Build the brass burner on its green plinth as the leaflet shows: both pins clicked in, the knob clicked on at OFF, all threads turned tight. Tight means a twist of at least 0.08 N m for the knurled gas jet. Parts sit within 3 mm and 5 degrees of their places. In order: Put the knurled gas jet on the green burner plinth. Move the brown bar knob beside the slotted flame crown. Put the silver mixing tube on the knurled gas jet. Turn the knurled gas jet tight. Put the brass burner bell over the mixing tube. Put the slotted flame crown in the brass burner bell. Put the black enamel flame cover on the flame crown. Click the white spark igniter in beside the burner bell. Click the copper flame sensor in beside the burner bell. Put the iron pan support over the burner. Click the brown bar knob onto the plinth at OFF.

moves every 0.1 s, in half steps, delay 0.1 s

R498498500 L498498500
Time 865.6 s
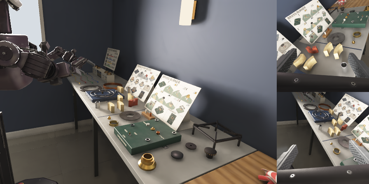C517 R424540443503537593596473508110e338501368 L408559598587534464452539422110e286567599

B501503499
B505509498
B510519496
B515528495
B520536493
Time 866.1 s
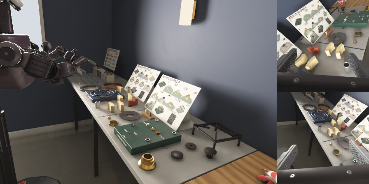C517 R425541447504536593596473507110e338502373 L411558602586535463451539422110e288567604

B524543491
B527549490
B529554489
B530556489
B531557488
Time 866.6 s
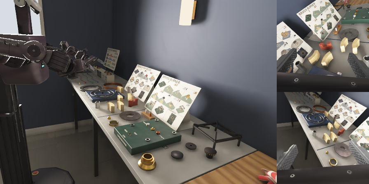C517 R433540476508537593596473503110e343502406 L425559632585535460448539424110e303567639

B531557488
R496500499 B530556489
B529552490
B526548490
L497498494 B523542491
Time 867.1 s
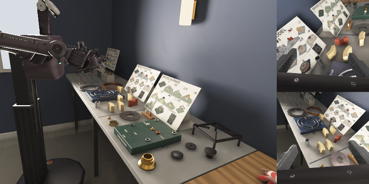C517 R442540505512537592596473499110e349501438 L441559661583535456445539426110e319567672

B519534493
B514526495
B509518496
B504509498
hold
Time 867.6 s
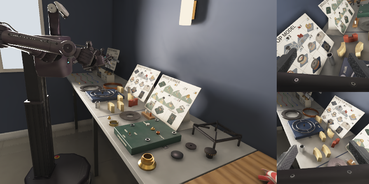C517 R446540517513537592596473497110e351501451 L448559672582535454443539427110e326568686

hold
hold
hold
hold
hold
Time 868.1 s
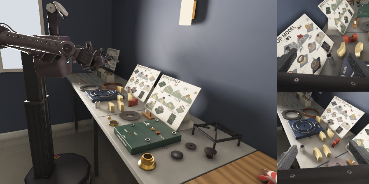C517 R446541515513537592596473497110e351501451 L447559671582535454443539427110e326567686

hold
hold
hold
hold
R500500502
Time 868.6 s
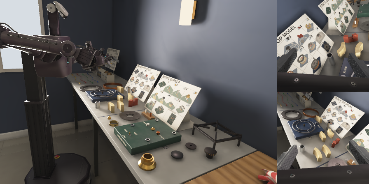C517 R446540516513537592596473497110e351501451 L447559671582535454443539427110e326567686

R503506506500502502500
R508516511503504504500e511520492
R511528518503504504500e518534487
R515540528501504506500e530542485
R517552540499504508500e540548485
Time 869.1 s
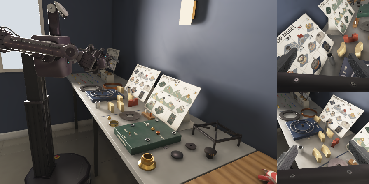C517 R449547520515536592597476494110e356508449 L447559671582535454443539427110e326567686

R517562552495502509500e550552485
R511570561490498510500e564552493
R500578571482494511500e575548499
R490584573473490509500e582540504
R479590567467484506500
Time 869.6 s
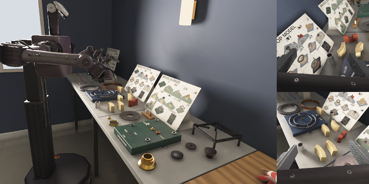C517 R452565535508546588599485498110e369519446 L447559671582535455443539427110e326567686

R471590554458478501500e593518518
R467586534451474496500e598502525 Le500496502
R470580511444472492500e591484535
R475574484439470488500e589472535
R485560462440470484500e576466537
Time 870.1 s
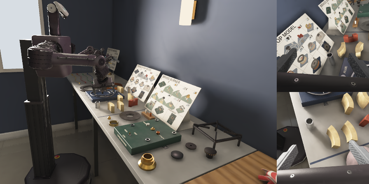C517 R445591544491584554595490531110e399520453 L447559672582535455443539427110e326567686

R497544448442470482500e568460541
R503526438446474483500e556456541
R512512439454478484500e540460534
R513504445463482486500e529468527
R511498457472486491500e525474526
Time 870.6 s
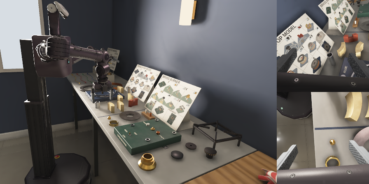C517 R446598529497600509583497555110e412510462 L447559672582535454443539427110e326567686

R507496472483492493500e515482518
R502498487491498495500
hold
hold
hold
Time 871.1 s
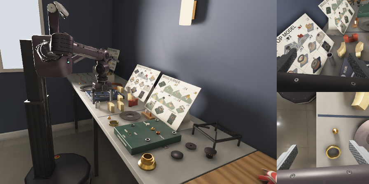C517 R447598525500600500581500558110e414508464 L447559672582535454443539427110e326567686

hold
hold
R498498498
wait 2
R505502503500498500460
R514508510500498500460
R530516519500500500460
R543526523
R536550520502500500500
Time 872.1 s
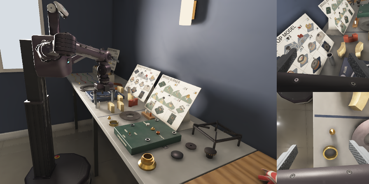C517 R452601528500600500581500559108e420508469 L447559672582535454443539427110e326567686

R520570513502500500460
R507574503502500500460
R500564498502500498466
R497546496500500498500
R498526498
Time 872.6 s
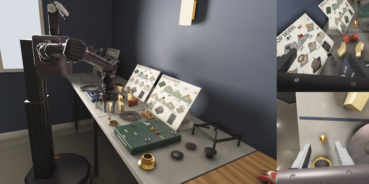C517 R457617531500600500581500559043e424514473 L447559672582535454443539427110e325567686

R498510500
R498502500
hold
hold
R498508498
R500516498
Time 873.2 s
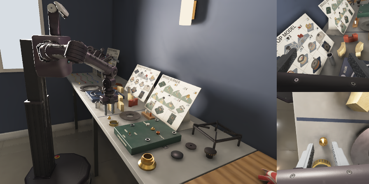C517 R457621531500600500581500559038e426516474 L447559672582535454443539427110e325567686

R500526498
R500530498e510506512
R498526498e508504509
R500516498
R498508498
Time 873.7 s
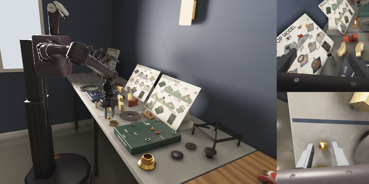C517 R457628531500600500581500559038e427518476 L447559672582535454443539427110e325567686

hold
hold
R498498498500500500462
hold
hold
hold
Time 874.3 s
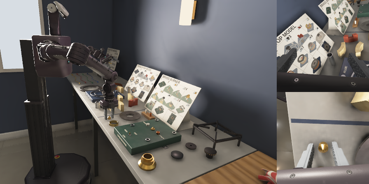C517 R457629531500600500581500559031e427519476 L447559672582535454443539427110e325567686

hold
hold
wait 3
L501498496
L508498490496502501500
L513500483494506501500
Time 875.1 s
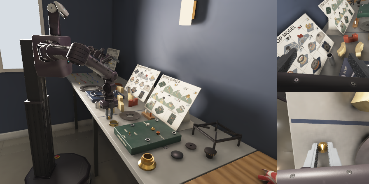C517 R457629531500600500581500559019e427519476 L448559671582534454443538427110e326567686

L521500480494506503500e527498518
L526500475492508503500e536496520
L529502470491508506500e537490524
L531504470491508508500e539486526
L533508468492510510500e546482529
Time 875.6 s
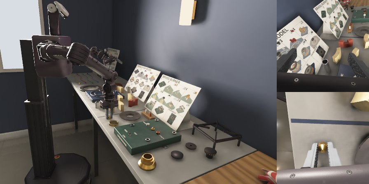C517 R457629531500600500581500559019e427519476 L455560665577534446436530429110e333566690

L535510467492510512500e548476530
L536514471492508514500
L535520480495506515500
L532526488497502517500
L528530499500500520500
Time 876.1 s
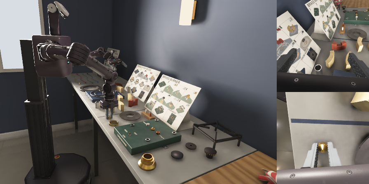C517 R457629531500600500581500559019e427518476 L466564658567540438428517433110e346559698

L524532512502496522500e537448528
L521534529502492522500e529444525
L516538546504488522500e524442522
L511536563508484521500e518440519
L504532579508480521500e513440516
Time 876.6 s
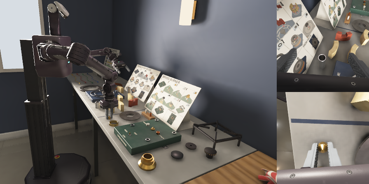C517 R457629531500600500581500559019e427519476 L473576667561557445432502427110e355541706

L496530592507476519500e502444512
L488526604509472519500e497448509
L479520611509472517500e495454507
L474514616506470513500e488464502
L465510616506470511500e486470500
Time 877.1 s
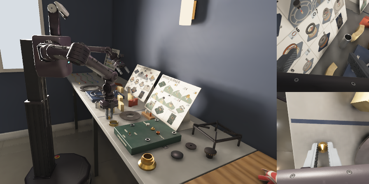C517 R457629531500600500581500559019e427519476 L471582697562570465453498412110e353526708

L459508611506470511500e486470498
Re505502503 L457502601506472509500e484476499
L455500591505474507500e484484499
L457496579503476506500e486488498
L461498566503480504500e487492498
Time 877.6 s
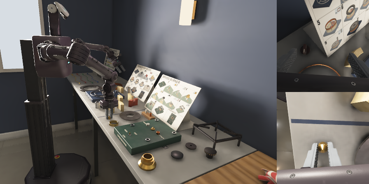C517 R457628531500600500581500559019e427518476 L460584726562577485477499403110e347518708

L466498551503486504500
L474500535502490502500
L485498519502494502500
L492498503
L498498498500498500500
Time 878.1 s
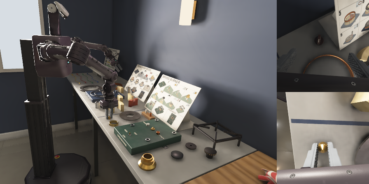C517 R457629531500600500581500559019e427518476 L455584735562578491486500401110e344516707

L497498496
hold
R498498498 L498498498500500500460
R498488498 L504504497500502500460
R500474498 L514514498500502500460
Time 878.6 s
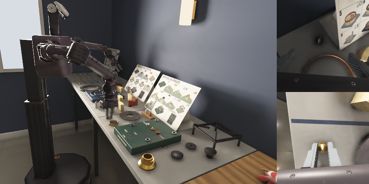C517 R457628531500600500581500559019e427518475 L456584735562578491486500401110e345516707

R500448498 L528530499500502502500
R500424498 L543544501503502504460
R501410494500502500500 L555558501503504506460
R508406486500504500500 L561566501501504506460
R528426465500514502500 L560568498501504504500
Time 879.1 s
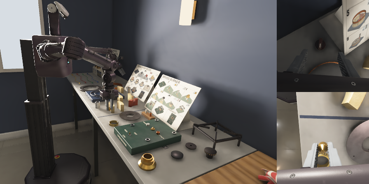C517 R457610530501600500582499558019e423512472 L467596736559580490483500401056e357529708

R552452438500526502500 L556568496503504504500
R564474424500532500500 L546560496503502504500
R567486421500532500500 L537552493
R567488421500534500500 L524540496
R566488423500534498500e508494509 L512526498
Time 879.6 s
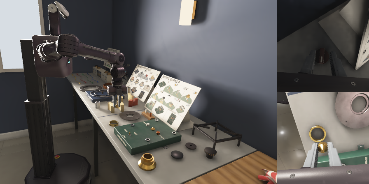C517 R475599510499600501595501531019e418509467 L481615734556582489480500402030e381542701

R563488428500530498500 L502510500
R556488435500526498500
R538492451498520500500
R523496470498512500500
R510498486500506498500
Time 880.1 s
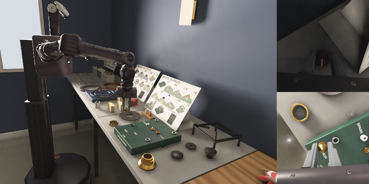C517 R488597495499600500599501510019e421508470 L482616735557582489481500402030e382543700

R501498494
hold
hold
L497498496
hold
L497498494
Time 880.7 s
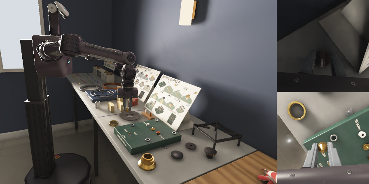C517 R488597494500600500600500509019e421508470 L482616735557582489481500402030e382543700

L495496495
hold
hold
hold
L497506494
L497514496
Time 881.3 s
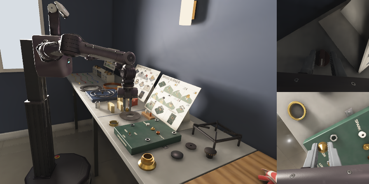C517 R488597494500600500600500509019e421508470 L482616734557582489481500402030e382543700

L497524496500502500500
L500528498
L499522496
L497514496
hold
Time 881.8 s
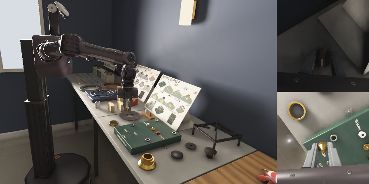C517 R489597494500600500600500509019e421508470 L482622734556582488480500402030e385545698

hold
L496496499500500500470
hold
L497498496
hold
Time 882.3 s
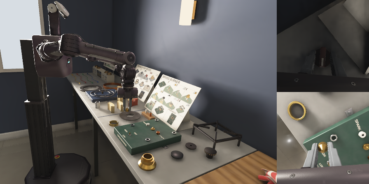C517 R488597494500600500600500509019e421508470 L482624734556582488480500402030e386545698

hold
hold
hold
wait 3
L495494497
hold
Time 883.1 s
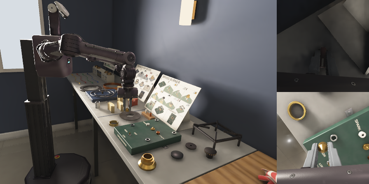C517 R489597494500600500600500509019e421508470 L482623734556582488480500402011e385545698

hold
hold
L493484495
L491468495
L481444493
L467426485
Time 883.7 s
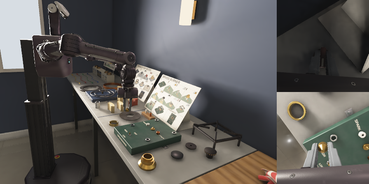C517 R489597494500600500600500509019e420508470 L480617734556582489480500402011e380543701

L444428469
L427440452500502500500
L421448441
L420454435498504498500
L424460426498506498500
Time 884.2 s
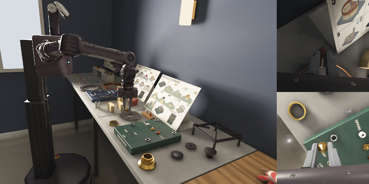C517 R488597495500600500600500509019e421508470 L461601722556582488479501402011e352525708

L431464419498506500500
L441470409498506500500e453428484
L456476400500506500500
L473482395500506500500
L487488391498508500500
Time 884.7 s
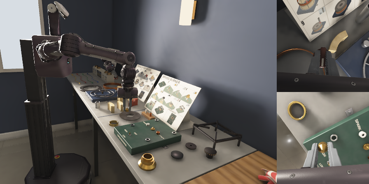C517 R488597494500600500600500509019e421508470 L447593697555582485474500403011e339505705

L501494390500508500500
L507498391500508500500
L509498391500510500500
L509498391500510500500
L509498391498508500500
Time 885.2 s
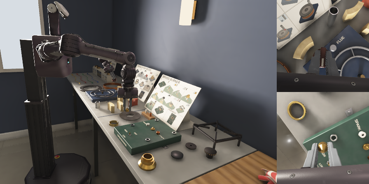C517 R489597494500600500600500509019e421508470 L449593667554582481466500406011e344513707

L509498391498508500500
L509500391500510500500
L509500391500510500500
L507500389500508500500e590598482
L507500389500508500500
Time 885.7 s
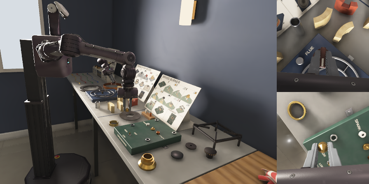C517 R489597494500600500600500509019e421508470 L451593636552582476458500409011e363538706

L505500389500510500500
L505502389500510500500
L505502389500510500500e604548443
L503502390500512500500e602516446
L503502390500512500500e602490446
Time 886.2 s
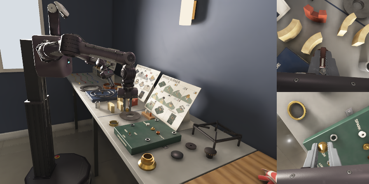C517 R489597494500600500600500509019e421508470 L452594605549582471449500414011e390552692

L503502392500512500500e599480440
L501502392500512500500e592478433
L499504392500512500500e580482425
L499504392500512498500e567496417
L499504392498512498500e554506413
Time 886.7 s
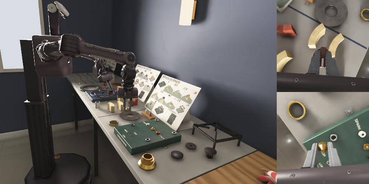C517 R489597494500600500600500509019e421508470 L453595574546582466440501420011e414548671

L499504392498512500500
L501502392498512500500
L501502392500512500500
L500504394500512498500
L499516401498512498500
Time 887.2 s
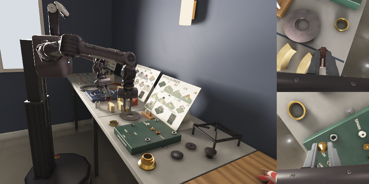C517 R489597494500600501600500509019e421508470 L453597544541582461431501428011e424549645

L499530411498510500500
L499546435498508500500
L499560462
L499568484
L497568496
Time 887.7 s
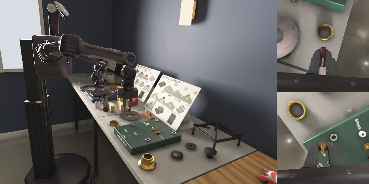C517 R489597494500600501600500509019e421508470 L453610527539582458427500432011e424552633

L499554504
L499536504
L498516502
L496504503
hold
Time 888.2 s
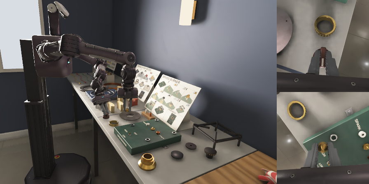C517 R489597494500600501600500509019e421508470 L454620527539582458427500432011e422556634

hold
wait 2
L499498504
L499498506
hold
hold
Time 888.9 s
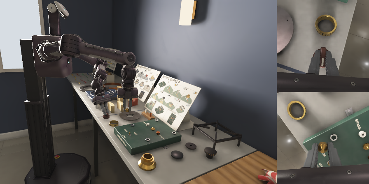C517 R489597494500600501600500509019e421508470 L454620528539582458427500432011e422556634

L496500503
L496504503
L498508502
L498512502
L498510502500502500500
L498506502
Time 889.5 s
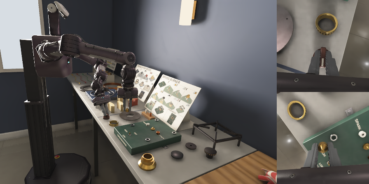C517 R489597494500600501600500509019e421508470 L454623528539582458427500432011e422556634

hold
hold
hold
L496498503500500498516
hold
hold
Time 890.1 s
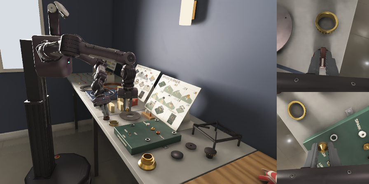C517 R489597494500600501600500509019e421508470 L454624528539582458426500433011e422556634

hold
hold
hold
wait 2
L498488500
L498472500
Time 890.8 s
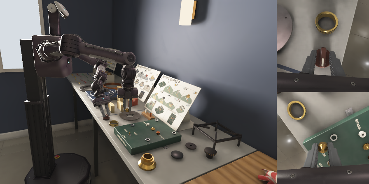C517 R489597494500600501600500509019e421508470 L454623528539582458426500433027e422556635

L496450501
L495432505500500500527
L491420516502498502500
L483422531502496502500
L469448556502494502500
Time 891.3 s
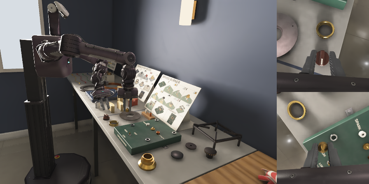C517 R489597494500600501600500509019e421508470 L452607530539582458427500432027e424551636

L455478579503492504500
L450494588503492504500
L448500588505492503500e495482564
L448502588505492503500e503448564
L448502588505492503500e503432564
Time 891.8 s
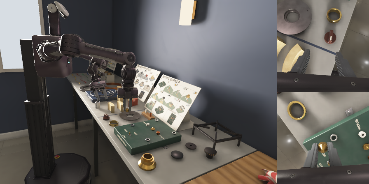C517 R489597494500600500600500509019e421508470 L441602552540584463432500427054e423546653

L448506588503490506500e489454565
L450512584503492506500e479474565
L463534565503494504500e472502552
L475552541e472520537
L485546519502498502500e483522521
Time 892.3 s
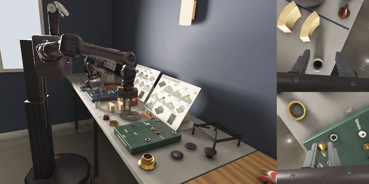C517 R488597494500600501600500509019e421508470 L430607573540586468437500422054e418542669

L495530507
L498514502
hold
hold
hold
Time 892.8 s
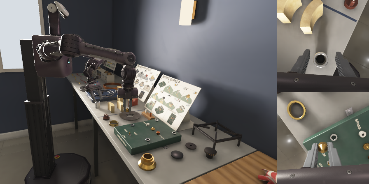C517 R489597494500600501600500509019e421508470 L430613574540586469437501422054e417544669

L497508505
L497520509498500500500
L497534507
L497542505
L498534500
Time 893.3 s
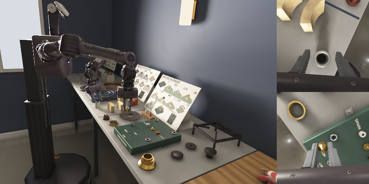C517 R489597494500600501600500509019e421508470 L430619575539586468438500422054e414547672

L498520500
L496508501
hold
hold
L498498500500500500460
L498500500500500500460
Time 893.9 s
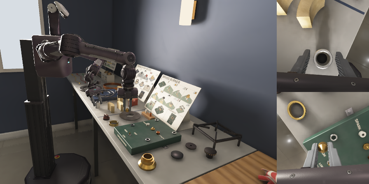C517 R489597494500600501600500509019e421508470 L430623575539586468437500422054e413548673

L498500500500500500460
hold
L498498502500500500460
L498498502500500500490
L498498502500500498490
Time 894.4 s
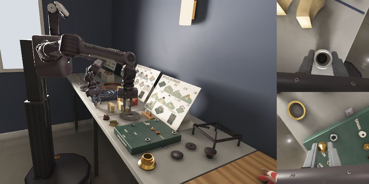C517 R489597494500600501600500509019e421508470 L430623575539586469437500422035e413548673

L498498500500500498490
L496498501
hold
hold
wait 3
L498486502
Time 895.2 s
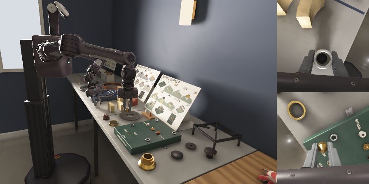C517 R489597494500600501600500509019e421508470 L430623575540586468437500422035e413548673

L498472502
L498450500
L498428502
L501412508500498500500
L507410519500494502500e524426496
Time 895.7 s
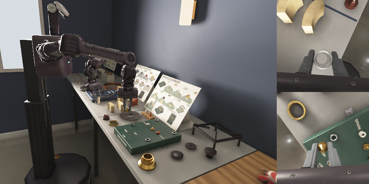C517 R489597494500600501600500509019e421508470 L430607576540586468438500422035e416542671

L522428547502486502500e507418519
L537450571502478500500e483424544
L547472585500472500500e463444557
L550488591500470500500e454474561
L551494593500470498500e447492554
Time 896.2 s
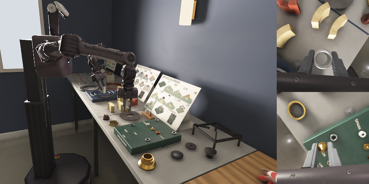C517 R489597494500600501600500509019e421508470 L441596594545586478456500410035e411525683

L548494591500470498500e450494551
L548492591500470500500e453492543
L548492591500470500500
L548494591502470500500
L548494591502470500500
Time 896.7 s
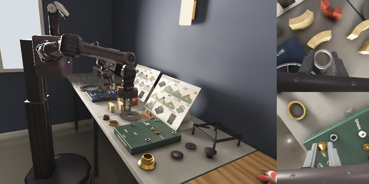C517 R488597494500600501600500509019e421508470 L456594619550586492483500401035e398524694

L545494583500474498500
L537494573500478498500
L523496553500482500500
L514496532500490500500
L507498515502496500500
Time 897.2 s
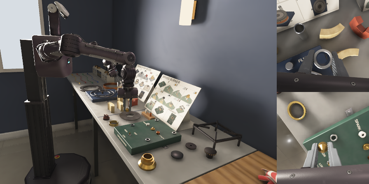C517 R489597494500600500600500509019e421508470 L466593636551586501502500400035e392523698

L501498504
hold
hold
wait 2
L496498499
hold
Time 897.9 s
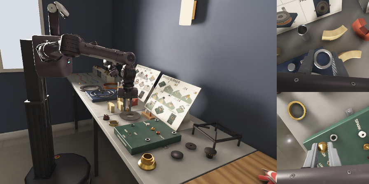C517 R489597494500600500600500509019e421508470 L466593636551586502502501400035e393523698

hold
hold
L498500500 B500498501
B500493503
B501486506
B501478508
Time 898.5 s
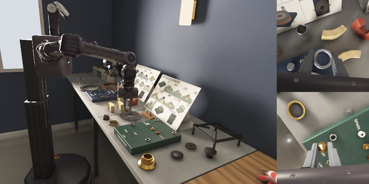C517 R489597494500600500600500510019e421508469 L466594635551586502503500400035e393523697

B501470511
B502464514
B503458516
B503453518
B503448520
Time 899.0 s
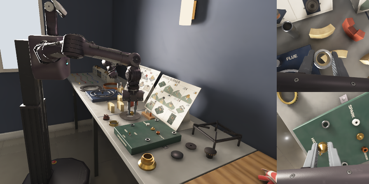C517 R497597482500600500599500515019e429508456 L466594622551586504508500400035e390523682

B503445522
B503442523
B504440523
B504438524
B504438524
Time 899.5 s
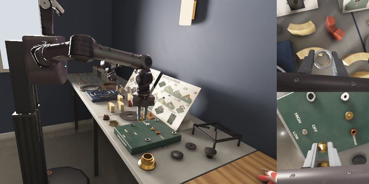C517 R512597462500600501597500524019e449508428 L468594599550586509518501402035e387523649

B504439524
B504441523
B503443522
B503447521
B503451519
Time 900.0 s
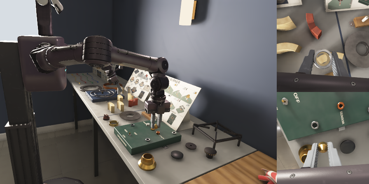C517 R527597447500600501595500532019e464508410 L472594579549586513525501403035e386523626

L496498503 B502456517
B502461515
B502468512
B501475510
B500482507
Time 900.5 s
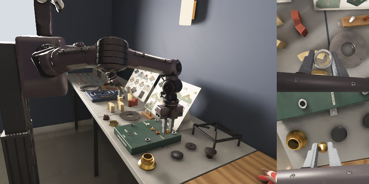C517 R538597436500600501593500538019e479508394 L476593565548586516531501405035e387523605

B500490504
hold
hold
hold
hold
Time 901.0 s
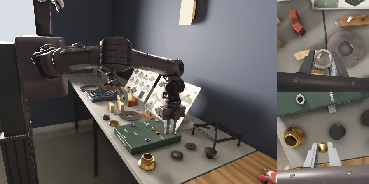C517 R540597435500600500592500539019e482508391 L476594564548586517532500405035e387523601

hold
hold
hold
hold
R494498511500498500500
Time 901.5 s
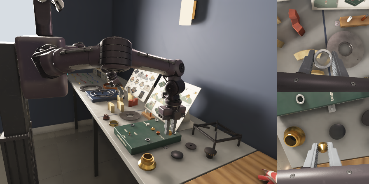C517 R540597435500600501592500538019e482508391 L476594563548586517532501405035e388523601

R490500524500494500500
R484502546500488500500
R477504567500482500500
R472506582500478500500
R469508591500476500500
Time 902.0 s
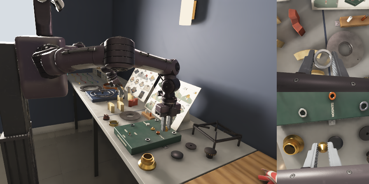C517 R536599449500600500586500550019e485508399 L476594563548586517532501405035e388523601

R468508593500476500500
R468506593500476498500
R468508593500474500500
R469510589500474500500
R474524574500480500500
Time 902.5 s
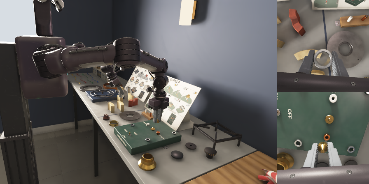C517 R528602476500600500572500570019e490509416 L476594564548586517532501405035e388523601

R483536552500486500500
R490536526502492500500
R495526507
R498512498
R499502496
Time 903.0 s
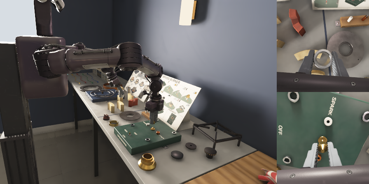C517 R526610483500600500567500574019e491513423 L476594564548586517532500405035e388523601

hold
hold
R498506498
R498514498
R498518498
R498516498
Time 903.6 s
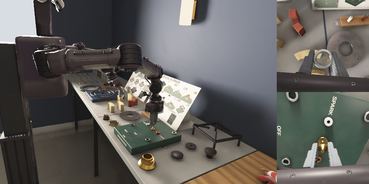C517 R526611483500600500567500574019e491514423 L476594564548586517532500405035e388523601

R498514498
R498512498
R498510498
R498508498
R498508498500500500500
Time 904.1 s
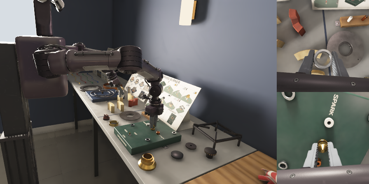C517 R526616483500600500567500574019e491516424 L476593564548586517532501405035e388523601

hold
hold
R498500500500544500500
R498500500500588500500
R498500500500600500500
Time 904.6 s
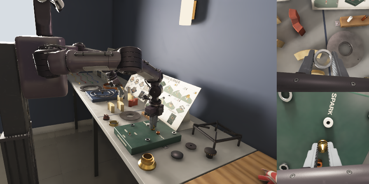C517 R526616483500600499582500557019e491518424 L476594564548586517532501405035e388523601

R496500501500602500500e502520502
R496500501500604500500e501508506
R496500501500604500500e499504508
R496500501500602500500e501498508
R496500501500602500500
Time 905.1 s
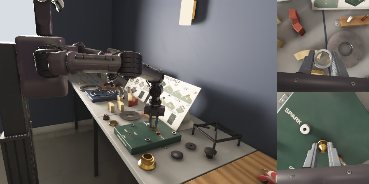C517 R526616483499600499593500464019e491520423 L476594564548586517532501405035e388523601

R496500501500604500500e501504506
R496500501500602500500
R496500501500602500500e499500508 Le504500499
R496500501500602500500
R496500501500602500500e500500510 Le504500501
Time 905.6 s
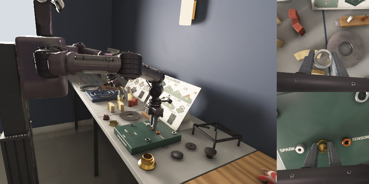C517 R526616483499600500522500402019e491521423 L476594564548586517532501405035e388523601

R496500501500602500500
R496500501500602500500e500502510 Le504500501
R496500501500602500500
R496500501500602500500e500502510 Le504500501
R496500501500602500500
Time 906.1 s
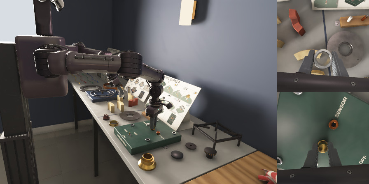C517 R526616483500600500431500428019e492521423 L476594564548586517532501405035e388523601

R496500501500602500500e500502510 Le504500501
R496500501500602500500
R496500501500602500500e499500508
R496500501502604500500
R496500501502602500500e499502508 Le506502499
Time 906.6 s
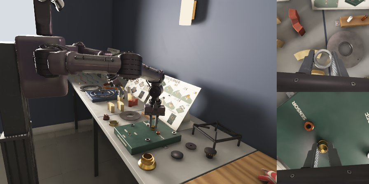C517 R526616483500600500400500507019e492521423 L476594564548586517532501405035e388523601

R496500501500594500500
R496498501500558500500
R496498501502520500500
hold
hold
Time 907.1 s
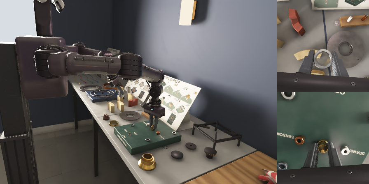C517 R526616483500600500426500567019e491522422 L476594564548586517532501405035e388523601

R496500501500500502512
hold
hold
hold
hold
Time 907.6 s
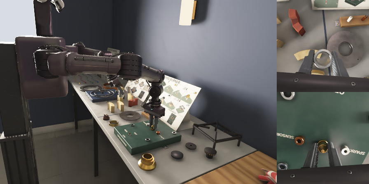C517 R526616483500600500426500567029e492522423 L476594564548586517532501405035e388523601

R500498498
R500498498500492500500
R498498498500456500500e502486512
R498496498500418500500
R498496498502400500500
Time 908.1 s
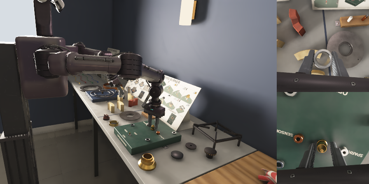C517 R526616483499600500412499548031e491519424 L476593564548586517532501405035e388523601

R498500498502398500500
R499498496500398498500e498480514
R498498498500398500500
R498498498500398500500e497478519
R498498498500398500500
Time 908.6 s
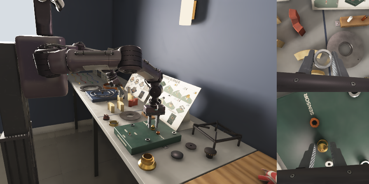C517 R526617483499600500411499454031e491514426 L476594564548586517532501405035e388523601

R498496498500398500500e498490511
R498498498502398500500e499500506
R499500496500400500500e499502508
R499498496500398500500e501506504
R498498498500398500500e501506504
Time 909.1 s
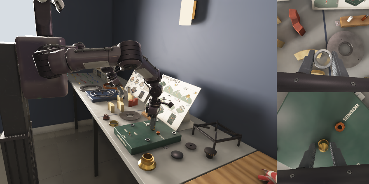C517 R526616483499600499489499401031e491512427 L476594564548586517532501405035e388523601

R498500498500400500500
R498498498500398500500e500502510
R498496498502398500500e501506504
R500498498502398500500e501506504
R500498498500398500500e501508506
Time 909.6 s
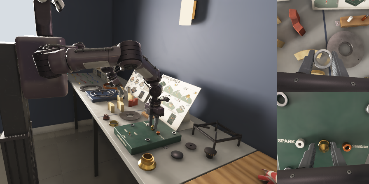C517 R526616483500600499570500428031e491512427 L476594564548586517532500405035e388523601

R497500496500398500500
R498500498500398500500e500502510
R498498498500398500500
R498498498500398500500e501504504
R498496498500398500500
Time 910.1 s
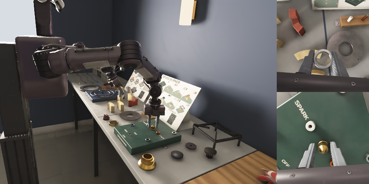C517 R526616483500600499596500528031e491511427 L476594564548586517532500405035e388523601

R497500496500406502500
R500498498500442500500
R498498498500480500500
R498498498
R498498498500500500469
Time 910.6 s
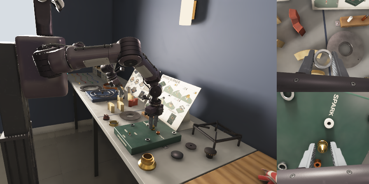C517 R526616483500600499567500575031e490509428 L476594564548586517532500405035e388523601

hold
hold
hold
hold
hold
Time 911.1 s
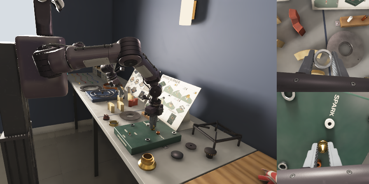C517 R526616483500600499567501575019e490509428 L476594564548586517532501405035e388523601

R500500498500508500500
R500500498500544500500
R500500498502582500500
R500500498500598500500
R498500498500602500500
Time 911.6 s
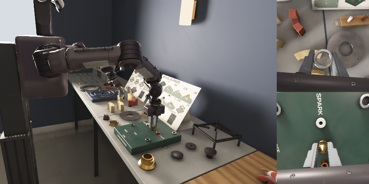C517 R526616483499600500592501540019e491511427 L476594564548586517532500405035e388523601

R498500498500602498500
R497500496500602500500
R495500497500602500500
R495500497500602498500
R495500497500602500500
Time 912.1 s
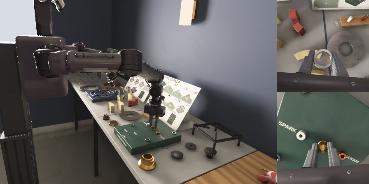C517 R526616483500600500584500446019e491518424 L476594564548586517532500405035e388523601

R494500499500602500500e499506508
R494500499500602500500
R494500499500600502500e500498510
R494500499500602502500
R494500499500602500500e500502510 Le506500499
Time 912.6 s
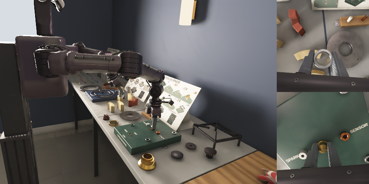C517 R527616483500600500492500400019e492521423 L476594564548586517532501405035e388523601

R492500501500600500500
R492500501500600500500e500500510 Le504500501
R494500501500602502500e502502510
R494500501500602502500e500502510
R494500503500602500500
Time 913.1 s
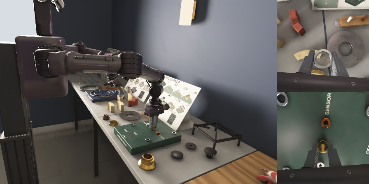C517 R526616483500600500413499451019e491521423 L476594564548586517532501405035e388523601

R496500503500602500500e502500510
R496500503502600500500
R496500503502602500500e499500508 Le504502501
R496500503502602500500
R496500503500594500500e500498510
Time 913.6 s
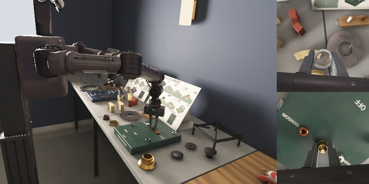C517 R526616483500600500411500545019e491521422 L476593564548586517532501405035e388523601

R496500503500558500500
R498500502502520500500
hold
hold
R498500502500498500512
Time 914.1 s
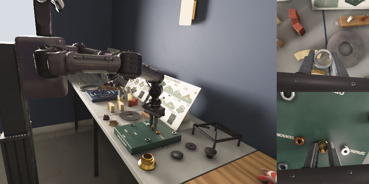C517 R526616483500600500426500567019e491521423 L476593564548586517532501405035e388523601

hold
hold
hold
hold
hold
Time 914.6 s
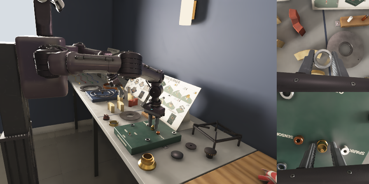C517 R526617483499600499426500567031e492521423 L476594564548586517532500405035e388523601

R498496498502476500500
R498498498502434500500e500484510
R497498496500408500500
R498498498500400500500
R498500498500398500500
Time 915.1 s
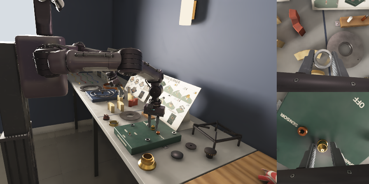C517 R526616483499600500401499511031e491517424 L476594564548586517532501405035e388523601

R498498498500396500500e497476517
R498498498502398500500
R498498498500398500500
R498498498500398500500e498494514
R498498498500398500500e501506504
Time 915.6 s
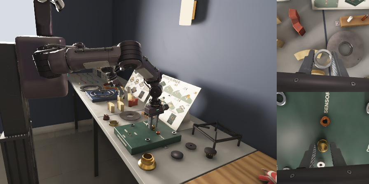C517 R526616483499600499429499430031e491512427 L476594564548586517532501405035e388523601

R498498498502398500500e502512500
R499500496500398500500
R499500496500400500500e499502508
R498498500500398500500e501508504
R498498498500398500500
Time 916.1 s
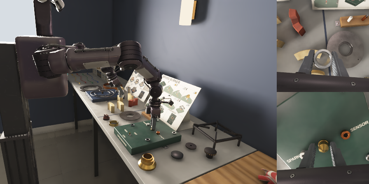C517 R526617483499600499528499404031e491512427 L476594564548586517532501405035e388523601

R498498498502398500500e499498508
R498498498500398500500e500504502
R498498498500398500500e501508506
R500498498500398500500e501508504
R497500496500398500500
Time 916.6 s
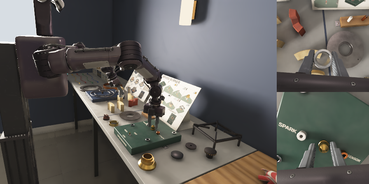C517 R526616483500600499595500470031e491512427 L476594564548586517532501405035e388523601

R498500498500398500500e501504504
R498498498500398500500
R497498496500398502500e499500508
R498498498500398502500
R500498498500422500500
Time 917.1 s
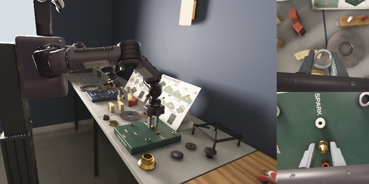C517 R526617483500600499578501563031e491511427 L476594564548586517532501405035e388523601

R500498500500464500500
R498500498
R497498496500500500500
R497498496500500500469
hold
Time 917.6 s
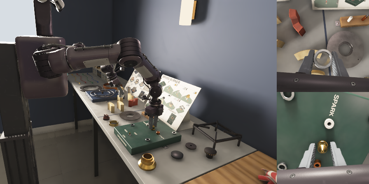C517 R526616483500600499567501575031e490509428 L476594564548586517532500405035e388523601

hold
hold
hold
hold
R500498498502524500500
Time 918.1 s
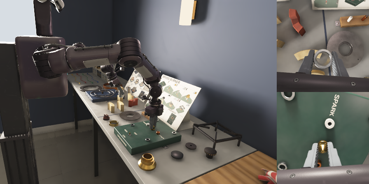C517 R526616483500600499567501575018e490509428 L476594564548586517532501405035e388523601

R500498498502566498500
R498498498500594498500
R498498498500602500500
R498498498500600500500
R498498498500602500500
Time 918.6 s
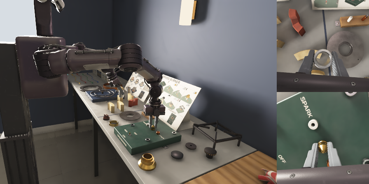C517 R526616483500600499600500502018e491515425 L476594564548586517532501405035e388523601

R498500498500602500500
R496500499500602500500
R496500499500602500500
R496500499500602500500e499506506
R494500499500602500500
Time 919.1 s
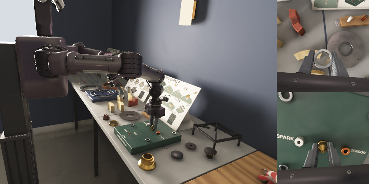C517 R527617483499600500557500418018e492520423 L476594564548586517532501405035e388523601

R494500499498602500500e502502510
R494500499500600500500
R494500499500600500500e500500510 Le504502501
R494500501498602500500
R494500501500602500500e500500512 Le504502501
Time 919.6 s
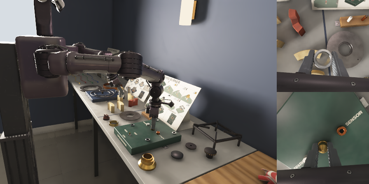C517 R527617483500600499463499407018e492521423 L476593564548586517532501405035e388523601

R494500501500602500500
R494500503500602502500e502500510
R494500503502600500500
R494500503500600500500e501504508
R494500503500602502500e502504510
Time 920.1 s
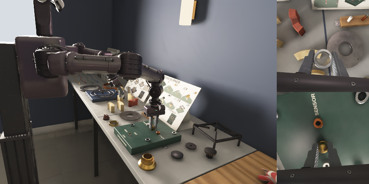C517 R526617482500600499402500478018e491521423 L476594563548586517532501405035e388524601

R496500503502602500500e499498508 Le504504499
R497500505502602500500
R497500505500602500500e502504510
R497500505502578500500 Le504492501
R498500502502536500500
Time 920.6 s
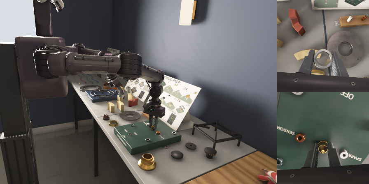C517 R526617482500600500423500564018e491521423 L476594564548586517532501405035e388524601

hold
hold
hold
R498500502502500500512
hold
hold
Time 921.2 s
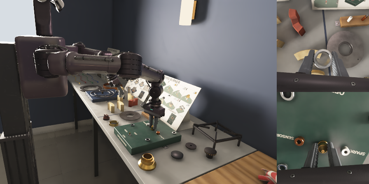C517 R526617483499600500426500568018e491521423 L476594564548586517532501405035e388523601

hold
R498498500500498500500
hold
R498498498500476500500
R497500496500434500500
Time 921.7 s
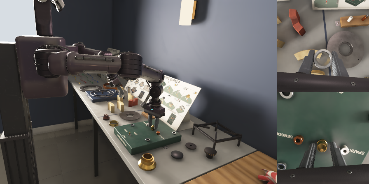C517 R526617483499600500421500561030e492521423 L476594564548586517532501405035e388523601

R498498498502406500500e498478514
R498498500502398500500
R498498498500398500500
R497498496500398500500
R498498498502398500500
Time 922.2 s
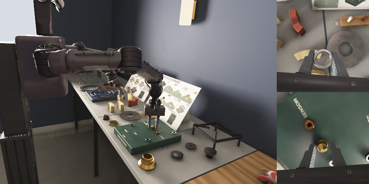C517 R526617483499600500404499472030e491515425 L476594564548586517532500405035e388523601

R498498498500398500500e496476521
R498498498500400498500e497486517
R498498498500400500500e501506504
R500498498500398500500
R499500496500398500500e500502510
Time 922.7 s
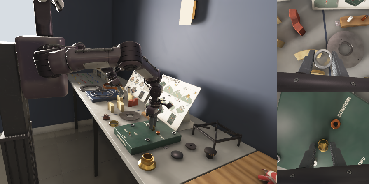C517 R526617483499600499460499408030e491513426 L476593564548586517532500405035e388523601

R498498498502398500500e501508504
R498500498502398500500
R498498498500398500500e500502510
R498498498500398500500
R498500498500398500500e501508504
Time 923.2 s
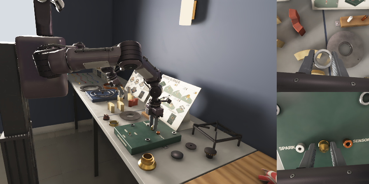C517 R526617483499600499563500422030e491511427 L476594564548586517532501405035e388523601

R498498498500398500500
R499498496500398500500e501506504
R500498498500398500500e501508504
R497500496500398500500e501506504
R498498498500398502500
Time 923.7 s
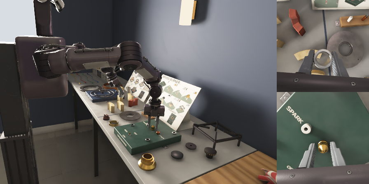C517 R526617483500600499600500509030e491512427 L476594564548586517532501405035e388523601

R498498498500398502500e499498508
R498498500502398500500e501506504
R498498498500422500500
R499498496500464500500
R500498498
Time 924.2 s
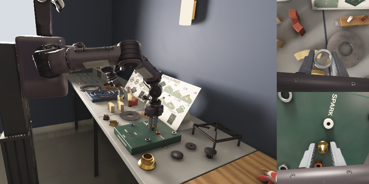C517 R526617483500600499568501574030e491511427 L476594564548586517532501405035e388523601

R498498498500500500500
R498498498500500500469
hold
hold
hold
hold
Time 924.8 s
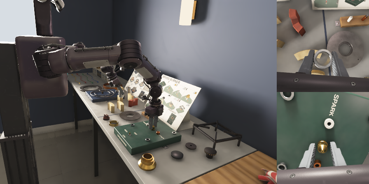C517 R526617483500600500567500574022e491511427 L476594564548586517532500405035e388523601

hold
hold
hold
R498500498500522500500
R498500498500564498500
R498500498500592498500
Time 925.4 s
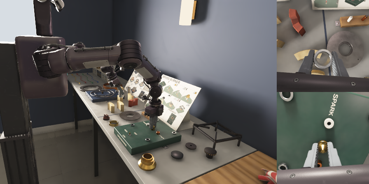C517 R526617483500600499577501564018e491512426 L476594564548586517532500405035e388523601

R498500498500598500500
R498500498500600500500
R498500498500600500500
R498500498500600500500
R496500499500600498500
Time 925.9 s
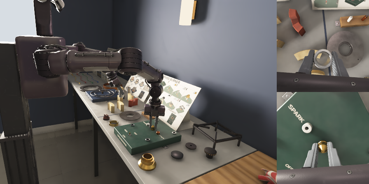C517 R526617483499600499597500475018e491519424 L476594564548586517532501405035e388523601

R496500499500600498500e500512502 Le504500497
R496500499500600500500e499502508
R496500499500600500500e501500508
R494500499500600500500e501502506
R494500499500600500500e501504506
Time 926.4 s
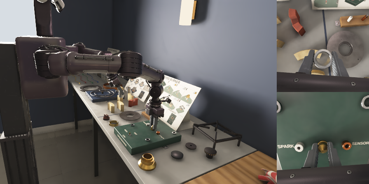C517 R527617483500600500535500406018e491520423 L476593564548586517532501405035e388523601

R494500499500600500500e499506508 Le504502501
R494500501500600500500e501504508
R494500501500600500500e501502508
R494500501500600500500e499504508
R494500501500598500500e499502508
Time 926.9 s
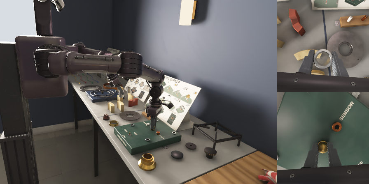C517 R526617483500600500442500418018e491521423 L476594563548586517532501405035e388524601

R494500503500598500500
R494500503500600500500e501506508
R494500503500600500500
R496500503500600500500e502500510
R496500503502600500500
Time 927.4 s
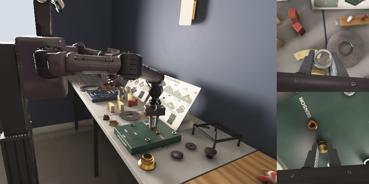C517 R526617482500600499400500500018e491522423 L476594563548586517532501405035e388524601

R496500503502600500500e500500510 Le506500499
R496500503500600500500
R498500502500600500500e502502510
R496500501502578500500
R496500501502538500500
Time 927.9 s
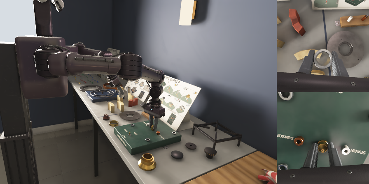C517 R526617483500600499435500576020e492522423 L476594564548586517532501405035e388523601

hold
R494500501500502500500
hold
hold
R496500501500530502500e498502511
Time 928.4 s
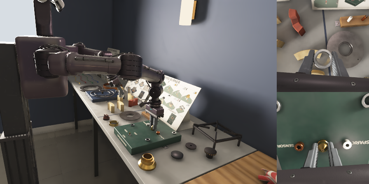C517 R526617483500600500449500586020e491522422 L476594564548586517532501405035e388523601

R496500499500556502500
R496500501500540500500
R496500501500514500500
hold
hold
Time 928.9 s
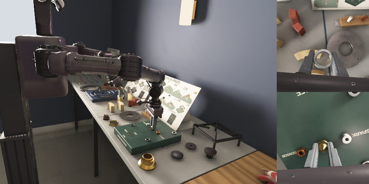C517 R526617483500600499474500597018e491523423 L476594564548586517532501405035e388523601

R496500501502530500500
R496500501502556500500
R496500501500542500500
R496500501500516500500
hold
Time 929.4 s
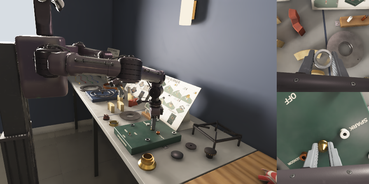C517 R526617483500600499500501600020e491525422 L476594564548586517532501405035e388523601

hold
R496498501500502500514
hold
hold
hold
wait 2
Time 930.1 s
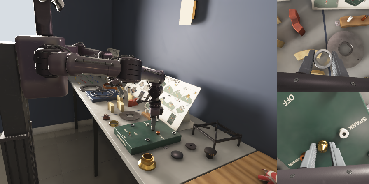C517 R526617483500600499501501600033e491525422 L476594564548586517532501405035e388523601

hold
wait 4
R497498496
hold
hold
hold
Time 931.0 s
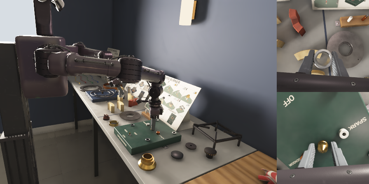C517 R526617483500600499502501600033e491525422 L476594564548586517532501405035e388523601

R498486498
R498470498e501474506
R497452494500494500500e499454504
R496440490500486502538e498444500
R495450481499478504500e496454501
R494468475497470505500e496466501
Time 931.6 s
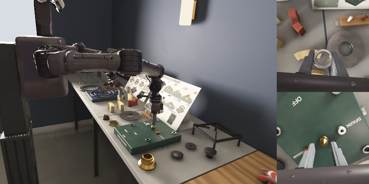C517 R526608482499600500497500600033e491516421 L476594564548586517532501405035e388523601

R493486471495464507500e496476503
R493492473497464507500e497478505
R493498473497464507500
R493498471497464505500
R491498471497464505500
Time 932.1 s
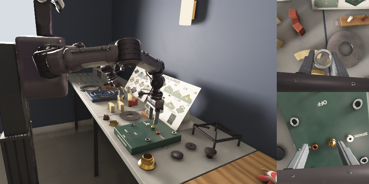C517 R524603475494600495461502592072e490508418 L476594564548586517532501405035e388524601

R491500471495464507500
R493498473495464505500
R495498472497464505500
R493498473497464505500
R493500471495464505500e497486509
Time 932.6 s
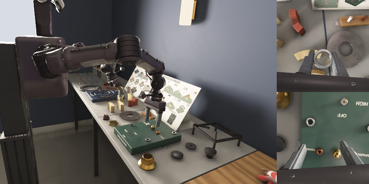C517 R523603468492599490434502575071e489507417 L476594564548586517532501405035e388523601

R493500471494464503500
R495498472494464503500
R495498470494464503500
R495498472494464503500
R493498473494464503500
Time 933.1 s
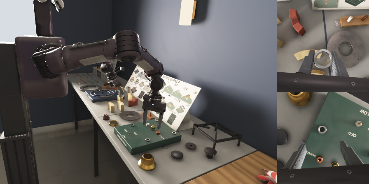C517 R521603460493598482412502548071e488503416 L476594564548586517532501405035e388523601

R495498472494466501500
R495498470494464501500
R495498472494464501500
R497498472494464499500
R495498472492464499500
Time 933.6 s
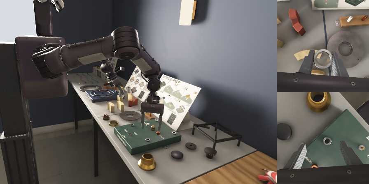C517 R520603453498597475401502515071e487501414 L476594564548586517532501405035e388523601

R495498472492464499500
R497498472494464499500
R497498474494464499500
R497498472494466499500
R497498474494466499500
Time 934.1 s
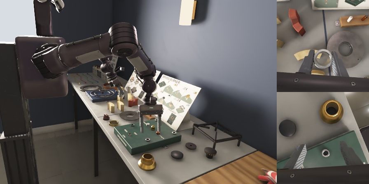C517 R520603446509595470402502479071e486498410 L476594564548586517532501405035e388523601

R496498474493464497500
R496498474495464497500
R497498474495464497500e492504469
R497498474495464497500e493516459
R498498476495464495500e492518457
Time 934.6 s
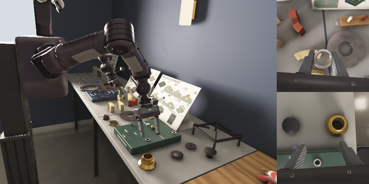C517 R519603438522593471417502444071e483498399 L476594564548586517532500405035e388524601

R497500474495464495500
R498498476495464495500e484512454
R496498476495464495500e482532444
R496498478497464494500e477540437
R498498476497464494500e471538438
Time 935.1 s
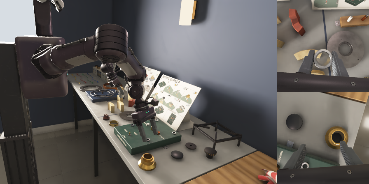C517 R519603432536590477442502419071e477504384 L476594564548586517532500405035e388523601

R498498476497464494500e462542434
R496500478497464494500e456550435
R494502479497464494500e448552436
R496508478497464492500e445552439
R496516478497464492500e437548444
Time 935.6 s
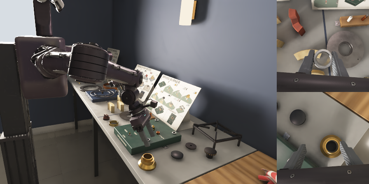C517 R518603426547588489473502404071e462518365 L476594563548586517532501405035e388524601

R495534481497468494500e444538457
R498546486497474496500e457526473
R498542490498484498500
R497532496500494498500 L500500500
R496516501 L505500491500502500500
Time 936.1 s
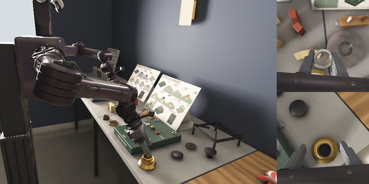C517 R518612421551586497495500400071e452524359 L476593563548586517532501405035e388524601

L514500475500506500500
L530500452500510500500
R498498500 L543500432500514500500
L555502417500518500500
L559502410500520498500e582498459
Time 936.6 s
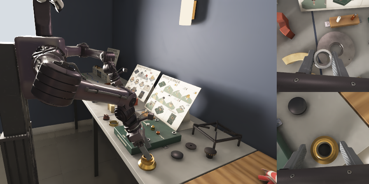C517 R518614422552586498496500400071e452524359 L484594551549586512523501403035e403525595

L559502408500520498500
L557500409500520498500
L555500411500520500500
L553500418500520500500
L531500448498512498500
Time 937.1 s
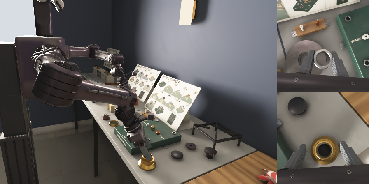C517 R518615421552586498496500400071e452524359 L501595525550586503504501400035e423525581

L507498484
L496496503
hold
hold
hold
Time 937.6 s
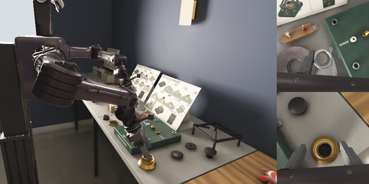C517 R518614422552586498496500400071e452524359 L503595521551586500501500400035e424525580

hold
R498500502
hold
hold
hold
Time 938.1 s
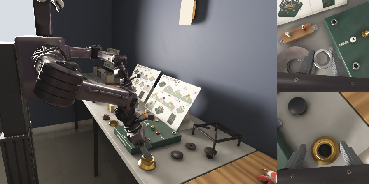C517 R518615422552586498496500400071e453524359 L504595521551586501501500400035e424525580

hold
L524500461500510500500
L551502422500518500500
L561502406500520500500
L559502408500520498500
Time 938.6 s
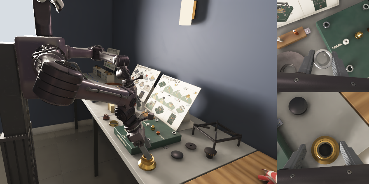C517 R518615422552586498496500400071e453524359 L511596510550586496492500400035e433526569

L557500411500520498500
L554502413500520498500
L549512422500518498500
L540522436500514498500
L522528464500508498500
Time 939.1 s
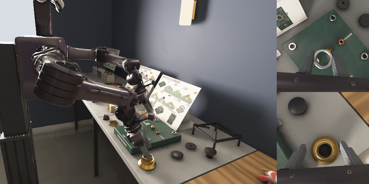C517 R518615422552586498496500400071e453524359 L526599486549586487474500403035e443528548

L506526489500504500500
L498514502
hold
hold
hold
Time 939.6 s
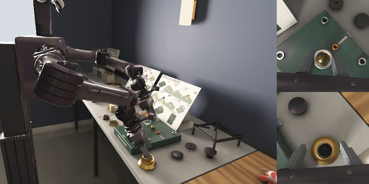C517 R518615422552586498496500400071e453524359 L528603483549586486472500404035e443529545

R498498498 L496508501
L496520501498500500500
L496528503
L496532503
L496528501
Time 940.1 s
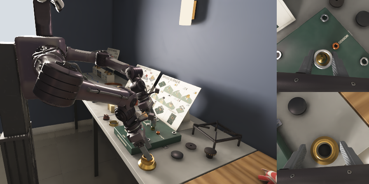C517 R518615421552586498496500400071e453524359 L528607482548586485472500404035e443532545

L496520501500500498500
L498512500
L496508503
L496504503
hold
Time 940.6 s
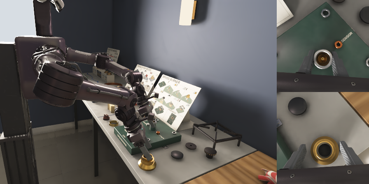C517 R518615422552586498496500400071e453524359 L528613482549586485472500404035e443535545

hold
L496502501500500500514
hold
hold
hold
hold
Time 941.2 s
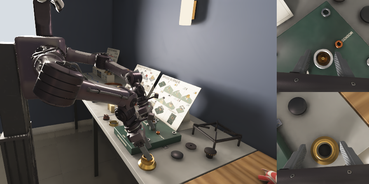C517 R518615422552586498496500400071e453524359 L528614483549586485472500404049e443535545

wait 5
L498496502
hold
L496498503
hold
hold
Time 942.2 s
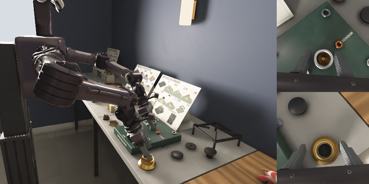C517 R518615422552586498496500400071e453524359 L528613483549586485472500404049e443535545

R498508500
R498518498
R498528498
R498534498
R496530499
R496518501e507504507
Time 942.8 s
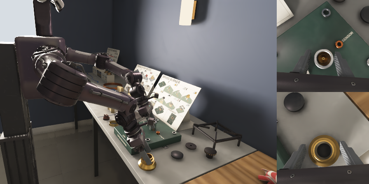C517 R518622421551586498496500400071e456524361 L529613483549586485472500404049e443535545

R496506501e505504503
Re504500501
hold
R496498501500500500460
R496500501500500500460
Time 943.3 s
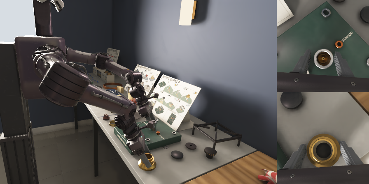C517 R518624421552586498496500400071e456524361 L528613483549586485472500404049e443535545

R498500500500500500460
R498498500
hold
R496498501500500500460
R494504501500500500490
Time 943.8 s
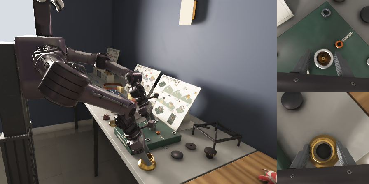C517 R518623421552585498496500400055e455524361 L528613483549586485472500404049e443535545

R496504501500500500490
R496504501500500502490 L498498500
hold
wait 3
R496492501 L498486500
R496474501 L496472501
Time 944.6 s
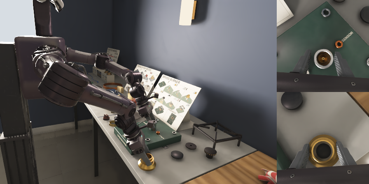C517 R518623421551586498496500400055e455524360 L529612483549586485472500404049e443534545

R498442502 L490448504
R497412505 L481432509500498500524
R496392513500498498500 L449448523
R501394528500494498500 L419474537500496500500
R509424563499486496500 L408494545500494500500
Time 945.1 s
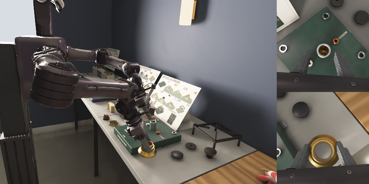C517 R518602423551586499498500400055e451524358 L519600487549586486473500404060e440529556

R514456593500478498500 L406502545500494500500
R515478607500474498500 L406506545500494500500e462498563
R513488609500474498500e574484564 L404506543500494500500
R511492610500474498500e571490571 L402504542
R509492608502474500500e563488572 L402504542500496502500
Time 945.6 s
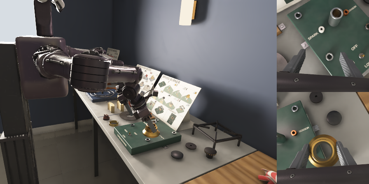C517 R523597448550586509519500402055e468518370 L497601498551585488478500402073e431529572

R509490610502474498500e556486575 L402504544500494502500
R511490608502474498500e547492573 L404510541500494500500
R511492600500474500500e541494572 L415532537500494500500
R509492586500478500500e531494564 L432558528
R504496560502486498500e520496545 L460572517
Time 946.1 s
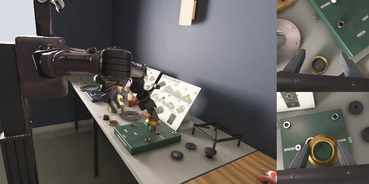C517 R527597479546586522544500410055e484516393 L471608511551585491483500401073e415532588

R502498534502492498500 L483574505
R500496510 L494556501
R498494500 L496534499
hold
L496502501
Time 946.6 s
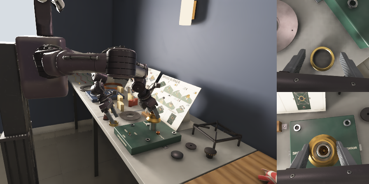C517 R528598484546586524547500412055e486516396 L469621511551586491483500401073e412539588

hold
L498500500500498500500
hold
hold
hold
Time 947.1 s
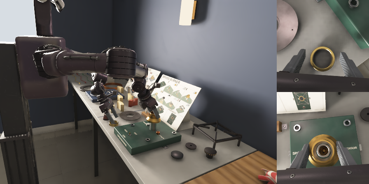C517 R528598484546586524547500412055e486516396 L470621511551586492484500401073e412539588

hold
R494492501 L496498499
L495498497
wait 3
R496500501
R496508501
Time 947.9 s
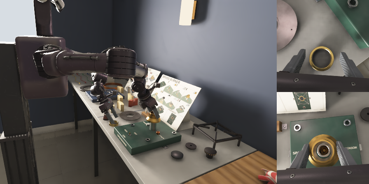C517 R528598484546586524547500412055e486515396 L469621511551586491484500401073e412539588

R496512501
R498512500
R498514498
R496518499
R496526499
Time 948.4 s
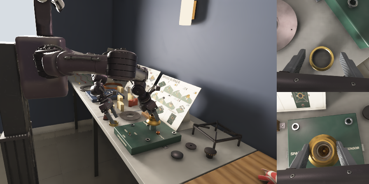C517 R528603484546586524547500412055e486518397 L469621511551586491484500401073e412539588

R496530501
R496528501
R496522501
R494514499
R494508499
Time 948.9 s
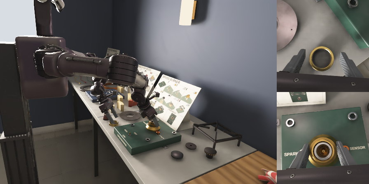C517 R528612484546586524547500412055e487522398 L469621511551586491484500401073e412539588

hold
hold
hold
R498500500498500500514
hold
hold
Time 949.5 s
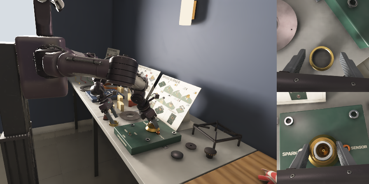C517 R528613484546586524547500412055e487522399 L469621511551586491484500401073e412539588

hold
hold
hold
L498498500
hold
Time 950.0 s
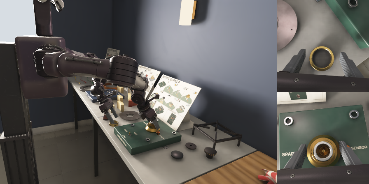C517 R528613484546586524547500412069e487522399 L469621511551586491484500401073e412539588

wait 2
L498506500
L498512500
L498520500
L498522502
L498518502
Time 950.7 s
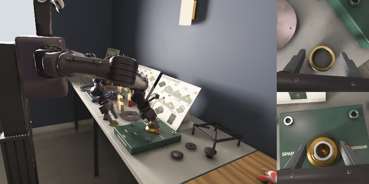C517 R528613484546586524547499412069e487522399 L469625511551586491484500401073e412541588

L498514500
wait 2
L498498500
L498498500500500500460
L498498500500500500460
L498498500500500500460
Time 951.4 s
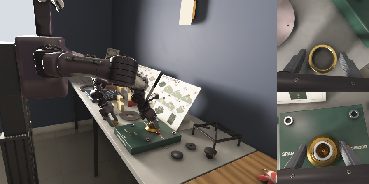C517 R528613484546586524547499412069e487522399 L470627511551586491484500401073e411542588

hold
hold
L498498500500500498460
L498498500500500498490
L498500500500500500490
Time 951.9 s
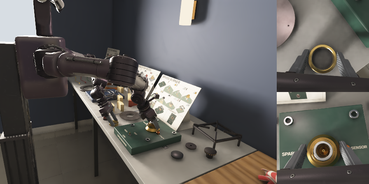C517 R528613484546586524547499412069e487522399 L470627512551585491484500401058e411542588

L498500498500500500490
hold
hold
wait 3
R498488500 L498486500
R498472498 L498468500
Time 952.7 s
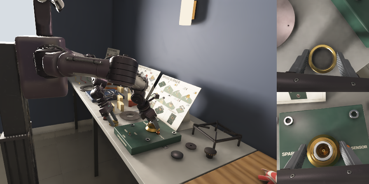C517 R528613484546586524547499412069e487522399 L469626511551586491484500401058e411542588

R497450494e495476493 L498440500
R499436482500504500500e493470485 L500416498
R505446448500512500500e483478462 L511404494502502500500
R510468417500520498500 L528408487
R513484400502524498500 L560434471500502502500
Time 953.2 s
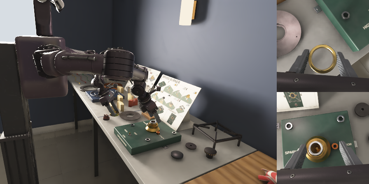C517 R529600474548585520539499408069e482517389 L472605510552585491483500402058e416532587

R514490396502524498500 L586466458500504502500
R514492396500524498500 L597486452500506500500
R513490398500526500500 L598494454500506498500e555492444
R511488399500526498500 L596496457500506498500
R509488399500524498500 L596496455500506498500
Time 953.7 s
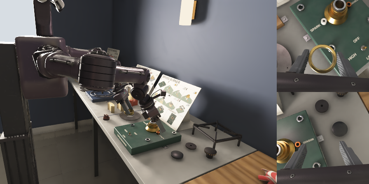C517 R533597445553585509516500401069e469519371 L498601497550586489478500402058e431529571

R509490399500524498500 L598496454500506498500
R511490399500524498500 L596496455500506498500
R511490399500524498500 L590496458497506496500
R509490399500524498500 L579498464
R506490408498524498500 L555500476500504498500
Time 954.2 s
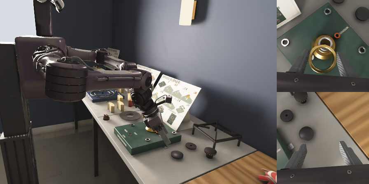C517 R535595419554584498495501400069e456522361 L522601485549586486473500404058e440529555

R507492422498520498500 L530500489
R505492446500514498500 L512500498
R500494467500508500500
R498496486500504500500
R497498496
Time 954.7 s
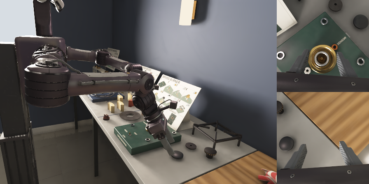C517 R537594402554584490481500402069e447524356 L528602483550585485472500404058e443529547

hold
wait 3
R496496503 L496498503
R497496505
hold
hold
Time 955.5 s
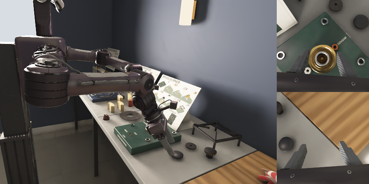C517 R537594402554583490481500402069e447524356 L528602483550585485472500404058e443529547

R498498500
hold
L496500503
L496508501
L494512501
L494512501
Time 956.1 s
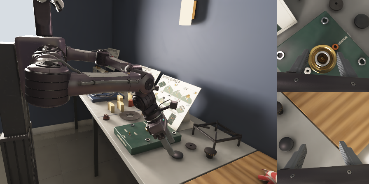C517 R537594402554583490481500402069e448524356 L528604483550585485472500404058e443530547

L496510503
L498510500
L498510500
L496510501
L496510501
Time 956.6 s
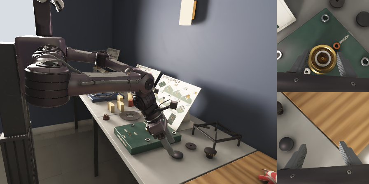C517 R537594402554583490481500402069e448524356 L528607483550585485472500404058e443532547

L496508501
L496504501
hold
hold
L496500501500500500514
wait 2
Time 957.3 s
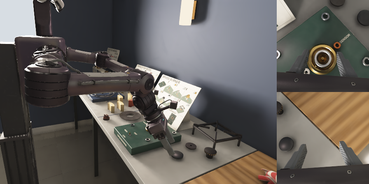C517 R537594402554583490481500402069e448524356 L528609483550585485472500404058e443533546

hold
hold
hold
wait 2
R502500512500498500504 L496486503
R508502525500494500500 L497472505500500500460
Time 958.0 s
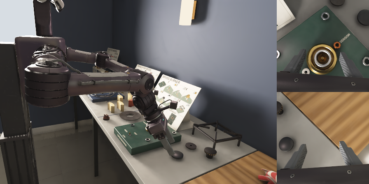C517 R538594403554583490482500402069e448524357 L528608483550585485472500404072e443532547

R517506548500490498500 L496458521500498500460
R526510567499486496500 L491452542500498498460
R535514583499482496500e564484544 L490468573499496496460
R539516593500480498500e570480553 L486492596499492496472
R539512595499478496500 L486500604499492496500
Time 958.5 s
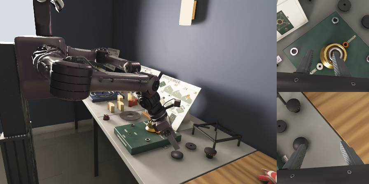C517 R545598419556582497494500400073e459522363 L527600495552584487475500403033e440528555

R536520589499478496500 L486502604499492496500
R529542572500482498500 L485502602499492494500
R519564551502488498500 L485502602499492494500
R508574525502494498500 L485502602499492496500
R499572506 L485502602499492496500
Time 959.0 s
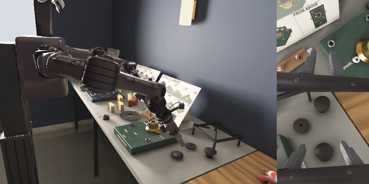C517 R555612439558581505510499401073e475522378 L524601526557582490483500401027e426529578

R496554499 L485502602499492494500
R496532499e513504516 L485506600499492494500
R496512501e508500513 L486524582499494496500
L490542561500496498500
L496542533
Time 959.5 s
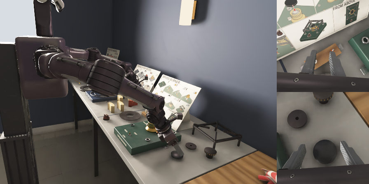C517 R554620439558581506510500401073e477524380 L522607550560580493489500401027e415532588

R498500498 L497530509
L498514500
hold
hold
hold
R498508498 L496498501
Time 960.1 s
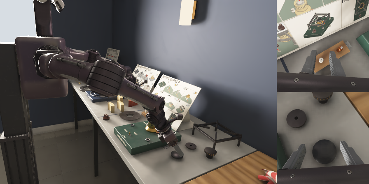C517 R555621439558581506510500401073e477524380 L522611551560580494489500401027e414533588

R498520498
R496524499
R496520501
hold
R498500500
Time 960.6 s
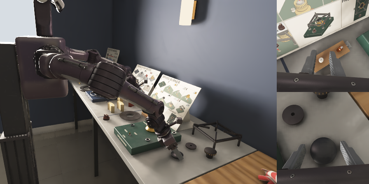C517 R554626438558581506510500401073e478526381 L522611551560580494489500401027e414533588

hold
R496498499500500500460
R496498501500500500460
R498498500500500500460
hold
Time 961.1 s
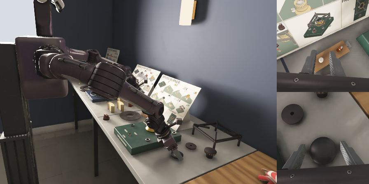C517 R554626438558581506510500401067e478526381 L522611551560580494489500401027e414533588

R496498501500500500460
R496498501500500500490
R496498501500500500490
R496498501500500500490
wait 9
R498486500
R498468500
R500438502
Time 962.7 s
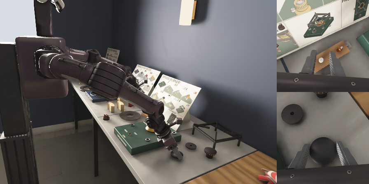C517 R554623438558581506510500401058e477526380 L522611551560580494489500401027e414533588

R496414503
R491400508500498500500
R483402521500494500500
R469432552500488500500e504476510
R451466582500480498500e523480526
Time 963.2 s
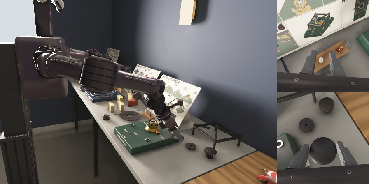C517 R551601444557581509515501401058e474519376 L522611551560579494489500401027e414533588

R444486595498476498500e529492536
R440494596500476500500e527496538
R437498594500478500500
R439496594500478500500
R445496589500478500500
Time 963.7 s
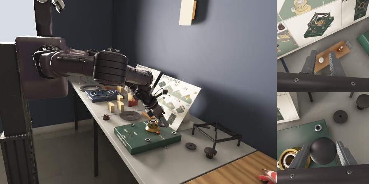C517 R536600470554581521536500407058e481518386 L522611551560580494489500401027e414533588

R449498578500480500500
R463500553502486500500
R479502530502492500500
R490500512
hold
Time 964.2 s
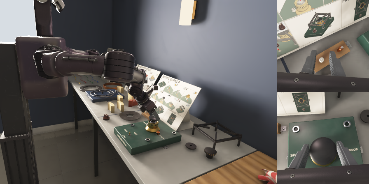C517 R528601484552581527547500412058e485518393 L522611552560580494489500401027e414533588

hold
hold
R496506501
R496514501
R498516498
R498512498
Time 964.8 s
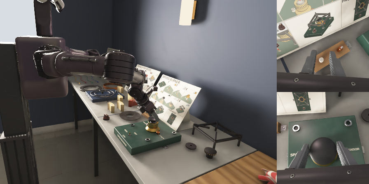C517 R528603484552581527547500412058e485519394 L522611552560580494489500401027e414533588

R498510498
R496508501e504498510
R496504501
hold
R498500498
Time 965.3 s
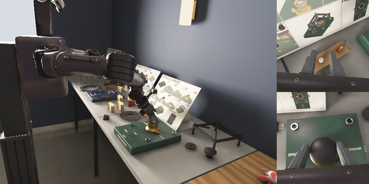C517 R528605484552581527547500412058e485519395 L522611552560579494489500401027e414533588

hold
R498500498500500500514
hold
hold
hold
hold
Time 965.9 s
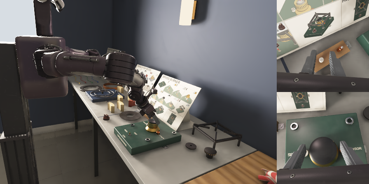C517 R528606484552581527547500412072e485519394 L522611552560580494489500401027e414533588

hold
L496510501
L496522503
L496534503
L496538503
L496534501
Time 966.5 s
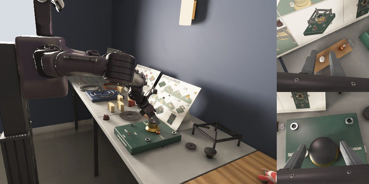C517 R528606484552581527547500412072e485519394 L522617552560580494489500401027e415536587

L498520500
L498508498
hold
hold
L496498501500498500473
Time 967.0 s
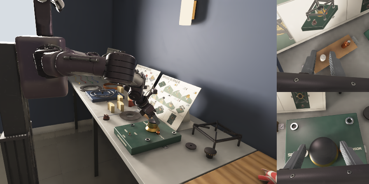C517 R528606484552581527547500412072e485519394 L522621552560580494489500401027e415538586

hold
hold
hold
hold
hold
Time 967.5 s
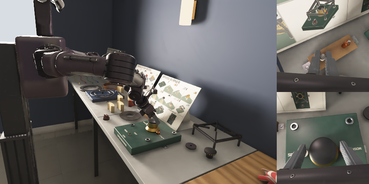C517 R528606484552581527547500412072e485519394 L521621552560580494490500400010e415538586

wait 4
L500498498
hold
hold
hold
R498486500 L498486500
R499472496 L496470501
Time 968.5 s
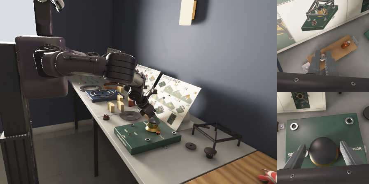C517 R528605484552581527547500412072e485519394 L522621552560580494490500400010e415538586

R501458473498506500500 L498446500e501472506
R505454448498512500500 L497426496500502500500e503462506
R508468419500520500500 L497412482500506500500
R512486396500524502500 L498412466500512500500
R515494388500526502500 L500442441500524500500
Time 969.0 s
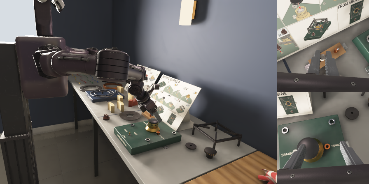C517 R530596467554582520534500406072e478517382 L522600549560579491485500401010e414528589

R515496390498526502500 L502474418500532500500
R514496392498526502500 L501492411500534500500
R514494392500528500500 L501498413500536500500
R513494390498528500500 L499500413500536500500
R511494390498526502500 L497498411500536500500
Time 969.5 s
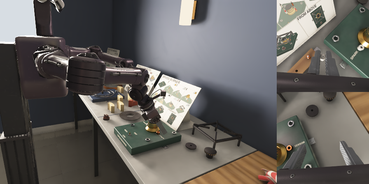C517 R534595436556582505509500400072e463521366 L522597524554580472454500411010e421527583

R511494390500526502500 L497498413500536500500
R512494392500526500500 L497498413500536500500
R511494401498524500500 L497500413498536500500
R509496411498522500500 L498506417498534500500
R505496436500516500500 L498526431500528498500
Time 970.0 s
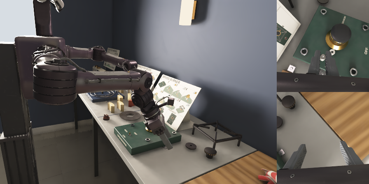C517 R537594407555583492486500401072e449524357 L521598500541580456427499432010e431527572

R502496463500510500500 L497544450500520498500
R500496486 L496544474500512500500
R498496498 L497530492
L496514501
hold
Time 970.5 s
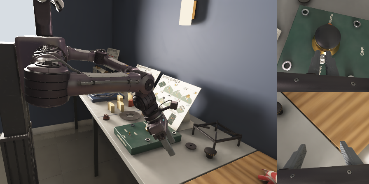C517 R537594402554583490481500402072e447524356 L521608493536580452420500440010e435531566

hold
hold
L496506501
L496514503
L496516503
L496514501
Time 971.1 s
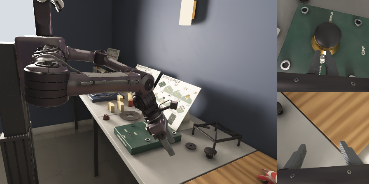C517 R537594402554583490481500402072e447524356 L521610493536580452420500440010e435532566

L496514501
L496512501
L496512501
L498512500
L496516503
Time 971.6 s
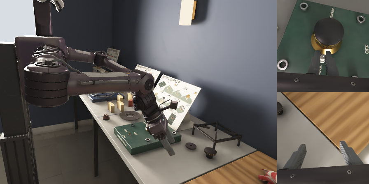C517 R537594402554583490482500402072e447524356 L521613493537580452420500440010e435534565

L496520501
L496522501
hold
hold
L496512501
L496506501
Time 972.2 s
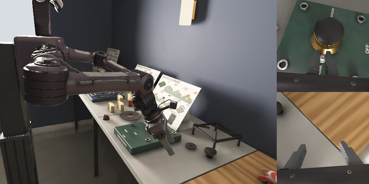C517 R537594402554583490482500402072e448524356 L521613493537579452420500440010e435534565

L496500501
L496494501
L496492501
hold
hold
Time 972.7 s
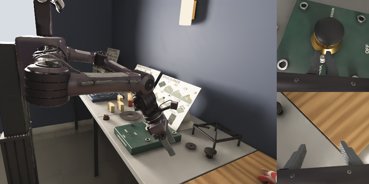C517 R537594402554583490481500402072e447524356 L521613493536580452420500440010e434534566

L498492500498500500511
hold
hold
hold
L496492501
L492502503500500500500
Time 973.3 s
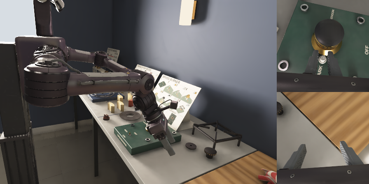C517 R537594402554583490481500402072e447524356 L521612493537579451420500440021e434534566

L496502503
hold
hold
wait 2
L496498501
hold
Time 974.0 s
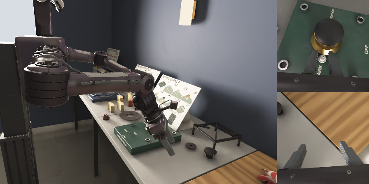C517 R537594402554583490481500402072e447524356 L521612493537579451420500440021e434534566

L494498503
hold
hold
hold
R496498513500498500460 L498486498
R495500529500494500460 L498470500
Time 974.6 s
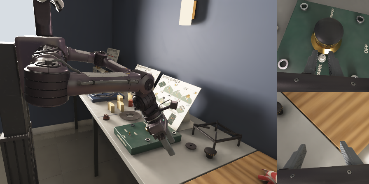C517 R537594403554583490482500402072e448524357 L521611493537579451420500440021e434533566

R494500556500486500460 L495446507500498500500
R491502579500480498500 L490432514500494500500
R490502595500476498500 L479446542500482500500
R490502605500472498466e553484535 L467472567500470502500e463482553
R489502610500470498500 L461488580502466502500
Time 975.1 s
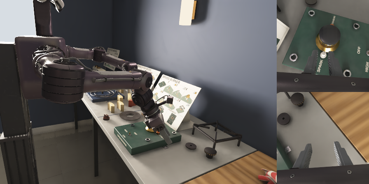C517 R536596425556583501502500400032e458522362 L517598502543580457429500429021e428527576

R490500607499472496500 L461492580502464502500
R488506606502472498500 L461494580500464502500
R488504606502472498500 L461496578500466502500
R488504608502472498500e553486558 L461496580500464502500
R488502608502472498500 L461496580500464502500
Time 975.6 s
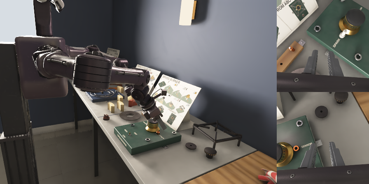C517 R535597452556582515526500403027e469519372 L509597522552581473454500411021e417526587

R488502608502472498500 L459496580502466502500
R486504608502472500500 L457496581502466502500
R486502608502472500500 L459494580500464502500
R486502606502472498500e537498573 L459496580500464502500
R488504606502472498500e534496577 L459496580500464502500
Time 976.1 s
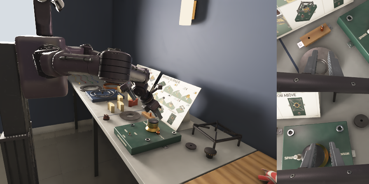C517 R532598485550581531553500415027e484517393 L497596547557582494490500400021e399525597

R488502606502472498500 L459494580500464502500
R486502604502472498500 L459494578500464502500
R486504604502472498500 L457496579500466502500e461492509
R488504604502472500500 L457496579500466502500e463490509
R488502604502472500500 L457494579500464502500
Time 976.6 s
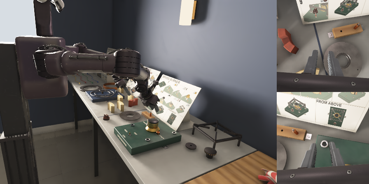C517 R530600512542580543572500430027e490518409 L488595567555582512521500402021e389524600

R486502604504472497500 L458496574500466502500
R487508598502472498500 L461496570500468502500
R490526579502478500500 L471496552500476502500
R492544556502484500500 L483496529500486500500
R496542525 L492496512502492500500
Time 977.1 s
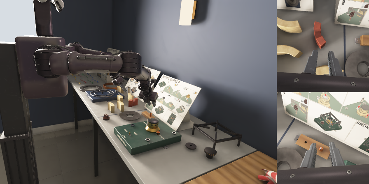C517 R528606540530579553587500451027e491523433 L478594587549583526548499412021e379523602

R499530504
R499514494502500500500
R499502494
hold
R498500498 L498500498
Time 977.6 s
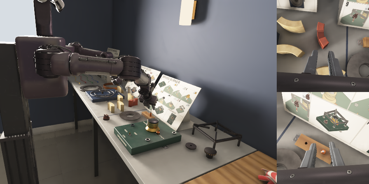C517 R528610540530579554588500452027e491526434 L478594587549583527549500413021e379523602

hold
hold
R501498494 L501498496
Re499492506 L503498493
hold
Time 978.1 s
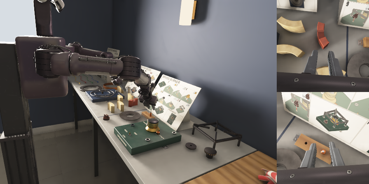C517 R528611540530579554588500452027e491525435 L478594587549583527549500413021e379523602

hold
hold
hold
R499508496
R499522496
R498536498
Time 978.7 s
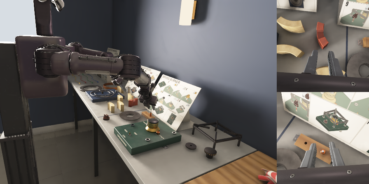C517 R528612540530579554588500452027e491526435 L478594587549583527549500413021e379523602

R496540499
R498532498
R500520498
R499508496
R497502496
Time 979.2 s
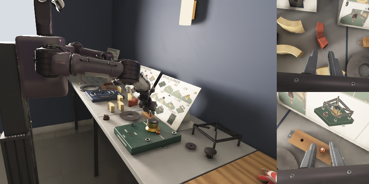C517 R528621540530579554588500452027e490531437 L478594587549583527549500413021e379523602

hold
R498498498500500500473
hold
hold
R499498496
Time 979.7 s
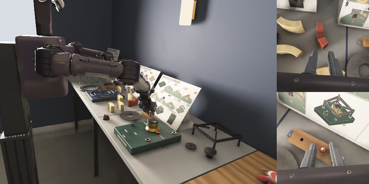C517 R528621541530579554588500452026e490531437 L478594587549583527549500413021e379523602

hold
hold
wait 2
R498486498
R498468498
R499442496
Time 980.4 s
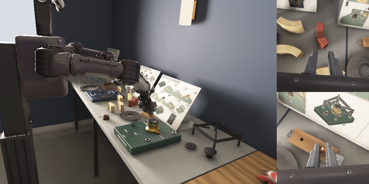C517 R528620540530579554588500452010e490530437 L478594587549583527549500413021e379523602

R501420492
R506412475
R512418453
R522444427500502500500
R528474406
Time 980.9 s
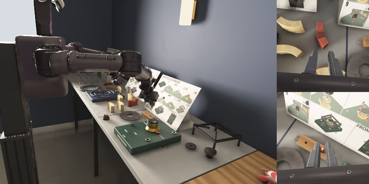C517 R530598534530578554587500451010e491518424 L478594587549583527549500413021e379523602

R528494396500498500500
R522498395500494500500
R516498396500490500500e484494422
R511500399500484500500e479492425
R505500412500476500500
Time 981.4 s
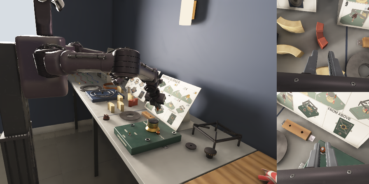C517 R536597505528578555590499456010e487516399 L479594586549583527549500413021e379523602

R499498427500468500500
R498498441500466500500
R496498452500464500500
R493500459498464502500
R491498461498464500500
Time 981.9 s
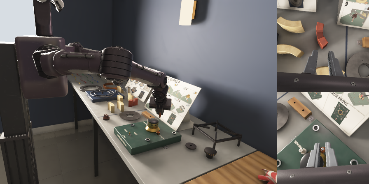C517 R535597489511578561598499482010e483515390 L479594586549583528549500413021e380523602

R489500463500464500500
R490500465500464500500
R490504465500464500500
R492510465500464500500
R492528469500466500500
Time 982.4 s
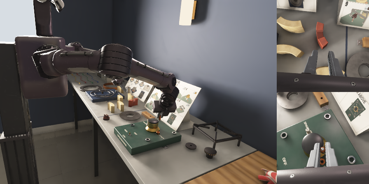C517 R533598478488578561598499520010e483513391 L478594586549583528549500413021e380523602

R491540473498472500500e516518536
R493540483498484500500e514522524
R497530492e507516519
R498516498
hold
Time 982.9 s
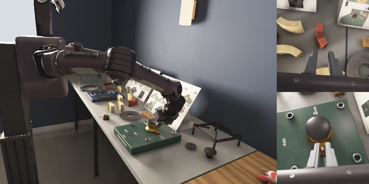C517 R532607473477579557593500537010e485516396 L479594586548583528549500413021e380523602

R498496500
hold
hold
R498498498
R498502498
R496510501
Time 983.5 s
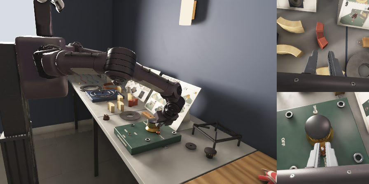C517 R532607473477579557593500537010e485516396 L479594586549583528549500413021e379523602

R496516501
R498516500
R498514498
R498512498
R498516498
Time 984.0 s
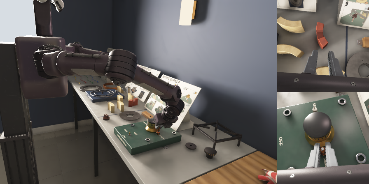C517 R532611473477579557593500537010e486518397 L478594586549583528549500413021e379523602

R500514498500500500500
R498514498
R498520498
R500522498
hold
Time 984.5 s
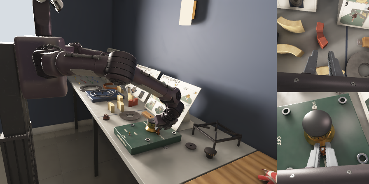C517 R532613473477578558593500537010e486520398 L478594586549583528549500413021e380523602

L502500500
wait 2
R499514496
R499506496
R500498498
R500492498
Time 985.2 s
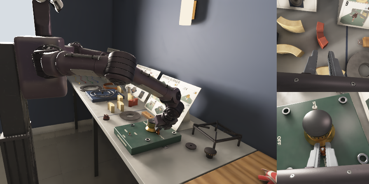C517 R532613473477578558593500537010e486520397 L478595586548583527549500413021e380524602

hold
hold
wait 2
R500492498500500500511
hold
hold
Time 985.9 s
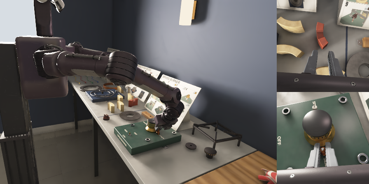C517 R532613473477578558593500537010e486519397 L479594586549583528549500413021e379523602

hold
hold
hold
hold
hold
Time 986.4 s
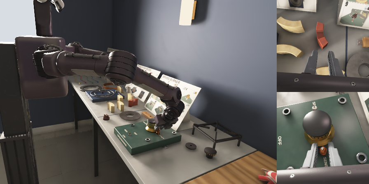C517 R532612473477578558593500537021e486519397 L478594586549583528549500413021e379523602

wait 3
R496498501
hold
R496496501
hold
hold
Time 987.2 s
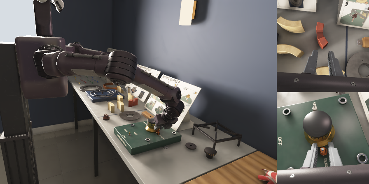C517 R532612473477578558593500537021e486519397 L478594586549583528549500413021e379523602

R498488498
R498472498
R498452500500502498500
R498440498500506498500
R498448498500516500500
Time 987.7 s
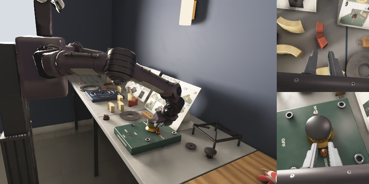C517 R532604474478579558593499536021e484515393 L479594586548583527549500413021e379523602

R499464496498528500500
R499480496498532500500
R501490496498534500500
R501496496498536500500
R499496496500536500500
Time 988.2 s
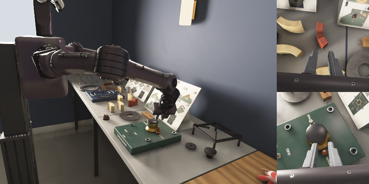C517 R532597473495580560600500509021e478515383 L478594586549583528549500413021e379523602

R499494494500536500500
R499494494498536498500
R499496494498536498500
R501494494498534500500
R499496494498534500500
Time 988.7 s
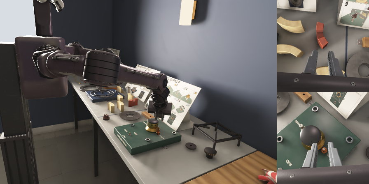C517 R533596471516580557597500474021e473517376 L478594586549583528549500413021e380523602

R499496494498536500500
R499494494498536500500
R499494492498536500500
R498496490498536500500e503494504
R499496492500534500500e505492507
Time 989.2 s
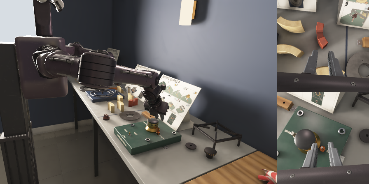C517 R533596469533582547582500443021e472518374 L478594586549583528549500413021e380523602

R499496492500534500500
R497496492498536502500
R497494492498536502500
R497494492498534500500
R498496490498534500500
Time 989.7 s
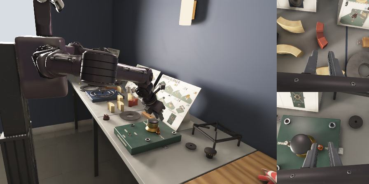C517 R533595467545582535561500421021e473517376 L478594586548583528549500413021e380523602

R496496490498534502500
R496496490498532502500
R497496492498526500500
R497496496500514500500
R498498498500504500500
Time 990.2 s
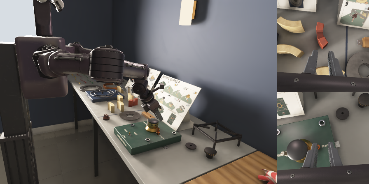C517 R532594465552583518533500406021e478515382 L478594586549583528549500413021e380523602

hold
hold
hold
hold
B501498500
B502492501
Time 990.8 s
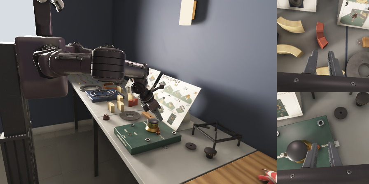C517 R533594465552583518533500406021e478515383 L478594586549583527549500413021e380523602

B505484502
B508476502
B510468503
B512460504
B514454505
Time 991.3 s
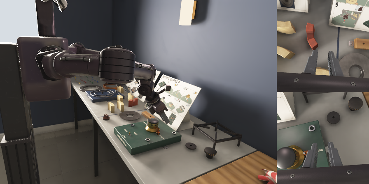C517 R541594457552583518534499406021e486515375 L486594578548583528550500413021e386523594

B516449505
B518445506
B519441506
B519439506
B519438507
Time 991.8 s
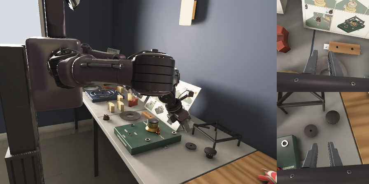C517 R565594435552583520536499407021e514515350 L507594554548583529552500414021e408523566

B520438507
B520438506
B519440506
B517444506
B516448506
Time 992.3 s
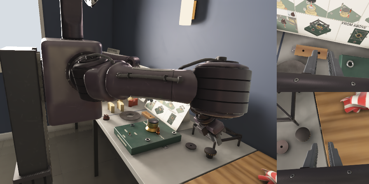C517 R590594413551583521538500408021e540515327 L529594530547583530554501416021e429523541

B515453505
B513459504
B510467503
B508474503
B506482502
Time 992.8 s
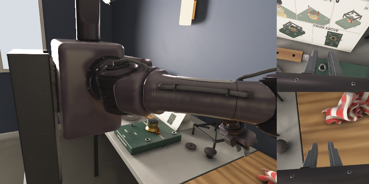C517 R605594400551583522540500408021e555515315 L542594517546583531555501417021e440523527

B503490501
hold
hold
hold
hold
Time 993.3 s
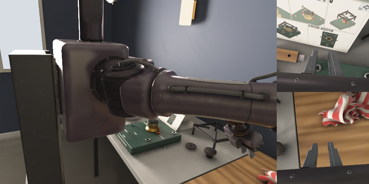C517 R606594398551583522540500408021e559515312 L543594515546583531555500417021e444523523

hold
hold
hold
hold
hold
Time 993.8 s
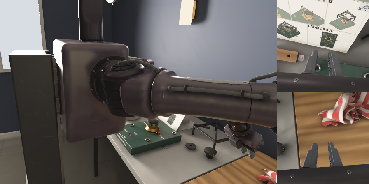C517 R607594398551583522540500408021e559515312 L544594515546583531555500417021e444523523

R500500510500500500509 L506498489500502500509
R504502526 L516500475502506498500
R510504547502502498500 L532502454502510498500
R516508566 L545502433501512496500
R519510584501502496500 L557500421503514493500
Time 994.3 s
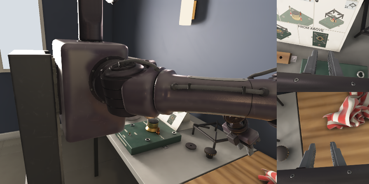C517 R609595406552583522539500408030e562515318 L549594507549582529551500414027e449524523

R521508594501504496500 L564502416503518495500
R521508596501504496500 L574502422501516496500e586504479
R519508596503502495500 L582502435501514494500e582502471
R519508596503502495500 L592506457503512495500
R521508596501502496500 L598508481502510498500
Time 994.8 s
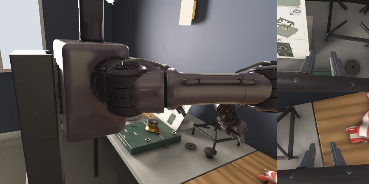C517 R617598435555580521536500407030e569517349 L573596486557579523537500407030e474526515

R521510596501502496500 L600510505500508498500
R521512594503502495500 L600510523
R516516582503502495500 L595512534
R514520567 L594512536
R508524535502502498500 L583516534502500498500
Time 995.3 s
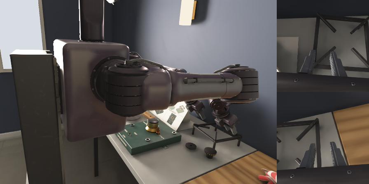C517 R623603459558579521534500406030e565524374 L601600491558579521534500406030e491529503

R504522510 L568524529
R499512496 L540528517
L511524506
R497498496 L496512503
L494504503
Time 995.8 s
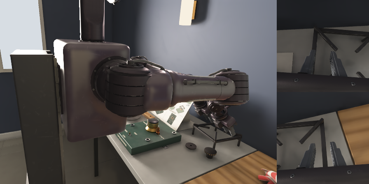C517 R623606460559578521534500406030e564526377 L611607495559578521534500406030e498532496

hold
hold
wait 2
R497498496
L496496499
hold
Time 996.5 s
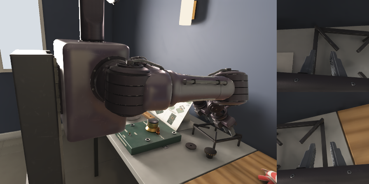C517 R623607460559578521534500406030e564526377 L611607495559578521534500406030e498532496

hold
hold
R497510496
R497522496e494510513
R497536496
R496540499500498500500
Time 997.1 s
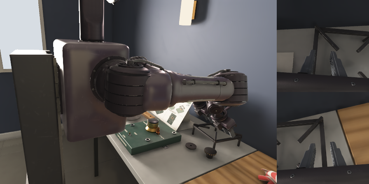C517 R624610460559578521534500406030e563528378 L611607495559578521534500406030e498532496

R495536497
R497520496
R497508496
L496498499
hold
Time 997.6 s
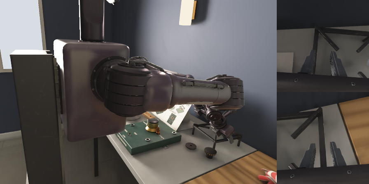C517 R623617460559578522534500406030e563531378 L611607495559578521534500406030e498532496

R498498498500500500470
hold
hold
hold
hold
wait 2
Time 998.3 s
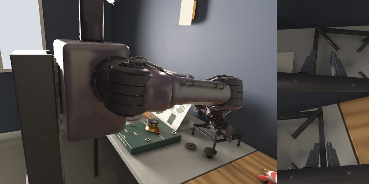C517 R623617460559578522534500406012e563531378 L611607496559578521534500406030e498532496

hold
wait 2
R499498492
R502498486
R506498477
R507498472
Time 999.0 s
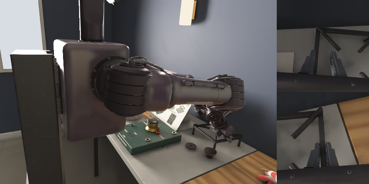C517 R624617459559578522535500406012e563531378 L611607496559578521534500406030e498532496

R507498472
R506498479500502500500
R505498485
hold
hold
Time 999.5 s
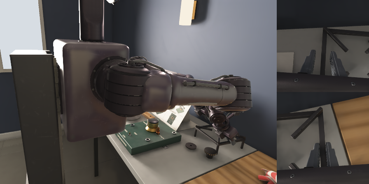C517 R625617454559578522535500406012e565530373 L611607496559578521534500406030e498532496

R499498496
L498500498
L495508495
L492520491500498500500
L495534493
L497542496
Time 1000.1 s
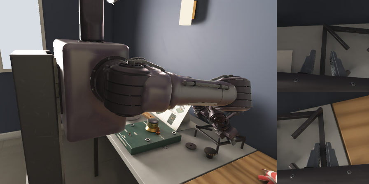C517 R625617454559578522535500406012e565530373 L610611495558578522535500406030e498535495

L498536498
L498522498
L496510499
hold
hold
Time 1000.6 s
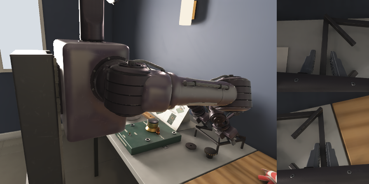C517 R625617454559578522535500406012e565530373 L610618495558578522535500406030e498538494

L498496498500500500470
hold
hold
hold
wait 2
L496498501
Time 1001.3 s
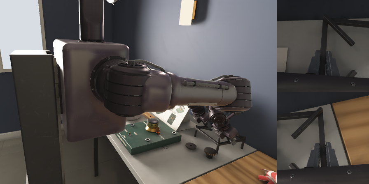C517 R625617454559578522535500406012e565530373 L610617494558578521534500406012e498538494

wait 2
R499488496 L496488501
R499476496 L496476501
R499452496 L496452501
R497430496 L494430501
R497406496 L494408501
R493396493 L489396498e496450513
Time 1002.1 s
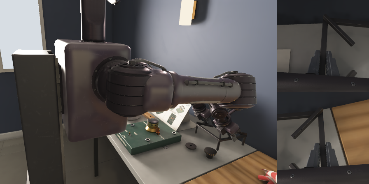C517 R625607454558578521535500406012e566523370 L610608494558579521535500406012e497532497

R471404485 L465404488500498498500e482454524
R445422473500498500500 L439422474e464466539
R422452463500498500500 L415454464500496498500e454484541
R407478457502496500500 L399478457500496498500e450496539
R403494454500496500500 L392494454500496500500e454504537
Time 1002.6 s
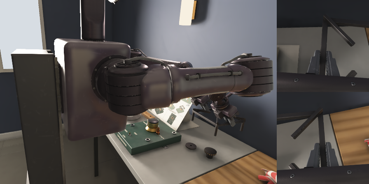C517 R611589449558578522537500407012e568514359 L595590488558578523537500407012e487524507

R405494454500496500500 L395494456500496500500e458502528
R403496458500496500500e501492482 L395496458500496500500e464500525
R402496462500496500500e495476497 L392496462500496500500e459500523
R398494475500496500500e488452524 L388494475500496500500e455498524
R395494490500496500500e479436552 L386496489500496500500e451486523
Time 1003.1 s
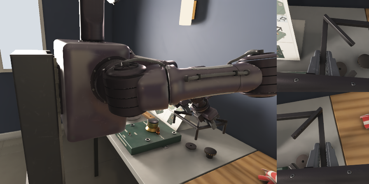C517 R587589439557578525540500409012e568510355 L570589478557578525541500409012e478524513

R394494510500496498500e465432579 L386496512500496500500e434476528
R398496530500496500500e450434598 L389496530500496500500e414484529
R405496547500496500500e433436605 L395496547500496502500
R411496558502496498500e427452602 L403496558502496502500
R418496563502496498500e421466595 L409496563502496500500
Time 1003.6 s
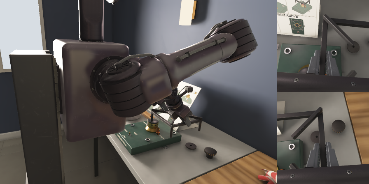C517 R559589445555579527544500410012e557493378 L540589483556578527545499411012e456520521

R422498566502496498500e427486584 L414498566500496500500
R430508561502496498500e442514573 L421510561500496502500
R440526551 L432526551
R466542528e479546544 L460542529500498502500
R491552506 L485552509
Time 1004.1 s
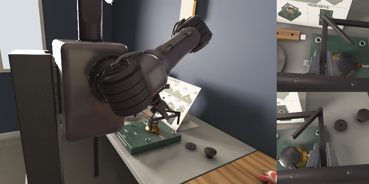C517 R538594465555579529548499412012e539495402 L517594502555578530548500412012e414524518

R503542495 L500542498
R503524495 L500524498
R499508496502500498500 L496508499
hold
L496496499500500500500
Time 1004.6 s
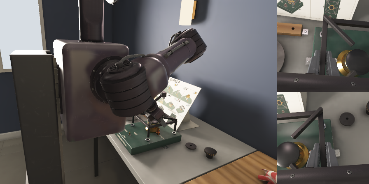C517 R538603465554579529548500412012e539500405 L517603503555578530548500412012e414525518

L498496498
hold
L500496498
R503500493 L502500498
R505504493502502498500 L501506496
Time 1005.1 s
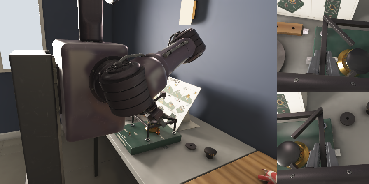C517 R538603465554579529548500412012e539500405 L517603503555578530548500412012e415525518

R503508493 L501508496
R503508493 L500508498
R501506496 L500508498
R501506496e505518503 L498506498
R501506496e512526500 L498506498
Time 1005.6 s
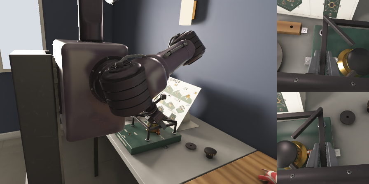C517 R538606465554579529548500412012e539502405 L518606502555578530548500412012e416526519

R503504495e512522498 L500506498
R503500495 L500502498
hold
hold
R503498495502502498513 L500498498500500500513
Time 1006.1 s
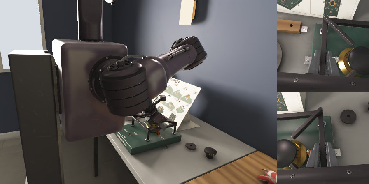C517 R538607465555578530548500412012e541506405 L517607502555578530548500412012e416526519

hold
hold
hold
hold
R497500496500500500500
hold
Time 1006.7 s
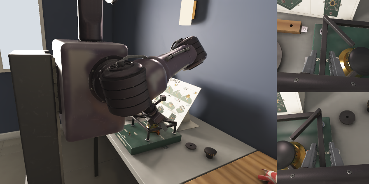C517 R539607465555578529547500412025e541506405 L518607502555578530548500412025e416526519

R497498496
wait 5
L501498496
hold
hold
L500498498
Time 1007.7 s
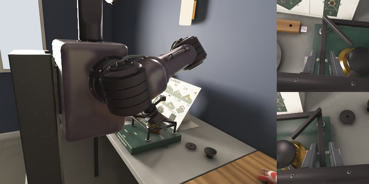C517 R539607465555578529547500412025e541506405 L518607502555578530548500412025e416526519

hold
R500496498
R500488498 L500488498
R499474496 L500472498
R501450494 L499450496
R506434491 L501438496498500502500
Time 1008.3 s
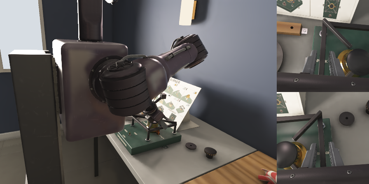C517 R539601465555578529547500412025e542502403 L518602502555578530548500412025e415525519

R532446474498494502500 L512450500495496507500
R563468456499490504500 L523470504492490514500
R582488447499488504500 L529486505491488516500
R584498445497486505500 L527498503493490516500
R579498443496486503500e547484400
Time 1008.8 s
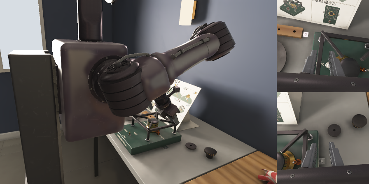C517 R555594453550580533555500417025e556495381 L524594504544585528554500416025e430523522

R575498442498486502500e539488398
R574498444498486502500e534496393 L493496497500498500500
R575500444497486505500e526502394
R574500448497488505500e520512403
R565500456498490502500e519528409
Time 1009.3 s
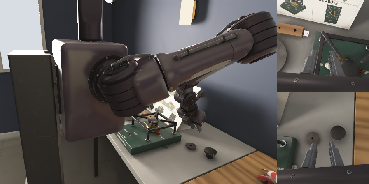C517 R574594440543582537565500424025e562493358 L523594504543586528555500417025e432523523

R545502468498492502500e513532435
R527498479500494500500e507522458
R508498490e503512483
R499498496
hold
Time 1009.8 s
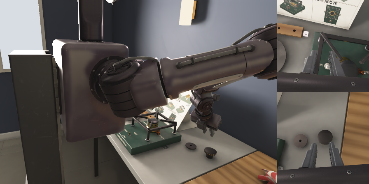C517 R583594433540583538569500428025e565499342 L524594503543586528555500417025e432523523

hold
hold
hold
B499503502
B495512507
B489524514
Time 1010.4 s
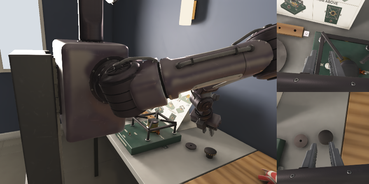C517 R583594434540583539569500428025e565498342 L523594504542586529556500417025e431523523

B484536521
R487494508498500498500 B480545526
B477550529
B476551530
B478548528
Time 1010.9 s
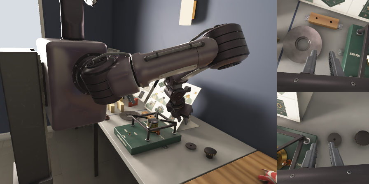C517 R553594465536583542576499435025e546498372 L487595528540586533564500423025e394523536

B481543525
B484534521
B489524515
B495512507
hold
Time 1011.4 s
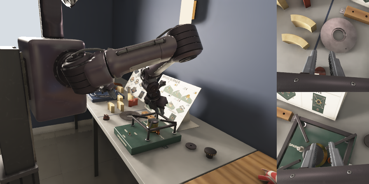C517 R533593483533583544581499441025e532499389 L462594541538586535569499428025e370523543

hold
hold
hold
hold
hold
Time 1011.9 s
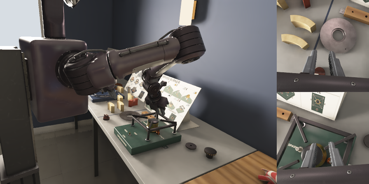C517 R535594482533583544580500441025e532498389 L464594540537586535569500428025e370523543

hold
hold
hold
R489500504500494500505 L492498503500498500500
R472500513500488500500 L480498514500494500500
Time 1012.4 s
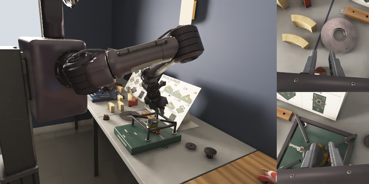C517 R534594482533583544581500441025e532498389 L464594541537586535569500428025e370523543

R450502527502478500500 L462498529502486500500
R434504538502468500500 L449498544502482500500
R426504541502464500500 L437498556500478500500
R422506542502464500500e493502540 L430498561500474498500
R422506542502464500500e490504546 L428500563502472500500
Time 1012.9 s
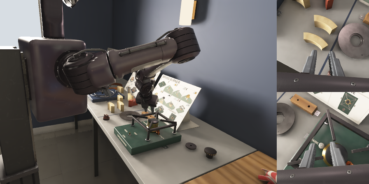C517 R516596493518583553595500467030e531499397 L449594554531586542581499442025e355523537

R422504542502462500500e490506544 L426498564502472500500
R422504542502462500500e490508544 L426498562502474500500
R424506540502464502500e488510545 L428498561502474500500
R424506540502464502500 L434498554502476500500
R424506540502464500500 L445496546502480500500
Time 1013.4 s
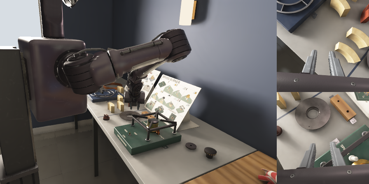C517 R495598506499582557600500503030e528501410 L429594572519585549593500464025e343523529

R422504540502462502500 L461496533502486502500
R422504540502462502500 L477498518502490502500
R423506538502464502500 L491498506
R423504538502464502500e469508552
R423504536502464502500 L499498496500500500500
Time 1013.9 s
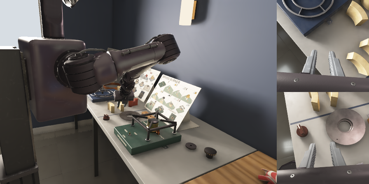C517 R474599519478581554593500538030e522504424 L424594578515584551596501472025e341523527

R423506536502464500500
R423516536502464502500
R427528535502464502500
R444550526502472502500
R464566516502484500500
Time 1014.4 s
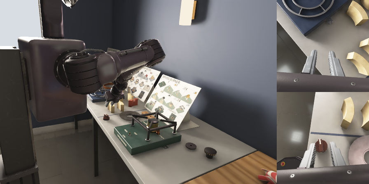C517 R455605529462580546577500564030e513510436 L424594578515585551596500472025e341523527

R485556505502492500500
R496534499
R501516496
hold
hold
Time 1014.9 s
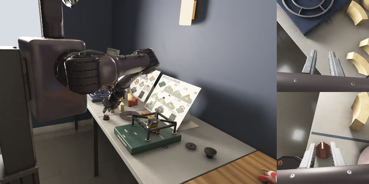C517 R452616530459580544573500568030e508519441 L424594578515585551596500471025e341523527

hold
hold
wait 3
R500506498
R499516496e498520502
R499526496500498500500e498534502
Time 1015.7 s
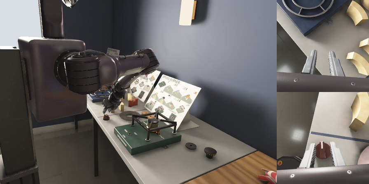C517 R452618530459580544573500568030e508521442 L424594578515585551596500471025e341523527

R499528496e500544502
R499524496
R499516496
hold
hold
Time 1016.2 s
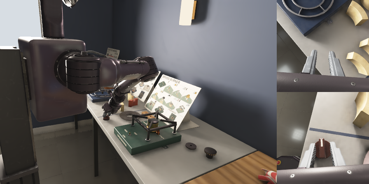C517 R452624530459580544573500569030e509527441 L424594578515585551596500472025e341523527

R500498498500500500470
hold
hold
hold
hold
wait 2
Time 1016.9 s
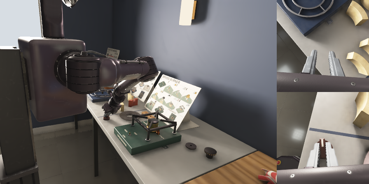C517 R452624530459580544573500569011e508527441 L424594578515585551596500472025e341523527

hold
R499486496
R499470496
R502446498
R499424496
R504410489500506500500
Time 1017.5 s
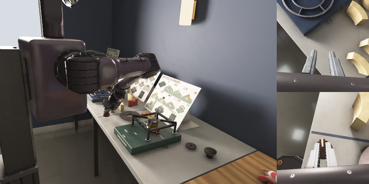C517 R452613530459580544573500569011e511520440 L424594578515585551596500471025e341523527

R511412480500514500500
R521434470500524500500
R528460463500532500500
R530480460500534502500
R530492460500534500500
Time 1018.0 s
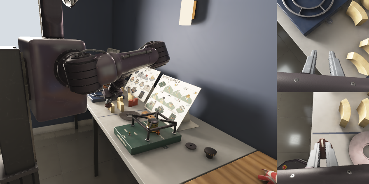C517 R457598523469580552585500552011e517511432 L424594578515585551596500472025e341523527

R529498458500536500500
R529498456500536500500
R531498456500536500500e511492482
R531498456500536500500
R531500456500536500500
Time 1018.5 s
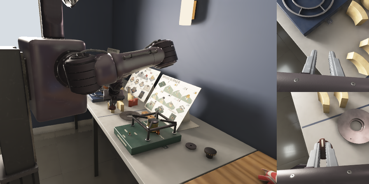C517 R466597511490580560599500517011e523509423 L424594578515585551596500471025e341523527

R531500456500536500500
R533500456498536498500
R531500456498536498500
R531500454500536500500
R531500454500536500500
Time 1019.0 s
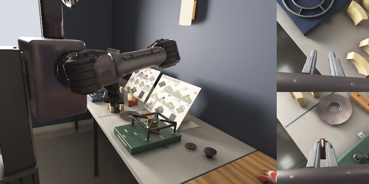C517 R475597499511580559598500482011e525509421 L424594578515585551596500472025e341523527

R531500454500536500500
R531498454500536498500
R530498452500536498500e485488519
R530500452500536500500e476476525
R530500452500536500500e472466525
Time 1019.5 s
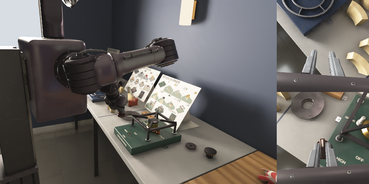C517 R483597486530580552586501450011e522506424 L424594578515585551596500472025e341523527

R530500452500536500500e468464526
R530500452498538500500e466464524
R530498452498536500500e465466520
R530500450500536498500e467468520
R530506450500536500500e463474521
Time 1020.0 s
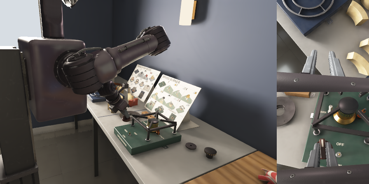C517 R491597475544580540567500426011e515498429 L424594578515585551596500472025e341523527

R525526455500532500500e460480527
R520540462500526500500e457490534
R512538478500516500500e470504528
R505530491
R501516496
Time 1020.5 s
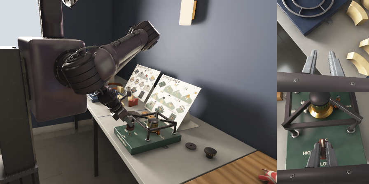C517 R496606466553580529548500412011e506494436 L423595578515585551596500472025e341523527

R499504496
hold
hold
hold
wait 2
R498500498500502500500
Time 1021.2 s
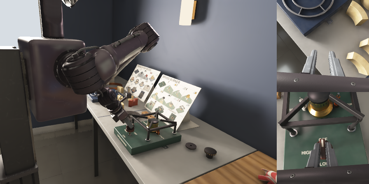C517 R496607466553580529548500412011e505495437 L424594578515585551596500472025e341523527

hold
hold
R499498496
hold
R499502496
R499512496500498500500
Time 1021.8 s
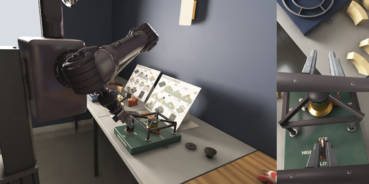C517 R496607466553580528547500412011e505496438 L424594578515585551596500472025e341523527

R500516498
R500516498
R499514496
R499514496
R499514496
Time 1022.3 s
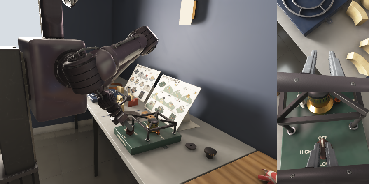C517 R496611466553580529548500412011e505499440 L424594578515585551596500472025e341523527

R500514498
R500514498
R500520498
R500520498
hold
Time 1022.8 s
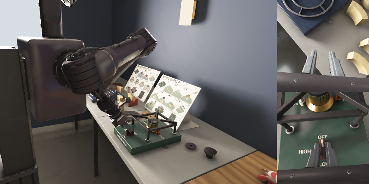C517 R496613466554579529548500412011e504501441 L423594578515584551596500472025e342523527

L502498500
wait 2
R499514496
R499506496
R499500496
R499494496500500502500
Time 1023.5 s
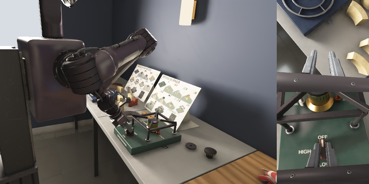C517 R496613466553579529548500412011e504500440 L424595578515585551596500471025e342523527

R499492496
hold
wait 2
R500492498500500500514
hold
hold
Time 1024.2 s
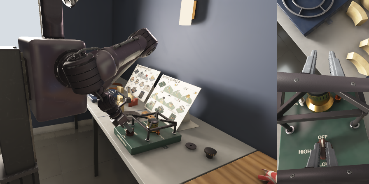C517 R496613466553580529548500412011e504500440 L424594578515585551596500472025e341523527

hold
hold
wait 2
R499500496
hold
hold
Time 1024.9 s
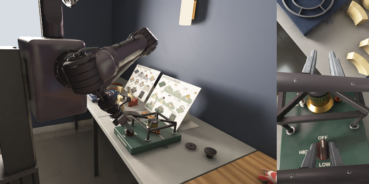C517 R496612466553580529548500412025e505500440 L424594578515585551596500472025e341523527

R499488496
R499472496
R501446496e500448476
R505426493e491418461
R523420482e507416436
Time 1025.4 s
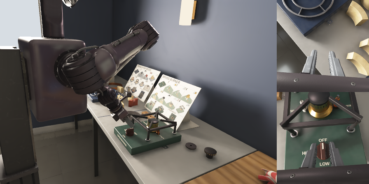C517 R496603466553580529548500412025e505494437 L424594578515585551596500472025e341523527

R545424470e535430409
R568444458e558456392
R582468447e573486382
R580482447
R569486455e553510387
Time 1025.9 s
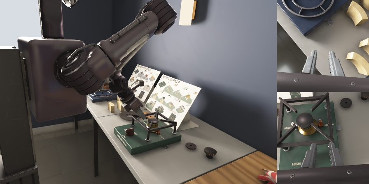C517 R512588455553580529548500412025e515478411 L424594578515585551596500471025e341523527

R547488467e537516412
R527492479e526520443
R512496490e515516471
Re506508491
hold
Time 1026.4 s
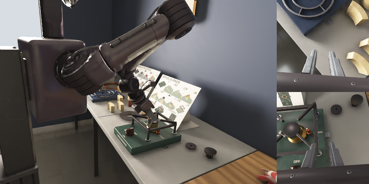C517 R522586449553580529548500413025e524482389 L423594578515585551596500472025e341523527

hold
hold
hold
hold
hold
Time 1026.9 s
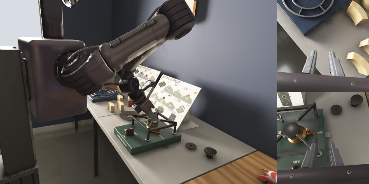C517 R522586449553580529548500412025e524482389 L424594578515585551596500472025e341523527

hold
hold
hold
hold
hold
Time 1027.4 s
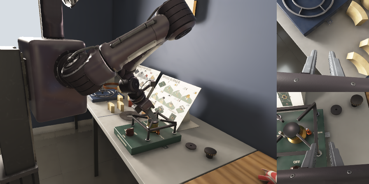C517 R522586449553580529548500412025e524482389 L424594578515585551596500472025e341523527

done
